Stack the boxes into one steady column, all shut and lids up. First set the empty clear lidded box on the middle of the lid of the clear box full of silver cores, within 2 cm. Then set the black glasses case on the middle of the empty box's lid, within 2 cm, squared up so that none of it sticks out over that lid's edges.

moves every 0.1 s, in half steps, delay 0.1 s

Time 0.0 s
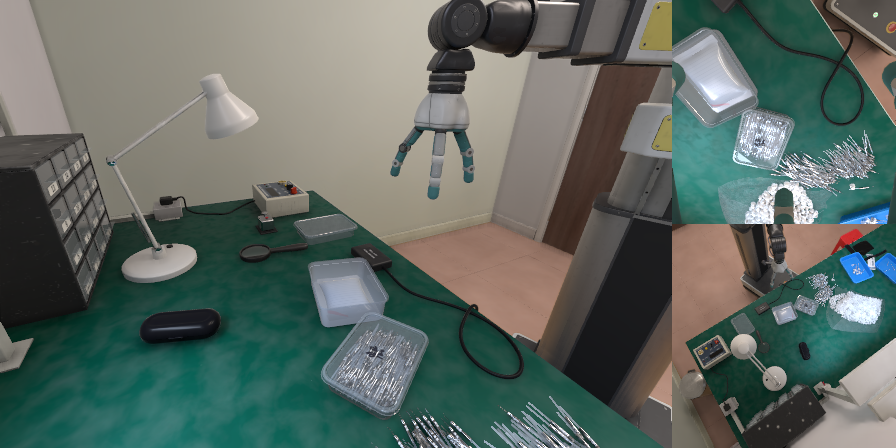C525 R547541390500600500571500430143t500418647i571541647m429541647e572480390

hold
Rt500498499i502501499m498501499
Rt500490495i509505495m491505495
Rt500481488i518510489m482510489
Rt500476483i521512484m479512484
Rt500481485i517510486m483510486
Rt500490491
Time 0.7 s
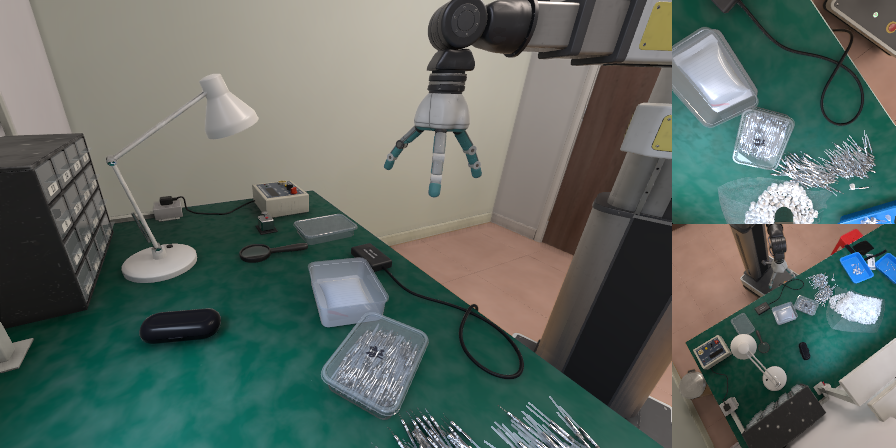C525 R547541390500600500571500430143t500397633i588551635m412551635e572480390

hold
R500500500
hold
R497500505498506501500t500504503i497498502m503498502
R492500512497512505500t500505504i495497503m505497503
R484500522494522508500
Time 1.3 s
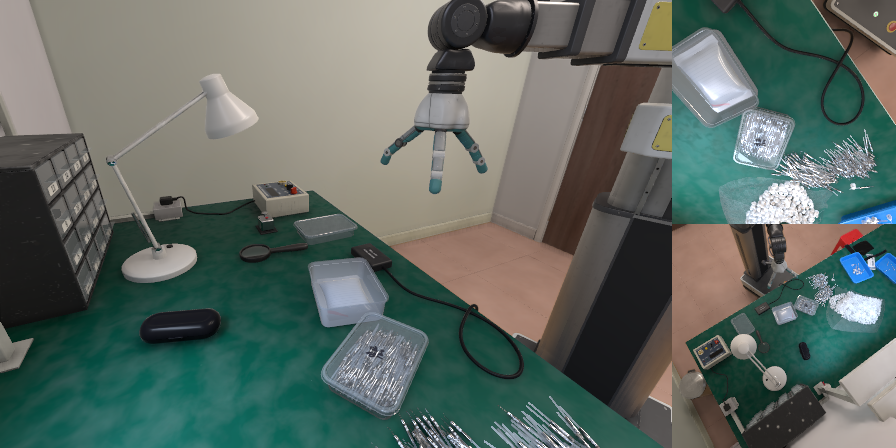C525 R546541390500600500570500429143t500391628i595555629m405555629e572480391

R478498527494530511500t500504503i495497503m505497503
R475498532494536511500t500506505i496498503m504498503
R475498532491536511500t500509506i490495507m510495507
R477496534489536509500t500501501i498499501m502499501
R475496532489536509500t500504502i496498502m504498502
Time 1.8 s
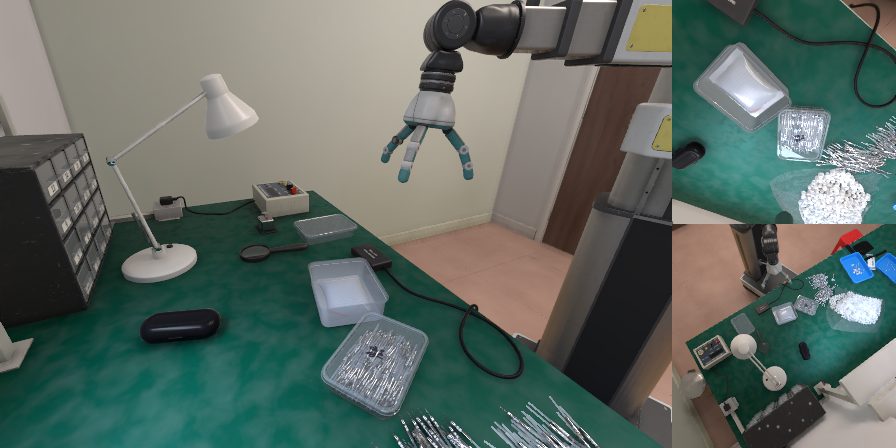C525 R541541397490599495548500413143t500400635i586550636m414550636e572480399

R475494532489534509500t500499500i503501498m497501498
R475494532488534511500
R475494535487534509500
R477494534487536509500i501501499m499501499
R475492532485534508500
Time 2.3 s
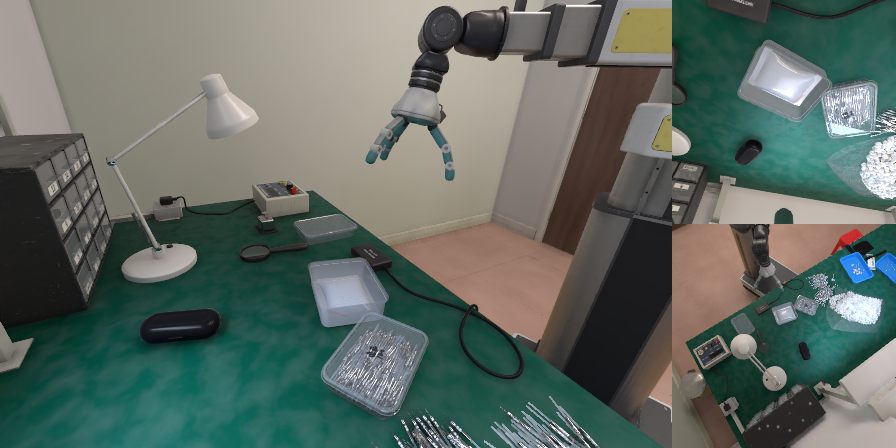C525 R534540406479597489518493402143t500401636i585549636m415549636e572480409

R475492532485534508500
R475490532485534508500
R475490532483534507500
R477488534481534506500
R475488535481532506500
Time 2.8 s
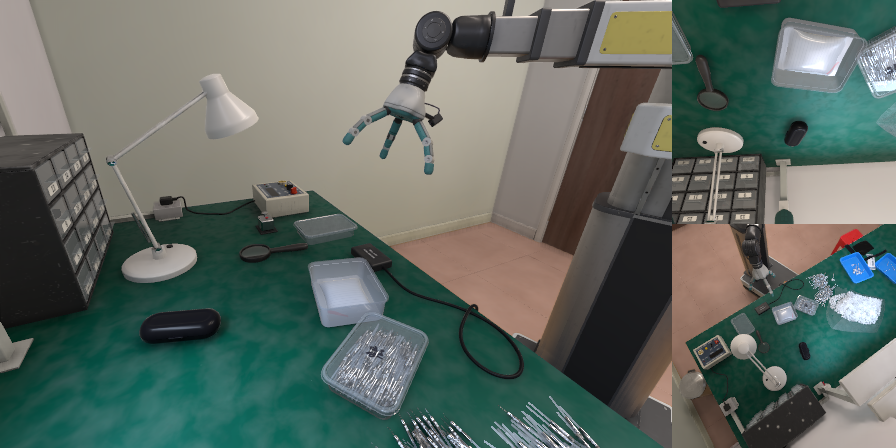C525 R527537415468593484487479403143t500401636i586550635m414550635e571480419

R475488532481532506500
R475488532481532506500
R475486532480532504500
R475486532478532506500
R475486532477530504500
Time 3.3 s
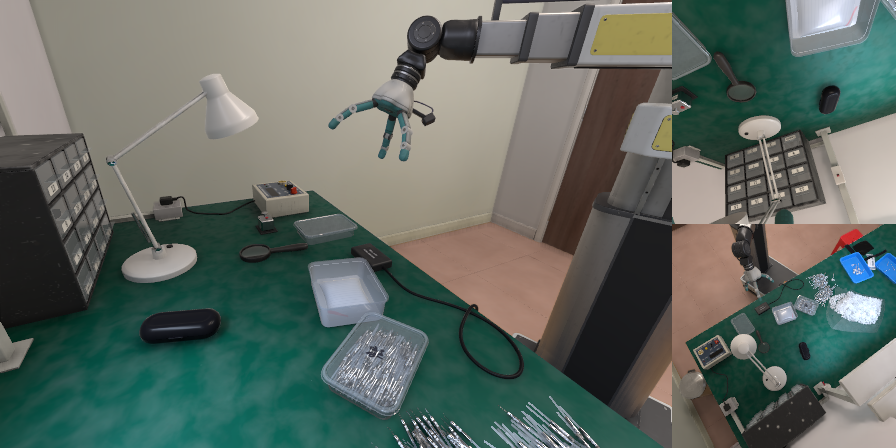C525 R520534424457588479461461417143t500401636i586550635m414550635e570480429

R475484532477530504500
R475484532477530504500
R475484532476528503500
R477484534476528503500
R475482535476528503500
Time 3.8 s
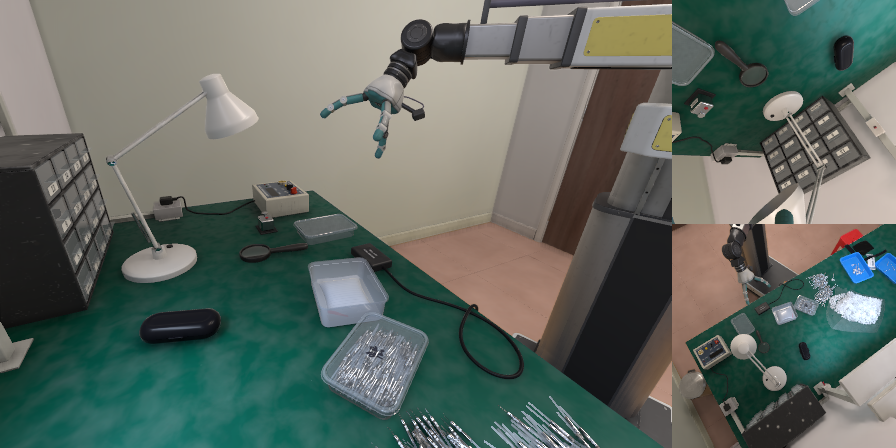C525 R514530432448581474443444441143t500401636i586550635m414550635e569480439

R475482532473528503500
R475482532473528503500
R475480532473526503500
R475480532472526501500
R475480532472526501500
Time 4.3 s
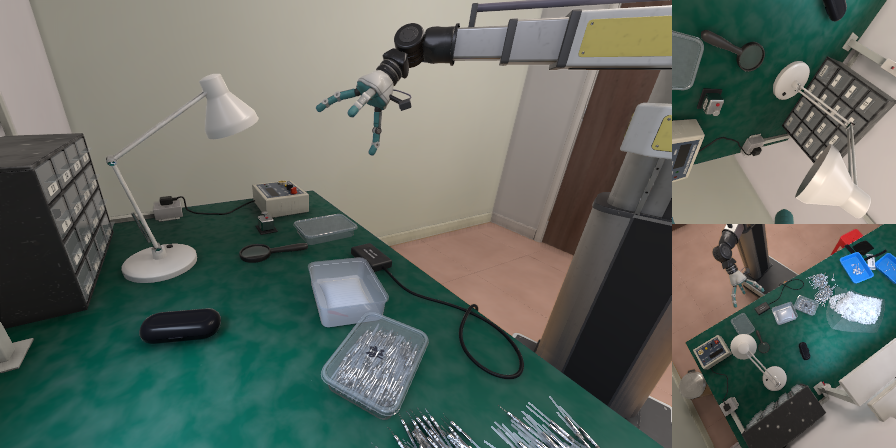C525 R507525441438573470433431472143t500401636i586550635m414550635e567480449

R475480532472524501500
R475478532470522500500
R475478532469524501500
R475478532469524501500
R475476532469522501500
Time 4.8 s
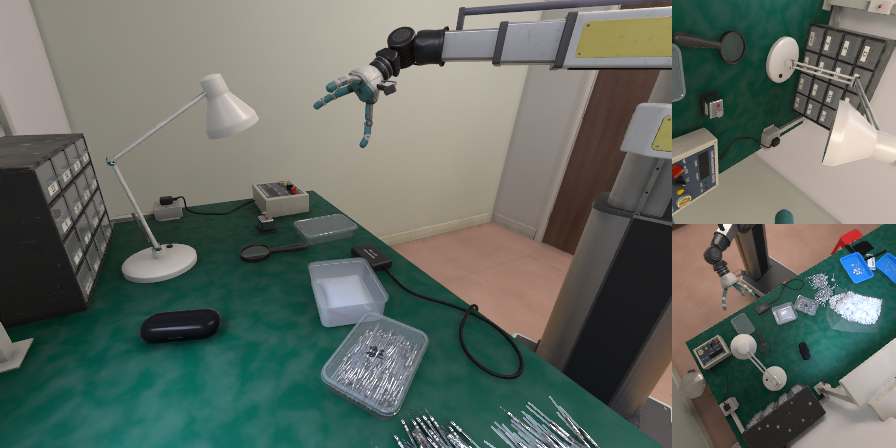C525 R500519450431564466430429508143t500401636i586550635m414550635e564480459

R474476534467520499500
R474476534467520499500
R475476532467520499500
R475476532467518499500
R475476532467518499500
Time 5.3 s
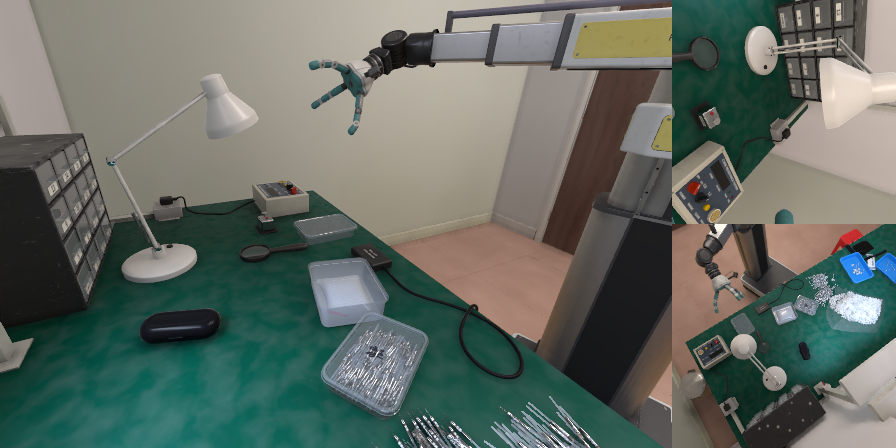C525 R493512459424553462435436542143t500401636i586550635m414550635e561480468

R475474532466518498500
R480476528469514498500
R483482523476510500500
R489488515486506499500
R495494504494504500500
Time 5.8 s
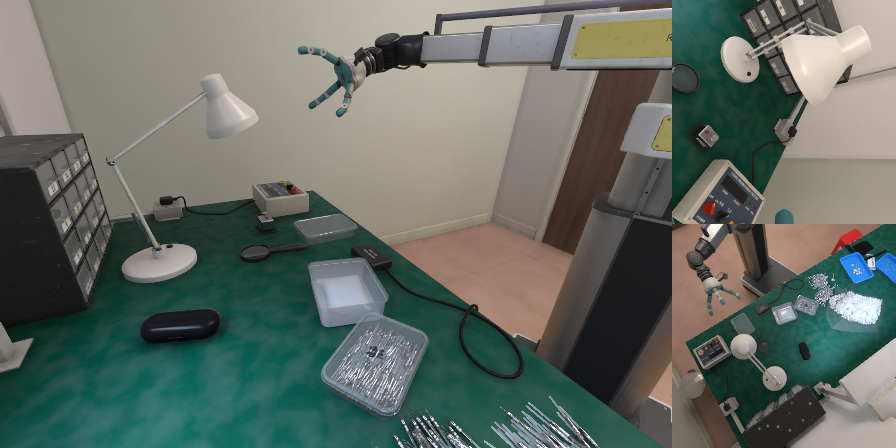C525 R487506467419543460442453566143t500401636i586550635m414550635e557480477

R500498500
R500500500500500500500
R500500500
hold
hold
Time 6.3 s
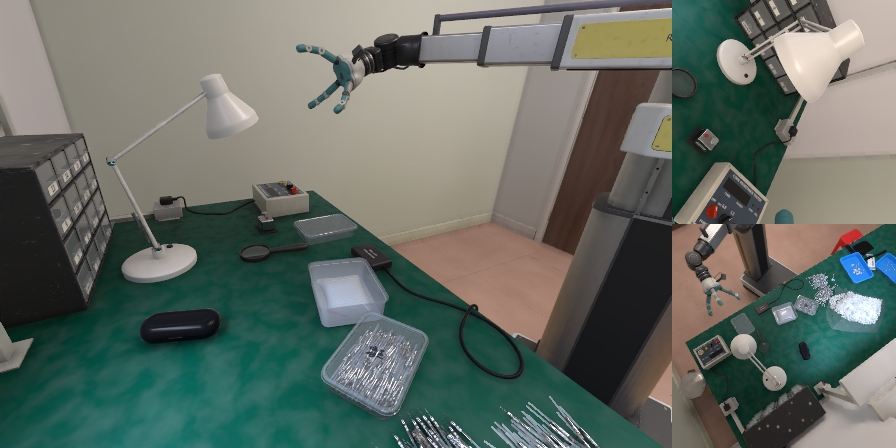C525 R486506468419542460443455569143t500401636i586550635m414550635e557480478

R500508500e500508500
R500516500e500518500
R500526500e500526500
R500532500e500532500
R500540500e500538500
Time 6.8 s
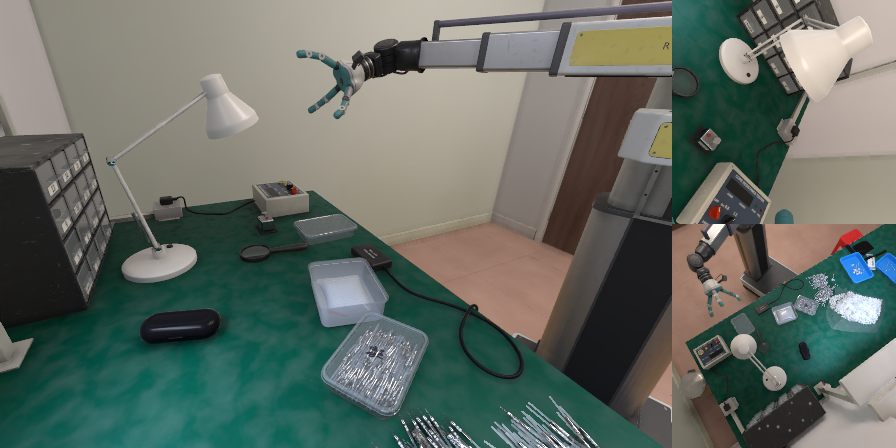C525 R487510468419542460443455569143t500401636i586550635m414550635e557483478

R500546500e499542498
R500554500e499544498
R500558500e496544498
R500554500e499544498
R500552500e499544498
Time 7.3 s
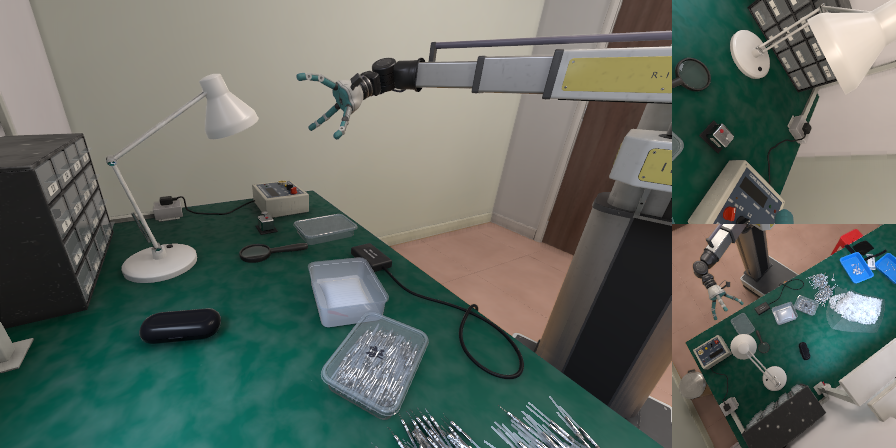C525 R487523468419544460442455568143t500401636i586550635m414550635e557495478

R500550500e500544500
R500548500e500544500
R500548500e500544500
R500552500e499544498
R500552500e499544498
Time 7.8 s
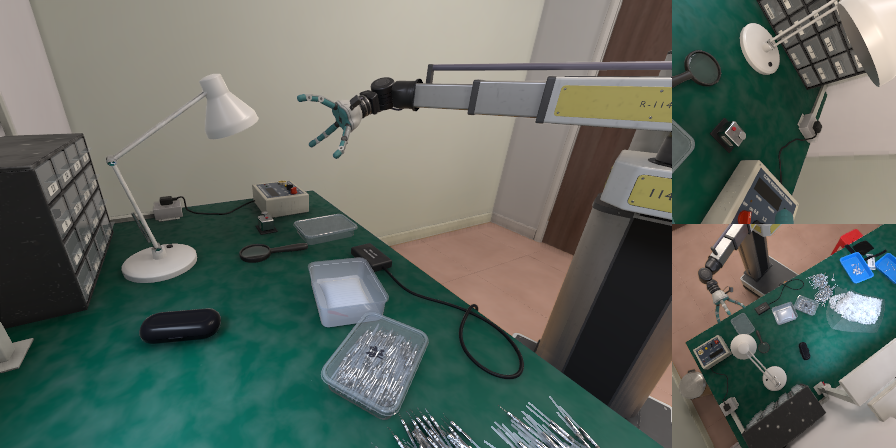C525 R486535468419543460442455568143t500401636i586550635m414550635e557507478

R500548500e500544500
R500548500e500544500
R500550500e500544500
R500550500e499544498
R500550500e500544500
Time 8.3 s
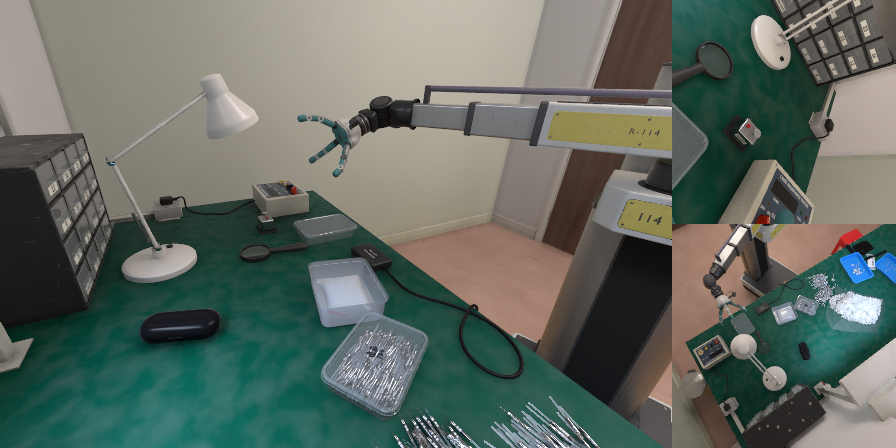C525 R486548468419543460442455568143t500401636i586550635m414550635e557520478

R500550500e500544500
R500550500e500544500
R502552499e499544498
R502550499e500544500
R500550500e500544500
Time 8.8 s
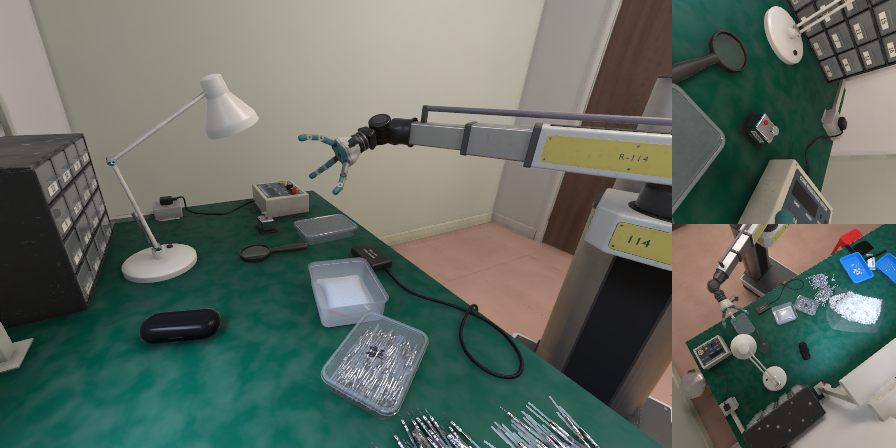C525 R487560468419544460442455568143t500401636i586550635m414550635e557532478

R500550500e498544501
R500550500e500544500
R500550500e500544500
R500550500e500544500
R500550500e500544500
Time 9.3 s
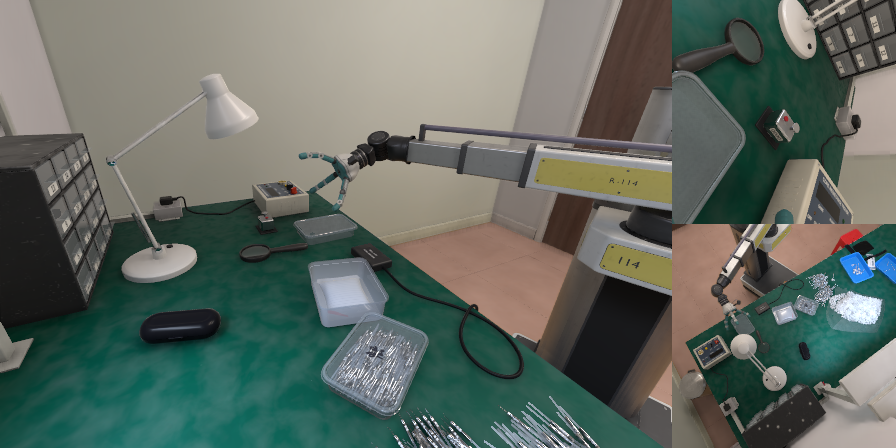C525 R487573468419543460442455568143t500401636i586550635m414550635e557545478

R500548500e500544500
R500542500e501544502
R500534500e503540500
R500524500e501528502
R500514500e500514500
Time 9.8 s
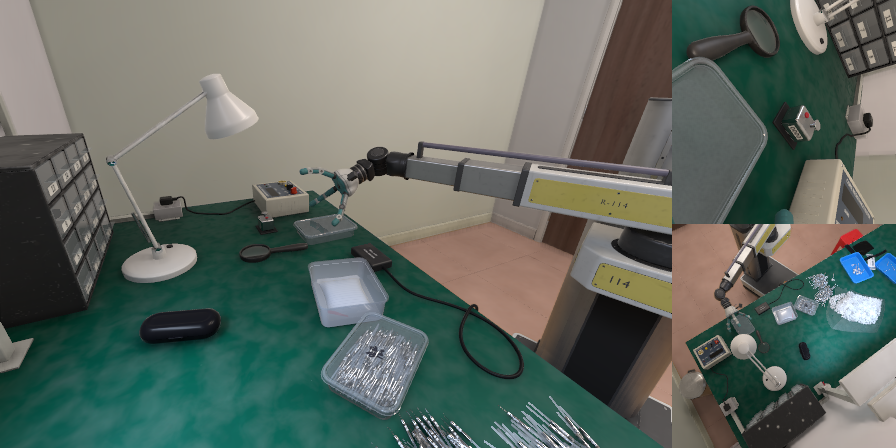C525 R486583468419542460443455569143t500401636i586550635m414550635e557557478

hold
hold
hold
R512522495506500489500
R522544489511498479500
R518548490513498475500
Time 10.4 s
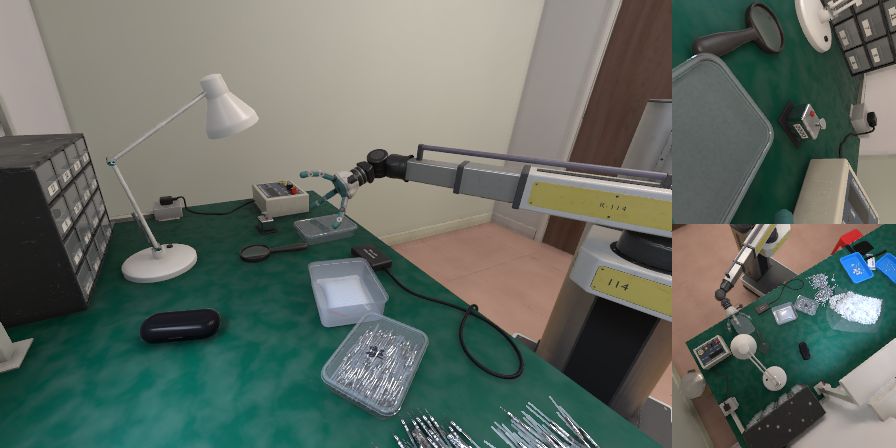C525 R487586467420545460442455568143t500401636i586550635m414550635e557559477

R507542496511500479500
R502532499510500484500
R500522500506500489500
hold
R500504500500500497500
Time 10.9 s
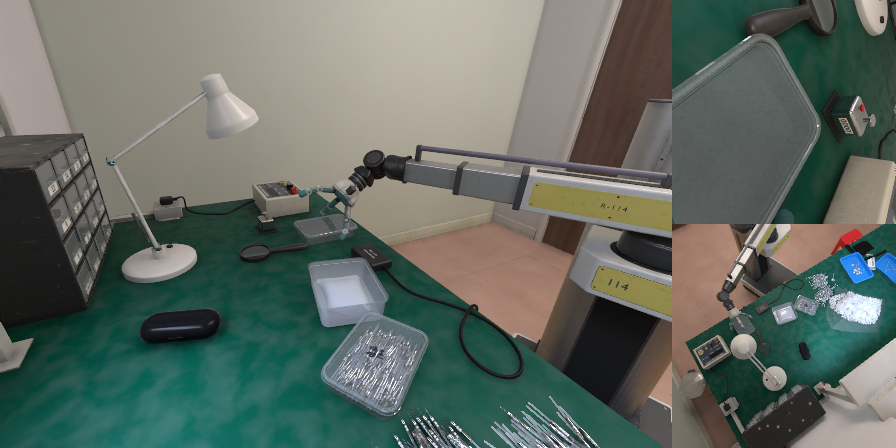C525 R490596466429561465434460563143t500401636i586550635m414550635e555559474

hold
Rt500505503i498498502m502498502
Rt500508506i495497505m505497505
Rt500511507i492495507m508495507
Rt500511508i490494508m510494508
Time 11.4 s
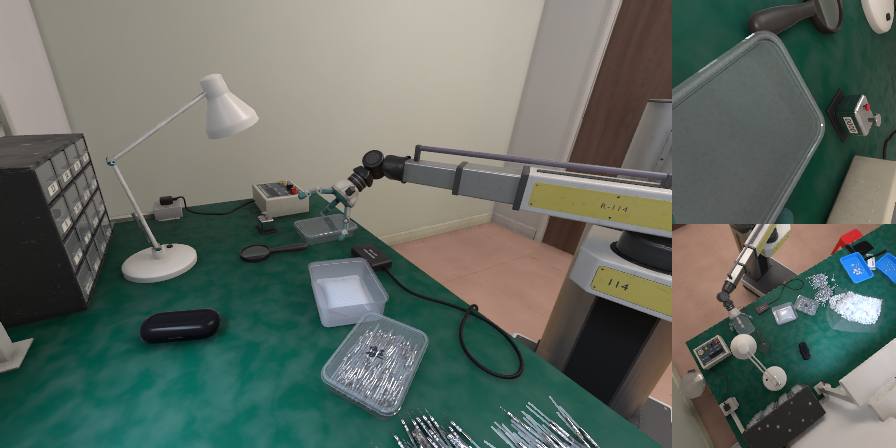C525 R490597466430562465433461563143t500405639i584548637m416548637e554559474

Rt500511506i489494508m511494508
Rt500509503i489494505m511494505
Rt500499499i489494503m501500500
Rt500494497i489494501
Rt500496498i498499501m501498501
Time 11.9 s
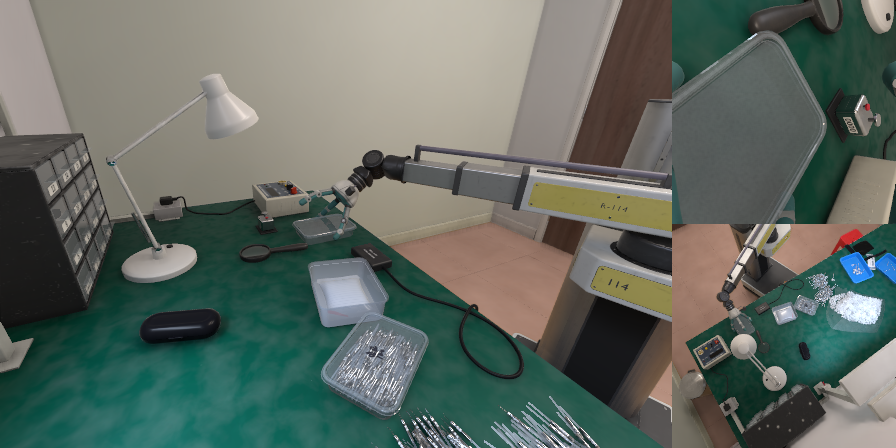C525 R490597466430562465433461563143t500417645i568540647m428543645e554559474

Rt500504501i496497503m509494504
Rt500514505i488493503m518488507
Rt500514505i484491503m518489507
Rt500515506i485491501m516488505
Rm513487504
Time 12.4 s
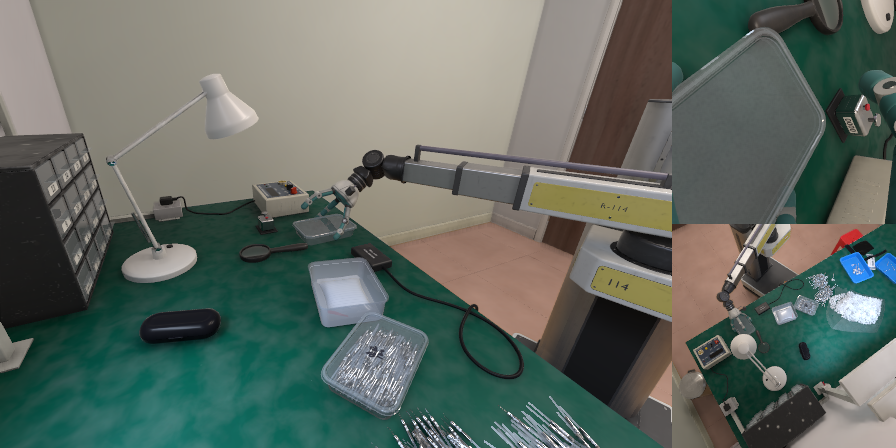C525 R490597466430562465433461563133t500418646i555532650m434542647e554559474

Rm511485503
Rm509483503
hold
R500496500
R500484500t501513504m510482505e502486499
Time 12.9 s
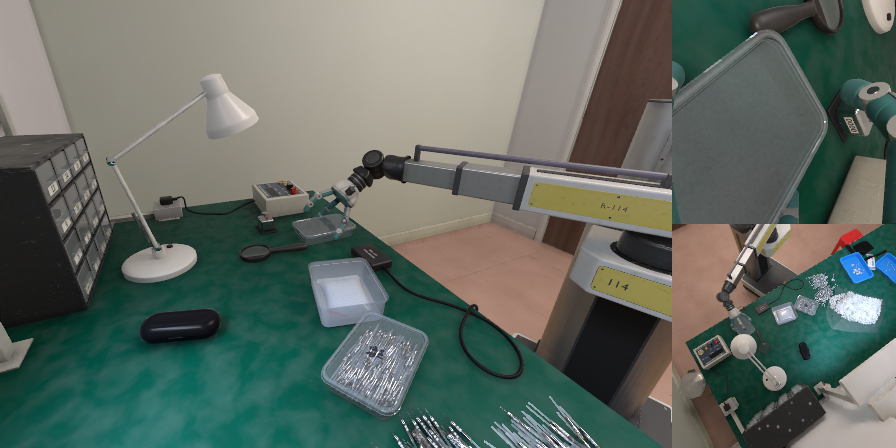C525 R490597466430562465433461563127t500418646i547527650m435543646e554559474

R499466498e502468499
R499452498e502458499
R500444500t501512503m512483504e506454500
R501440502e507454502
R500444500t501511503m512483504e504456502
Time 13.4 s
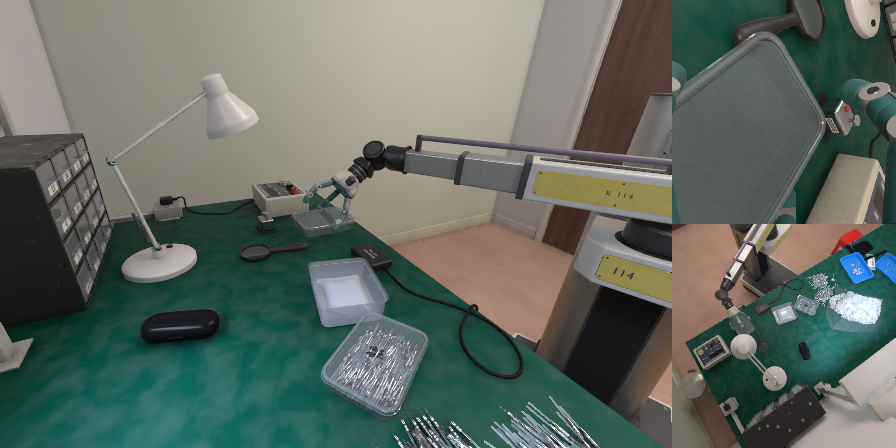C525 R490588466429561465434460564126t500419647i547527650m433541647e554550474

R500450500t501512504e502456499
R500462500e497456497
R500478500t501512504m511483504e497472497
Rt501512504
Rt501512504
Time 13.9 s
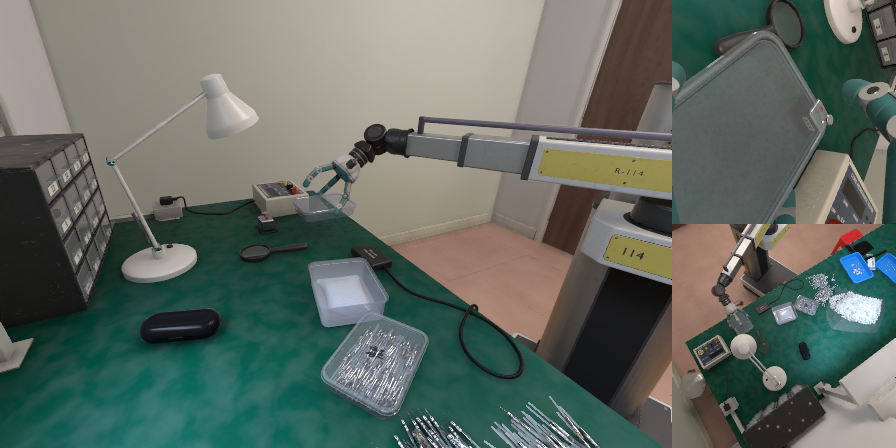C525 R490577466430562465433461563126t500418646i547527650m434540647e554539474

Rt501512504
Rt502513504
R502498499t502513504
R505498482500498500500t502513504m511483504
R508500458500496500500t502512504
R514500429500492500500t502512504
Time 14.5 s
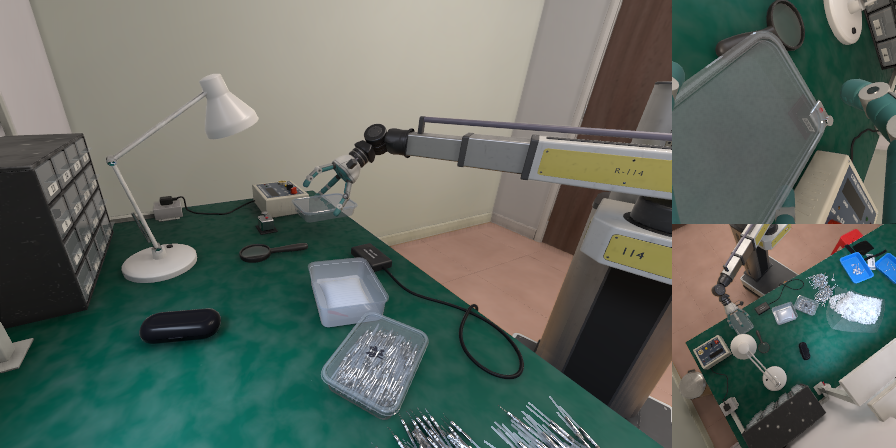C525 R490577465430562464433461563127t500418646i547527650m433540647e554539473

R523500408500490500500t502512504
R525500395500488500500t502513504
R525500392500486500500t502513504
R524500394500486500500t502513504
R524498394500488500500t502513504m511483504
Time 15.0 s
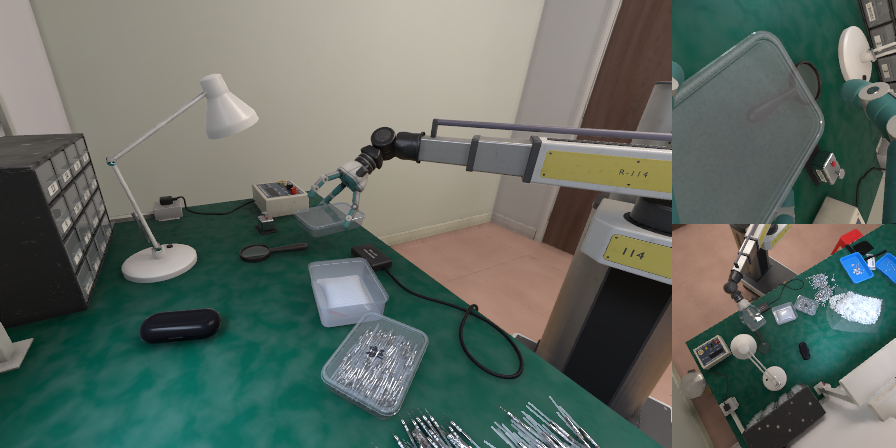C525 R495577441434562458427461556127t500418646i547527650m433539647e559539455

R524498394500488500500t502513504
R524498394500488500500t502513504
R524498394500486500500t502513504
R524500394500486500500t502512504
R524500394499488498500t502512504
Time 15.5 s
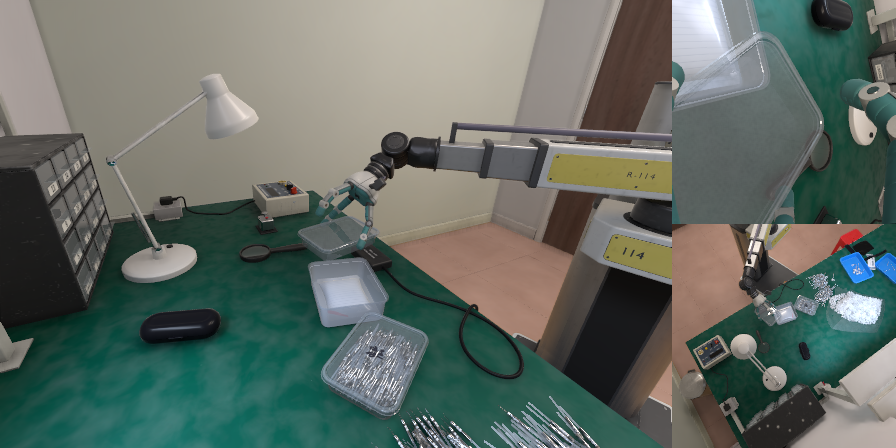C525 R502577412439562451422460548127t500418646i547527650m433539647e563539433

R524498394499488498500t502512504
R524498394498486501500t502513504
R524498394500486500500t502513504
R524500394500488500500t502513504
R524500394500488500500t502513504
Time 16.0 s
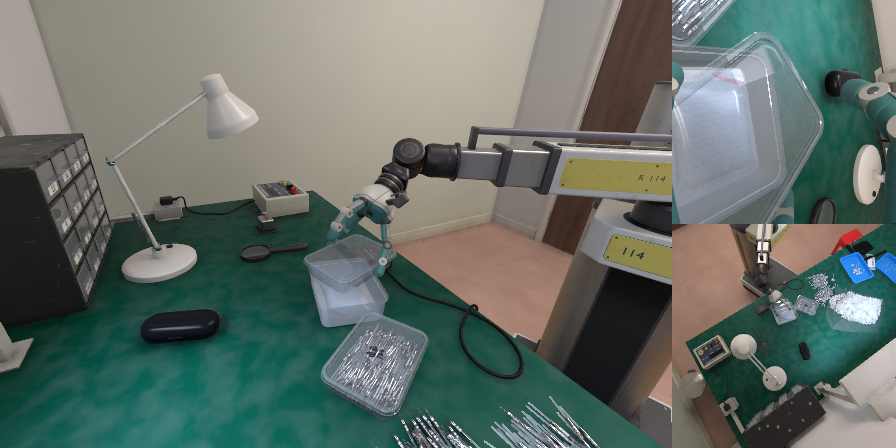C525 R508577383445562444417460538127t500418646i547527650m433539647e566539413

R524498394500488500500t502512504
R524498394498486501500t502512504
R524498394499486498500t502512504
R524500394499488498500t502513504
R521500409500490500500t502513504
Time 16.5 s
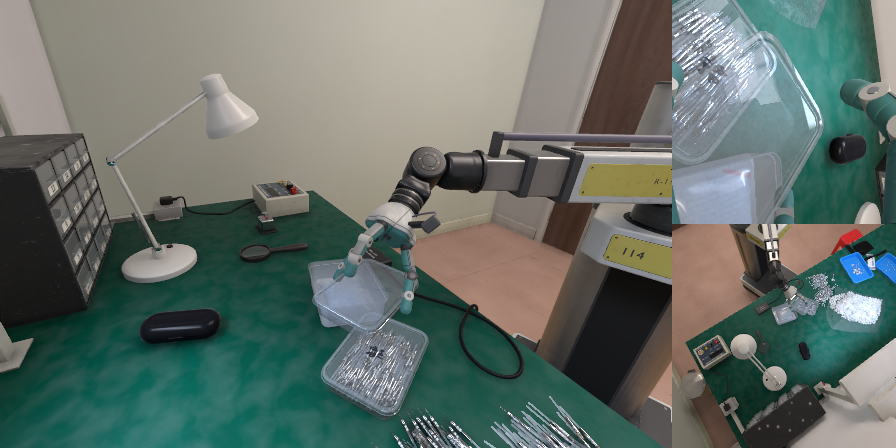C525 R514577354452562438413460529127t500417646i547527650m433539647e569539392

R517498429500492500500t502513504
R510498457498494501500t502512504
Rt503512504
Rt503512504
Rt503512504
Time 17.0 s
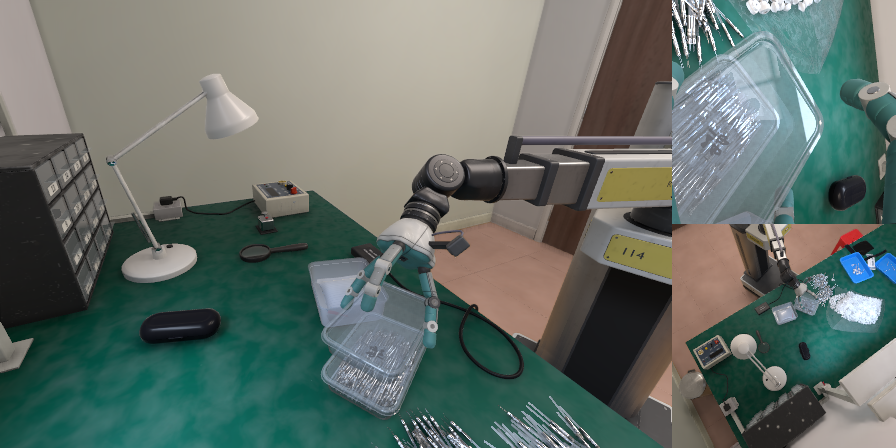C525 R517577337455562435411460523127t500418646i547527650m433539647e570539380

Rt503513504
R500508500t503513504e498508501
R500522500t503512504e500522500
R500538500t503512504e500536500
R500544500t503512504e500544500
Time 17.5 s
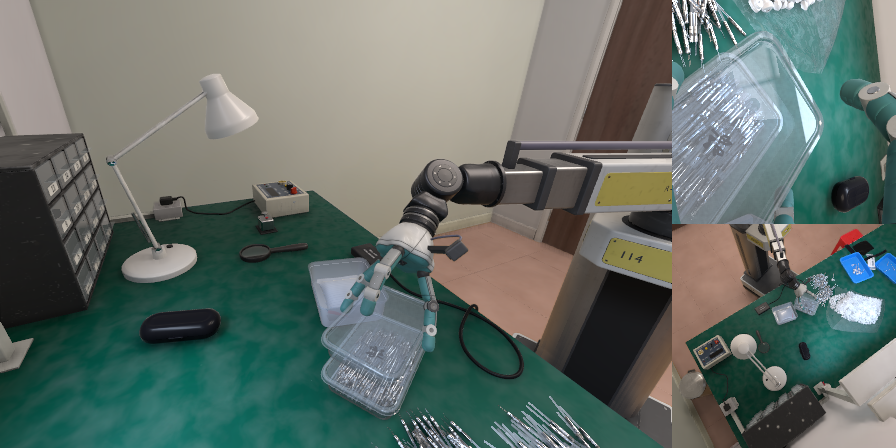C525 R517580338455561435411460523127t500418646i547527650m433539647e570541380

R500542500t503512504e500540500
R500528500t503512504m511484504e499526498
Rt503512504
Rt503512504
Rt503512504
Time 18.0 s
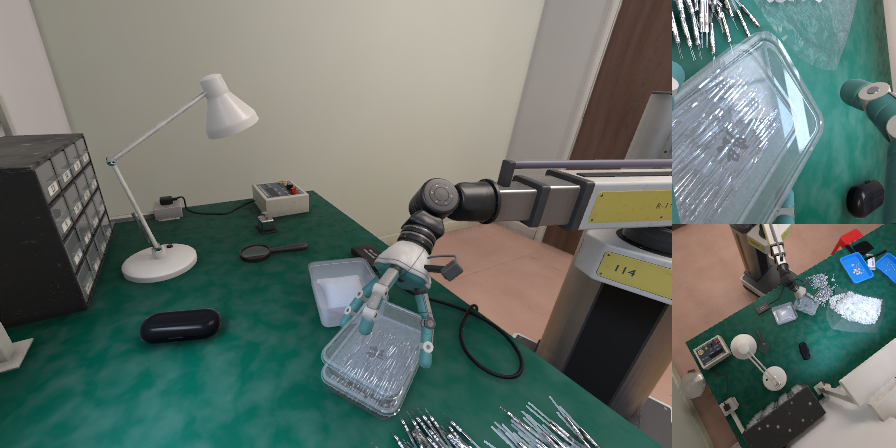C525 R517587338456561435411461524127t500418646i547527650m432539647e570550380

Rt503512504
Rt503512504
Rt502507503m508492503
Rt500501501m501498501
Rt500499500i501500500m499500500
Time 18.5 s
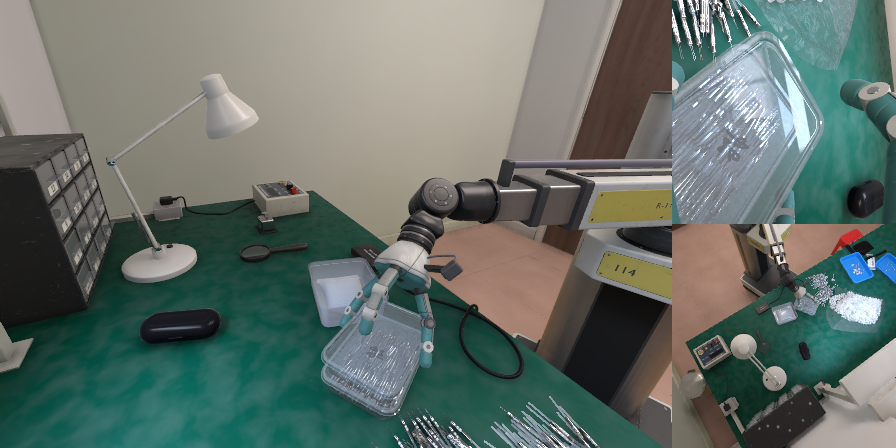C525 R517587338456562435411461523128t500417646i547527650m433540647e569549380

Ri501501500
Rt500499500i502501500m499499501
hold
Rt500497499i504502501m497500500
Rt500495497i514508499m494501497
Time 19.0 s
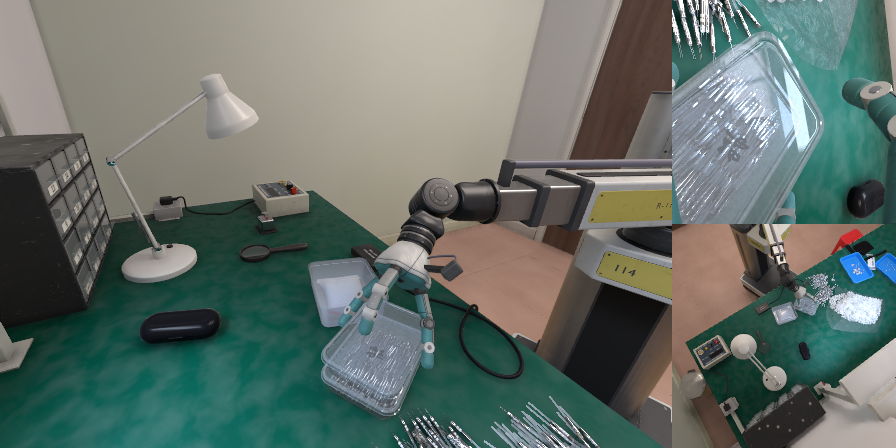C525 R517587338456562435411461523134t500414646i548527650m429543646e570549380

Rt500491494i522513496m490503494
Rt500488491i525515492m487505491
Rt500490491i522513489m489506491
Rt500496496m495504495
Rt500501500m499501499
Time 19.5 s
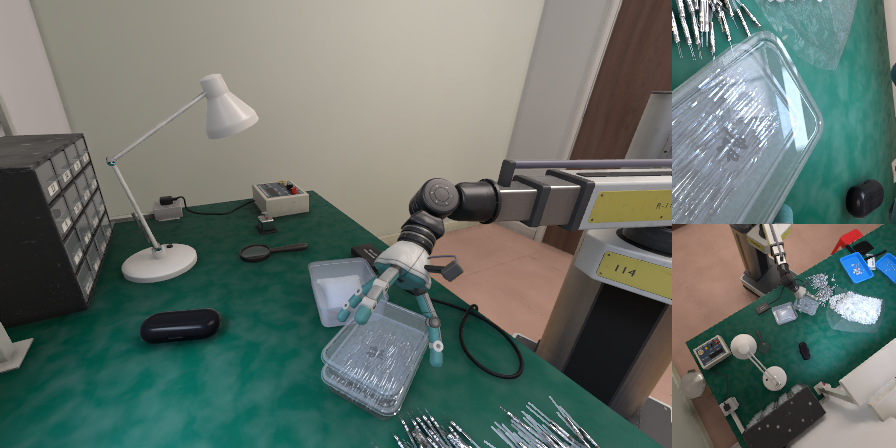C525 R517587338455561435411460523143t500401636i577544643m416548637e570549380

Rt500504503m502499502
hold
hold
R500494500498500501500
R501482502491500505500
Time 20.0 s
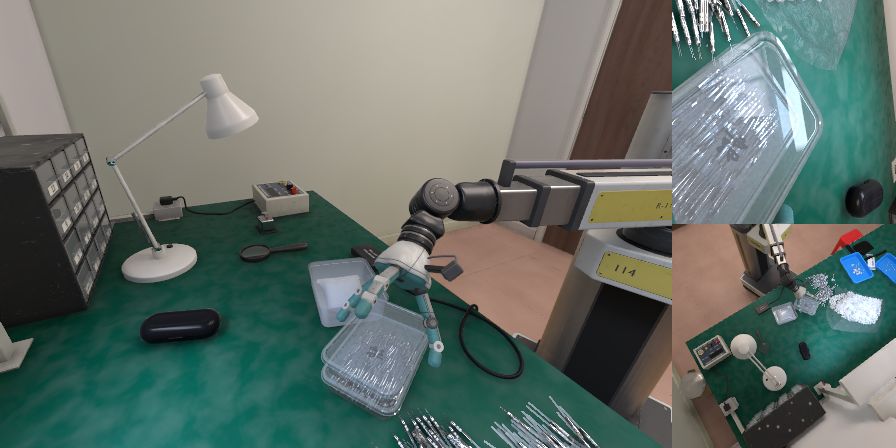C525 R517587338455561435411460523143t500405638i582547639m417547638e570549380

R497466503484502512500
R490450504476504518500
R470450508476508518500
R432470517487516509500
R401492521496524501500t500502502i498499502m503498502
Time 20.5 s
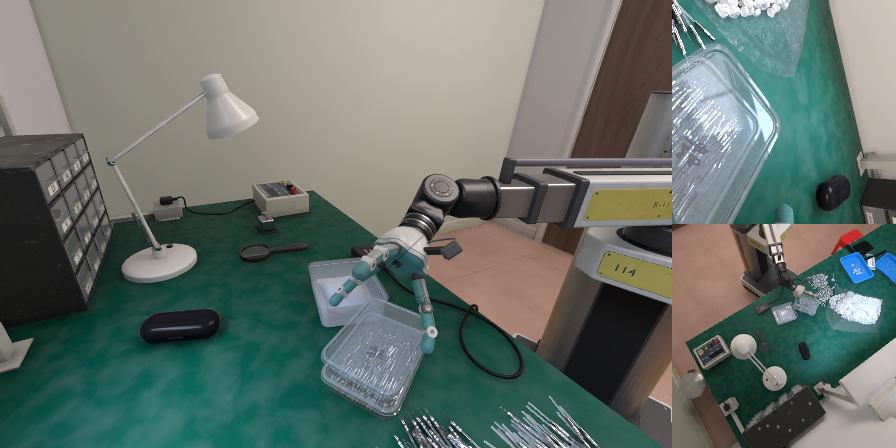C525 R513577339446545429418454534143t500405638i582547639m418547639e572549384

R388500521500528500500t500506504i494497504m506497504
R391504521500530500500t500509506i492495506m509495506
R391504521500530500500t500511506i490494506m510495506
R392504523502528499500t500510505i490494505m509495505
R392502523502528499500t500508503i490495503m508495503
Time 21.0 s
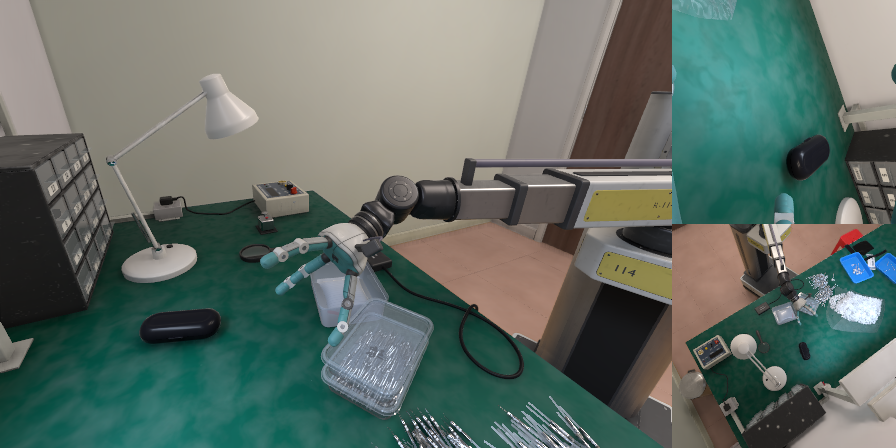C525 R483577346430545445429455554143t500415645i573542645m427542645e553550382

R391502521502530499500t500506501i491495501m508495501
R391502521502530499500t500505500i491495500m509495500
R389502523502528499500t500506500i492495500m509495500
R391502524502528499500t500507500i491495500m509495500
R389502523502528499500t500508500i492495500m509495500
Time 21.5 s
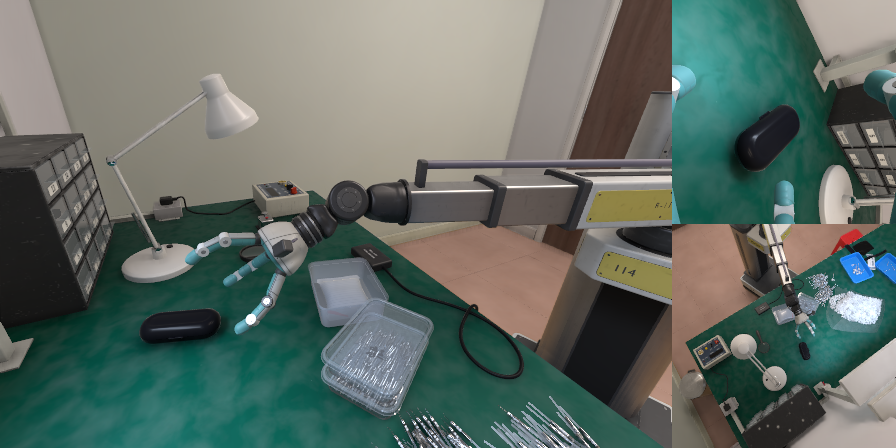C525 R453578353419546465444455570125t500426647i559534647m440535647e531549377

R391500521500530497500t500509500i497498500m504497500
R400502519499528498500t500508500i497498500m504498500
R417500515500522500500t500504500i499500500m501499500
R443502511500514500500t500499500i493496500m507496500
R473500505500508500500i499499500m501499500
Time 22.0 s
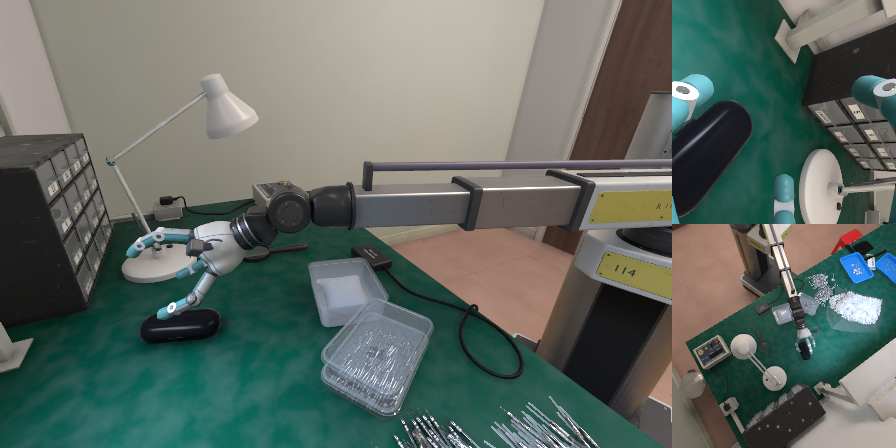C525 R427579359413547485461456581108t500437647i553531647m447531647e507550371

Rt500502500
Ri499500500m501500500
Rt500507500i493496500m507496500
Rt500502500i501501500m499501500
Rt500501500
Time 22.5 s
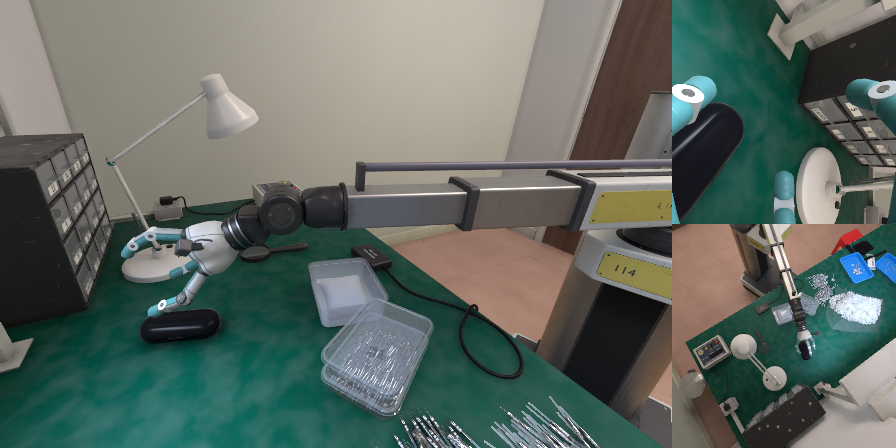C525 R425579359413547487463456582098t500440647i548528647m452528647e504549370

R500508500e498506501
R500522500m498501500e498522501
R500538500e498536501
R500544500e500542500
R500538500e500536500
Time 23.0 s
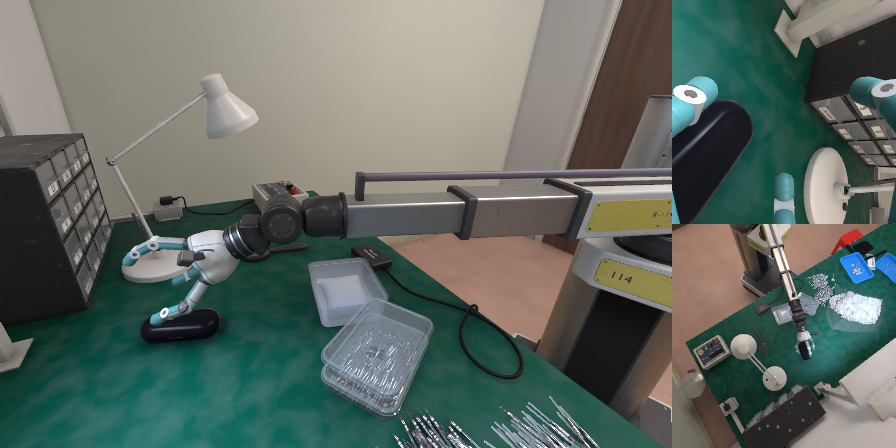C525 R425584359413547487463456582104t500440647i552530647m448530647e504554370

R500522500e500520500
Re500504500
hold
hold
hold
R496516501502500490500
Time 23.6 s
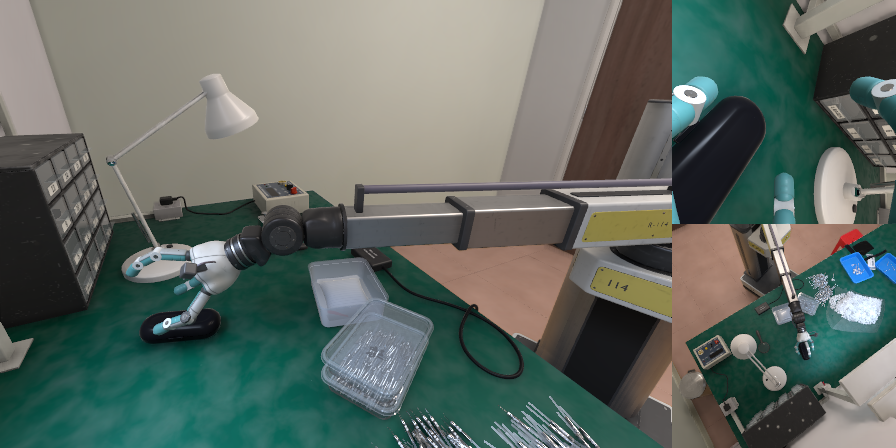C525 R425588359413547487463456582104t500440647i552530647m448530647e504559370

R493532501503500482500
R490542501503500476500
R493542501503500473500
R494538500504498475500
R496530498504498480500
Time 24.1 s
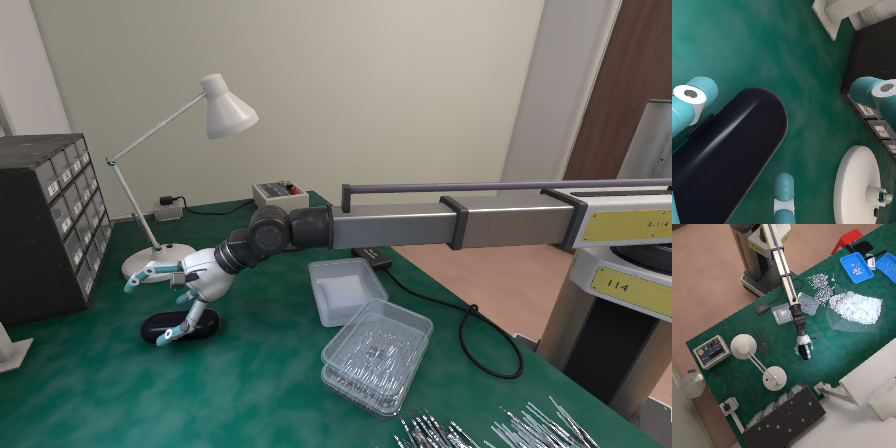C525 R424596359421561488457460581104t500440647i552530647m448530647e497559370

R497520500502500487500
R499514498502500493500
R500508500502500496500
R500502500
hold
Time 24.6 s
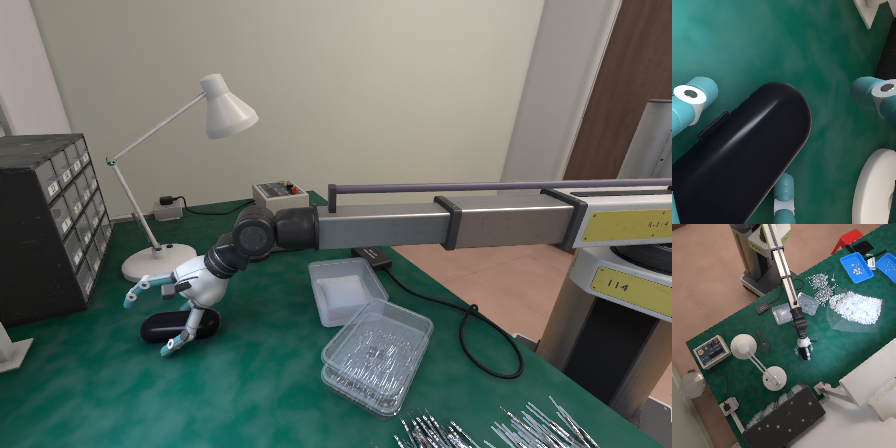C525 R423601359429569488452464580104t500440647i552530647m448530647e492559369

Rt500503500i499500500m501499500
Rt500506500i496498500m504497500
Rt500509500i493496500m507495500
Rt500510500i491495500m509494500
Ri490494500m510494500
Rt500505500i490494500m510494500
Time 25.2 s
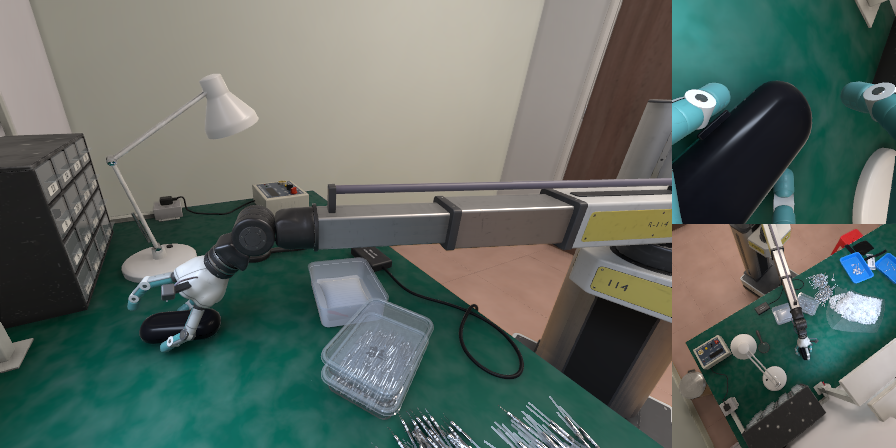C525 R423602359429570489452464580086t500450647i545526647m456525647e492559369

Rt500504500i490494500m511494500
Rt500506500i490494500m511494500
Rt500501500m501500500
Rt500506498i496497498m504496498
Rt500511497i491495496m510491496
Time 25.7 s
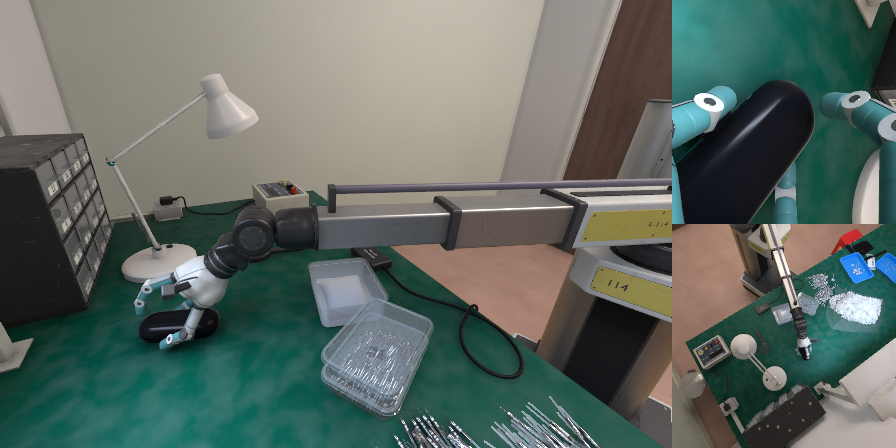C525 R423602359429569489452464580068t500453647i531518647m465522647e492559369

Rt500515497i488493495m516488495
Rt500512498
Rt500515498i491495498m517485495
Ri495497499m515483494
Rm514482495
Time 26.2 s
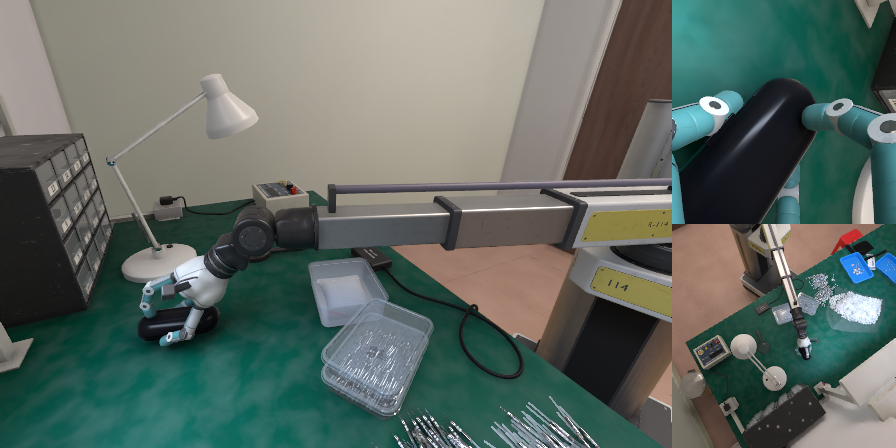C525 R423602359429569489452464580052t500459646i520511642m470523646e492559369

Ri498499499m513482494
R500498500
R500490500i498500500m512480494e500490500
R500476500e500476500
R500460500e500464500
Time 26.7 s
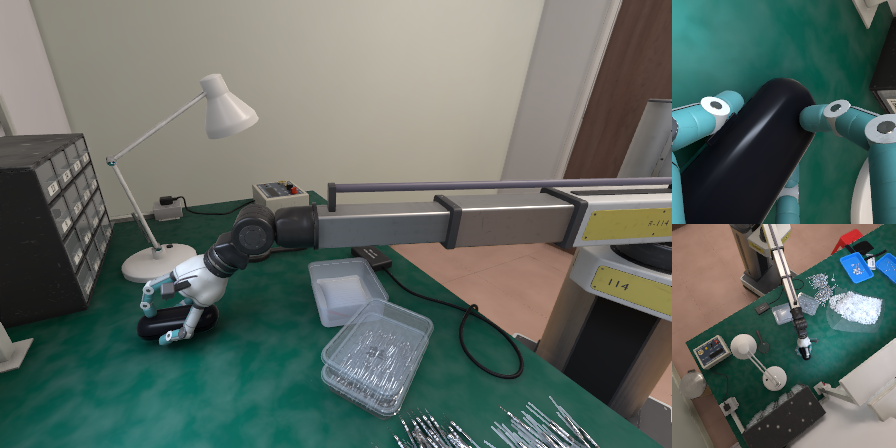C525 R423600359429569489452464580051t500459646i518511642m469522646e492558369

R500448500m512480494e504456502
R500442500e507454502
R502442499i500501500m512479493e506456500
R502448499e503456500
R500448500e501456502
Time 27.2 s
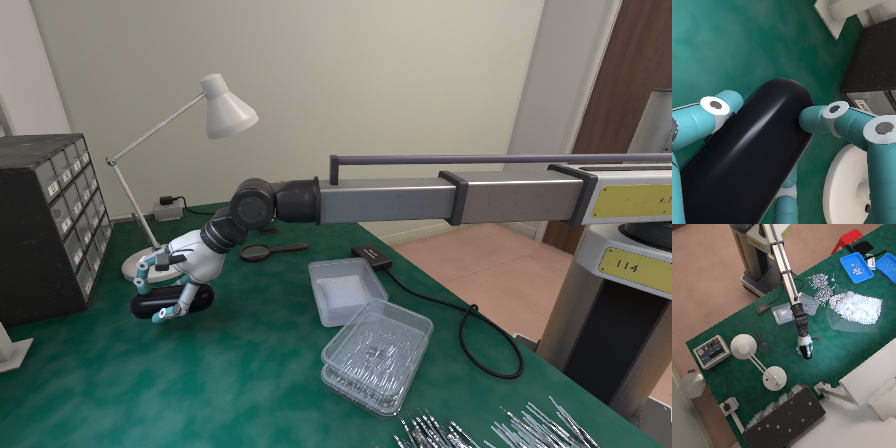C525 R423587359428568488453463580051t500459646i518511642m468521647e493547369

R500450500e500456500
R501458502e497456500
R500472500e494466500
hold
R500500500
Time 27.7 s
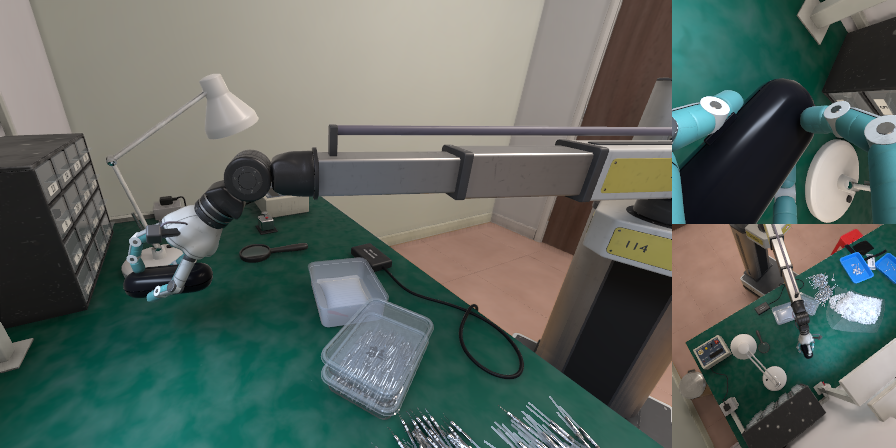C525 R423577359429569489452464580052t500459646i518512643m467520647e492535369

hold
hold
hold
R524500494499494498500i501501500m514480493
R553500488499488498500
R582498484500482500500
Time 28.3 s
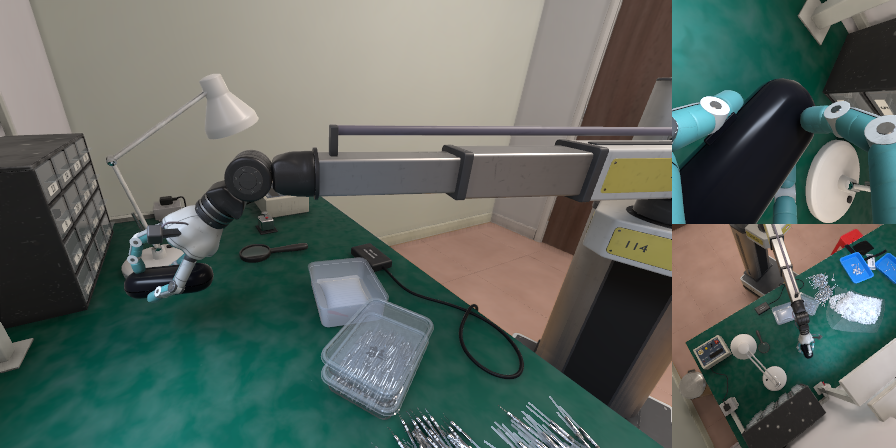C525 R425578359429570487450464579052t500459646i518512643m467520647e494535369

R599498479500476500500
R608500477500474500500
R608500477500474500500
R606500476500474500500
R606500478500476500500
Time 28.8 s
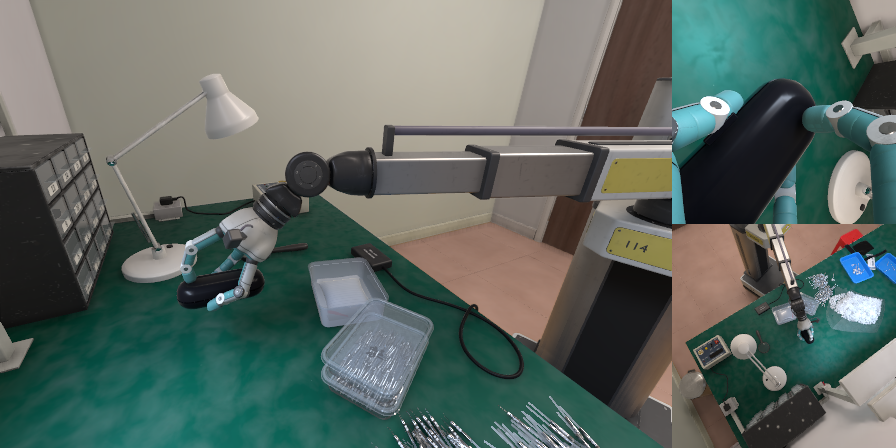C525 R451578353433569473435464567053t500459646i519513643m467520647e517535372

R606500478499476498500
R605500477499474498500
R605500477500474500500i501499500m514481493
R606500476500474500500
R608500477500474500500
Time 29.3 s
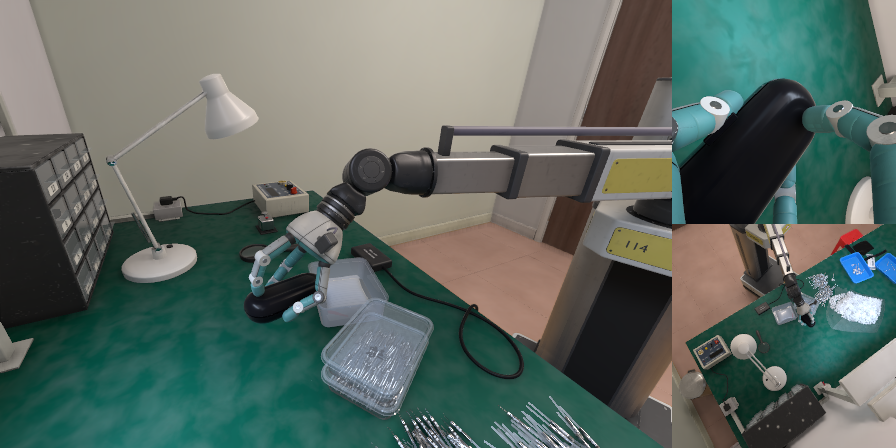C525 R479578346441569458422464551053t500459646i519513643m467520647e540535374

R605500477500474500500
R605500477499474498500
R602500477499476498500
R586500480500480500500
R565500486500484500500
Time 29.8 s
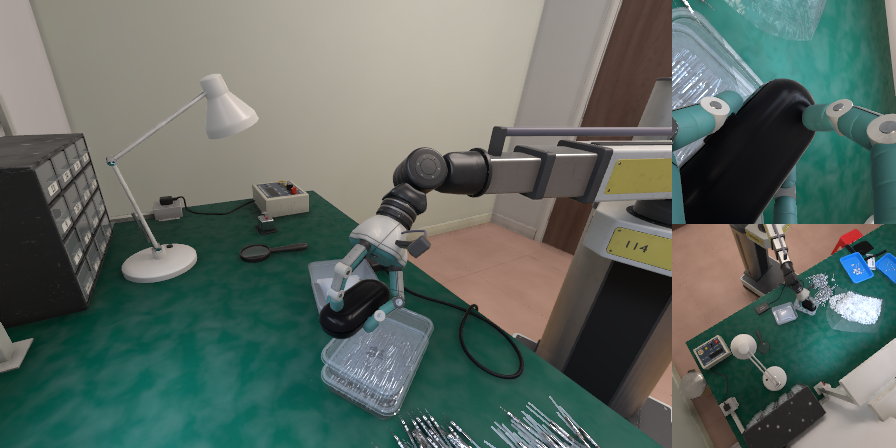C525 R508577339452569445412464531053t500459646i520512643m467520647e562535376

R533502492
R511502498
hold
hold
R498502501500498500500
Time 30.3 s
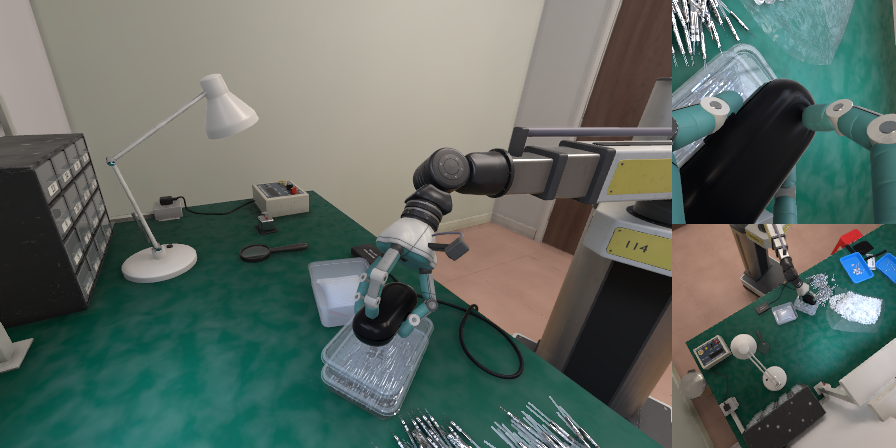C525 R517578336456569442410464525053t500459646i520512643m467520647e569535375

R500510500e497510500
R500526500500500500500e500526500
R500536500e502538499
R500536500i500501500m515481493e500536500
R500524500e500524500
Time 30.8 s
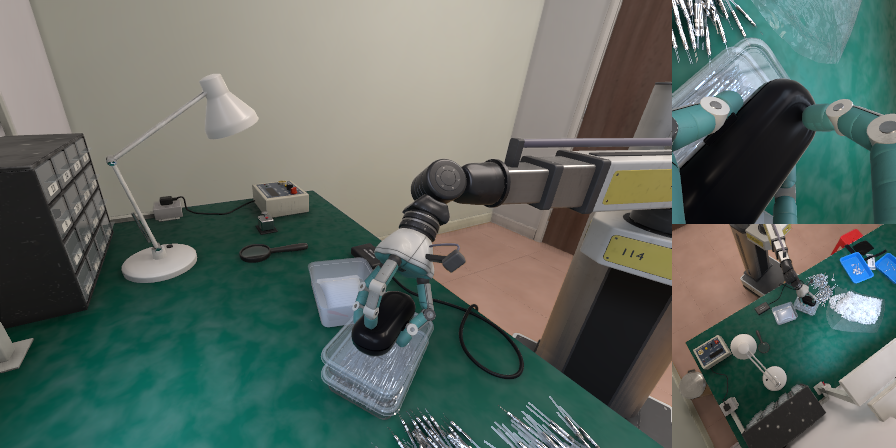C525 R517583336457569442410464524053t500459646i520512643m467520647e568539376

hold
Ri496497499m516483493
R500498500
Ri500499500m515481493
hold
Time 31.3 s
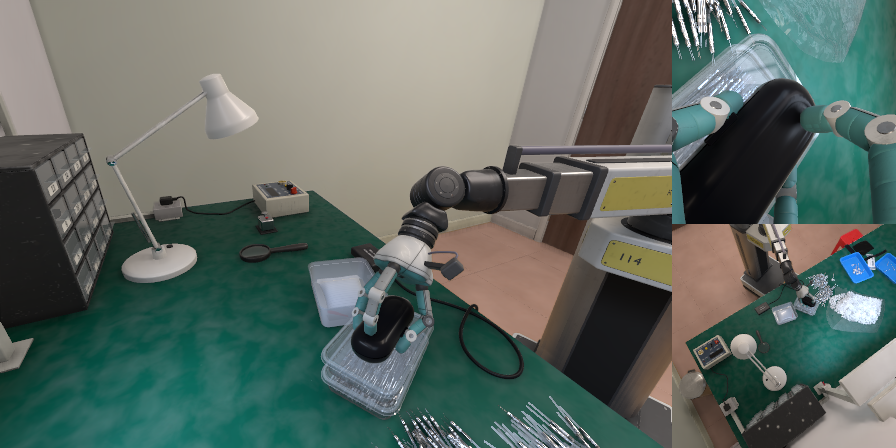C525 R517585336457569442410464524052t500459646i518511642m468521647e568543376

Rt500507499m508491497
Rt500501500i499500500m501500500
Rt500499500i499500500m499500500
Ri500501500
Rt500499500i501501500m499499500
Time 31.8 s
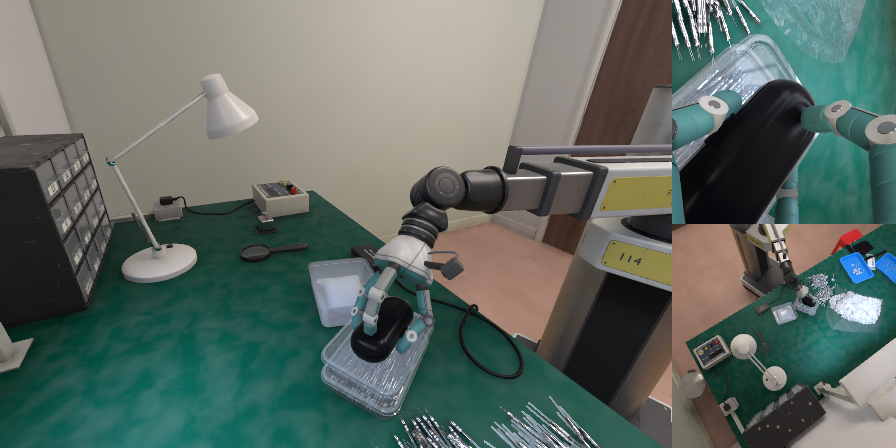C525 R517585336457569442410464524055t500457646i519512643m466523647e568543376

Rt500499500i502501500
Rt500495500i505503501m496501500
Rt500491500i514507503m492503500
Rt500487499i521511503m489504499
Rt500489500i522512503m489504500
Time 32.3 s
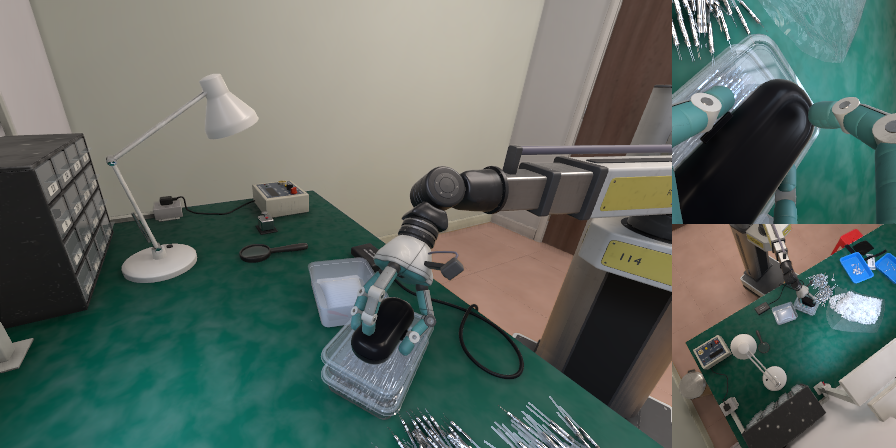C525 R517585336457569442410464524069t500450646i527516645m461524647e568543376

Rt500489500i519510501m490505499
Rt500489501m494503500
Rt500489500i507504500m494503500
Rt500488500m494502500
Rt500488499m494502500
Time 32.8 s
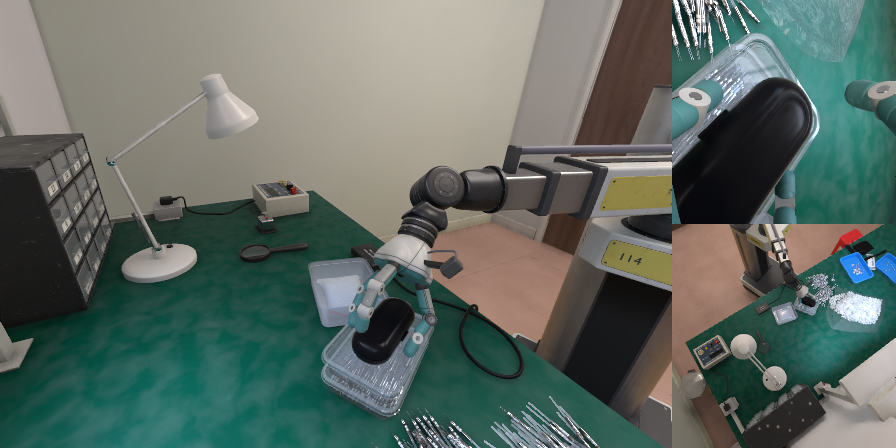C525 R517585337457569442410464525096t500444647i549528646m453528647e568542376

Rt500486499m493502500
R502500499500500503500t500483498i503501500m490503500
R502496499498500504500t500478497i505503500m486506499
R503488500494500505500t500473495i508504500m482508498
R504480502489500509500t500475495i509505500m479509497
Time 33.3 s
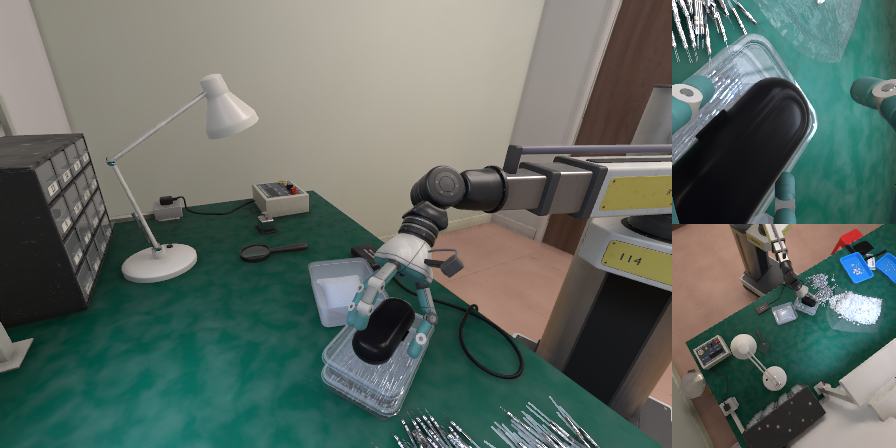C525 R517584337456568441410464526110t500434647i553531647m448531647e568542376

R505468506485500513500t500485497i510506500m479509496
R508458512480500517500t500499502i509505500m491505499
R512448519476500518500t500506504m501501502
R521438527473500521500t500507504i503502500m506498503
R522438531473500521500t500506502m506498502
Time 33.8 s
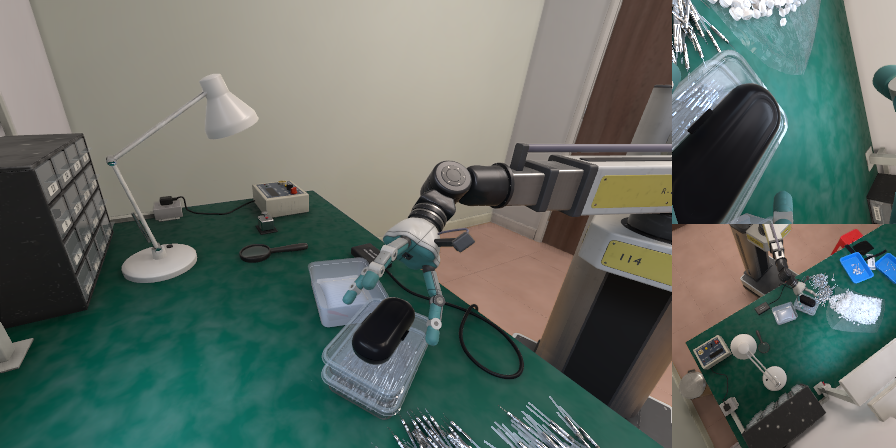C525 R519573339448550431416457532143t500418645i566538647m429540645e575543383

R522448528478500517500t500504501
R513464521485500510500t500503500
R506482510
R501496502498500501500
hold
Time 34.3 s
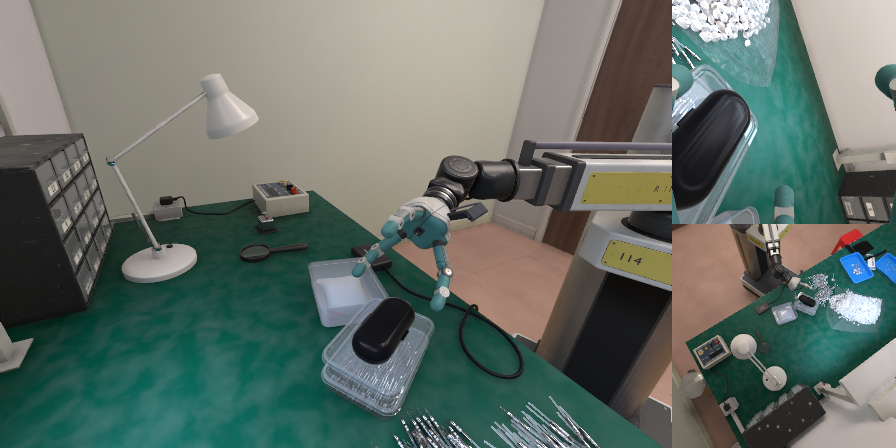C525 R523563345443534425421453538138t500423647i567539647m434539647e583542391

hold
hold
R500500500
hold
hold
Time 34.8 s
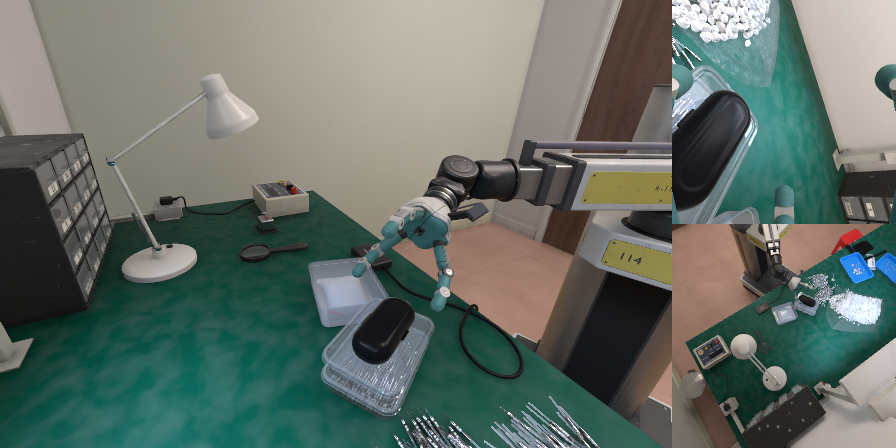C525 R523563344443534425421453538138t500423647i567539647m434539647e583542391

hold
hold
hold
hold
hold
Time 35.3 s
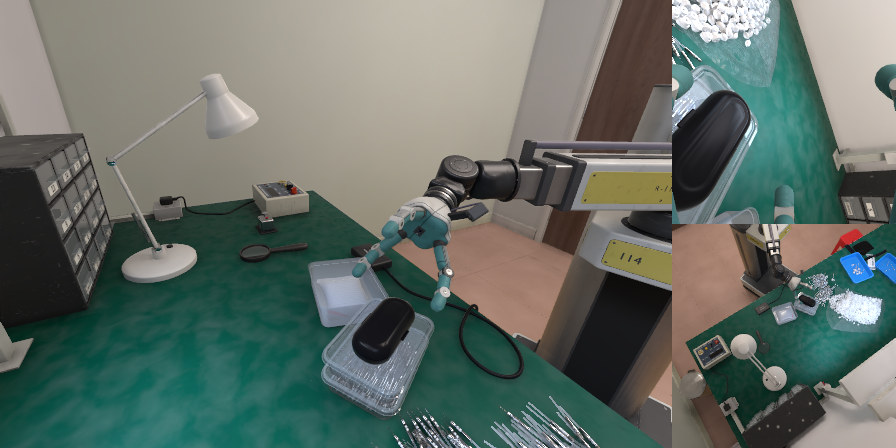C525 R523563344443534425421453538138t500423647i567539647m434539647e583542391

hold
hold
hold
hold
hold
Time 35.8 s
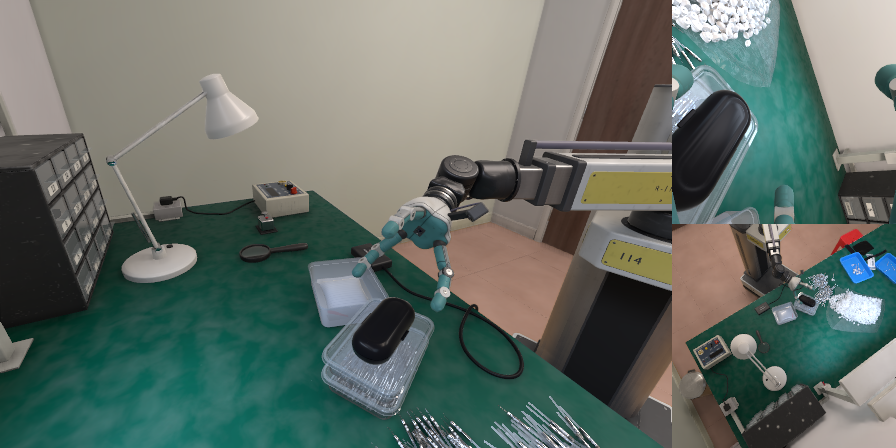C525 R523563344443534425421453538138t500423647i567539647m434539647e583542391

done
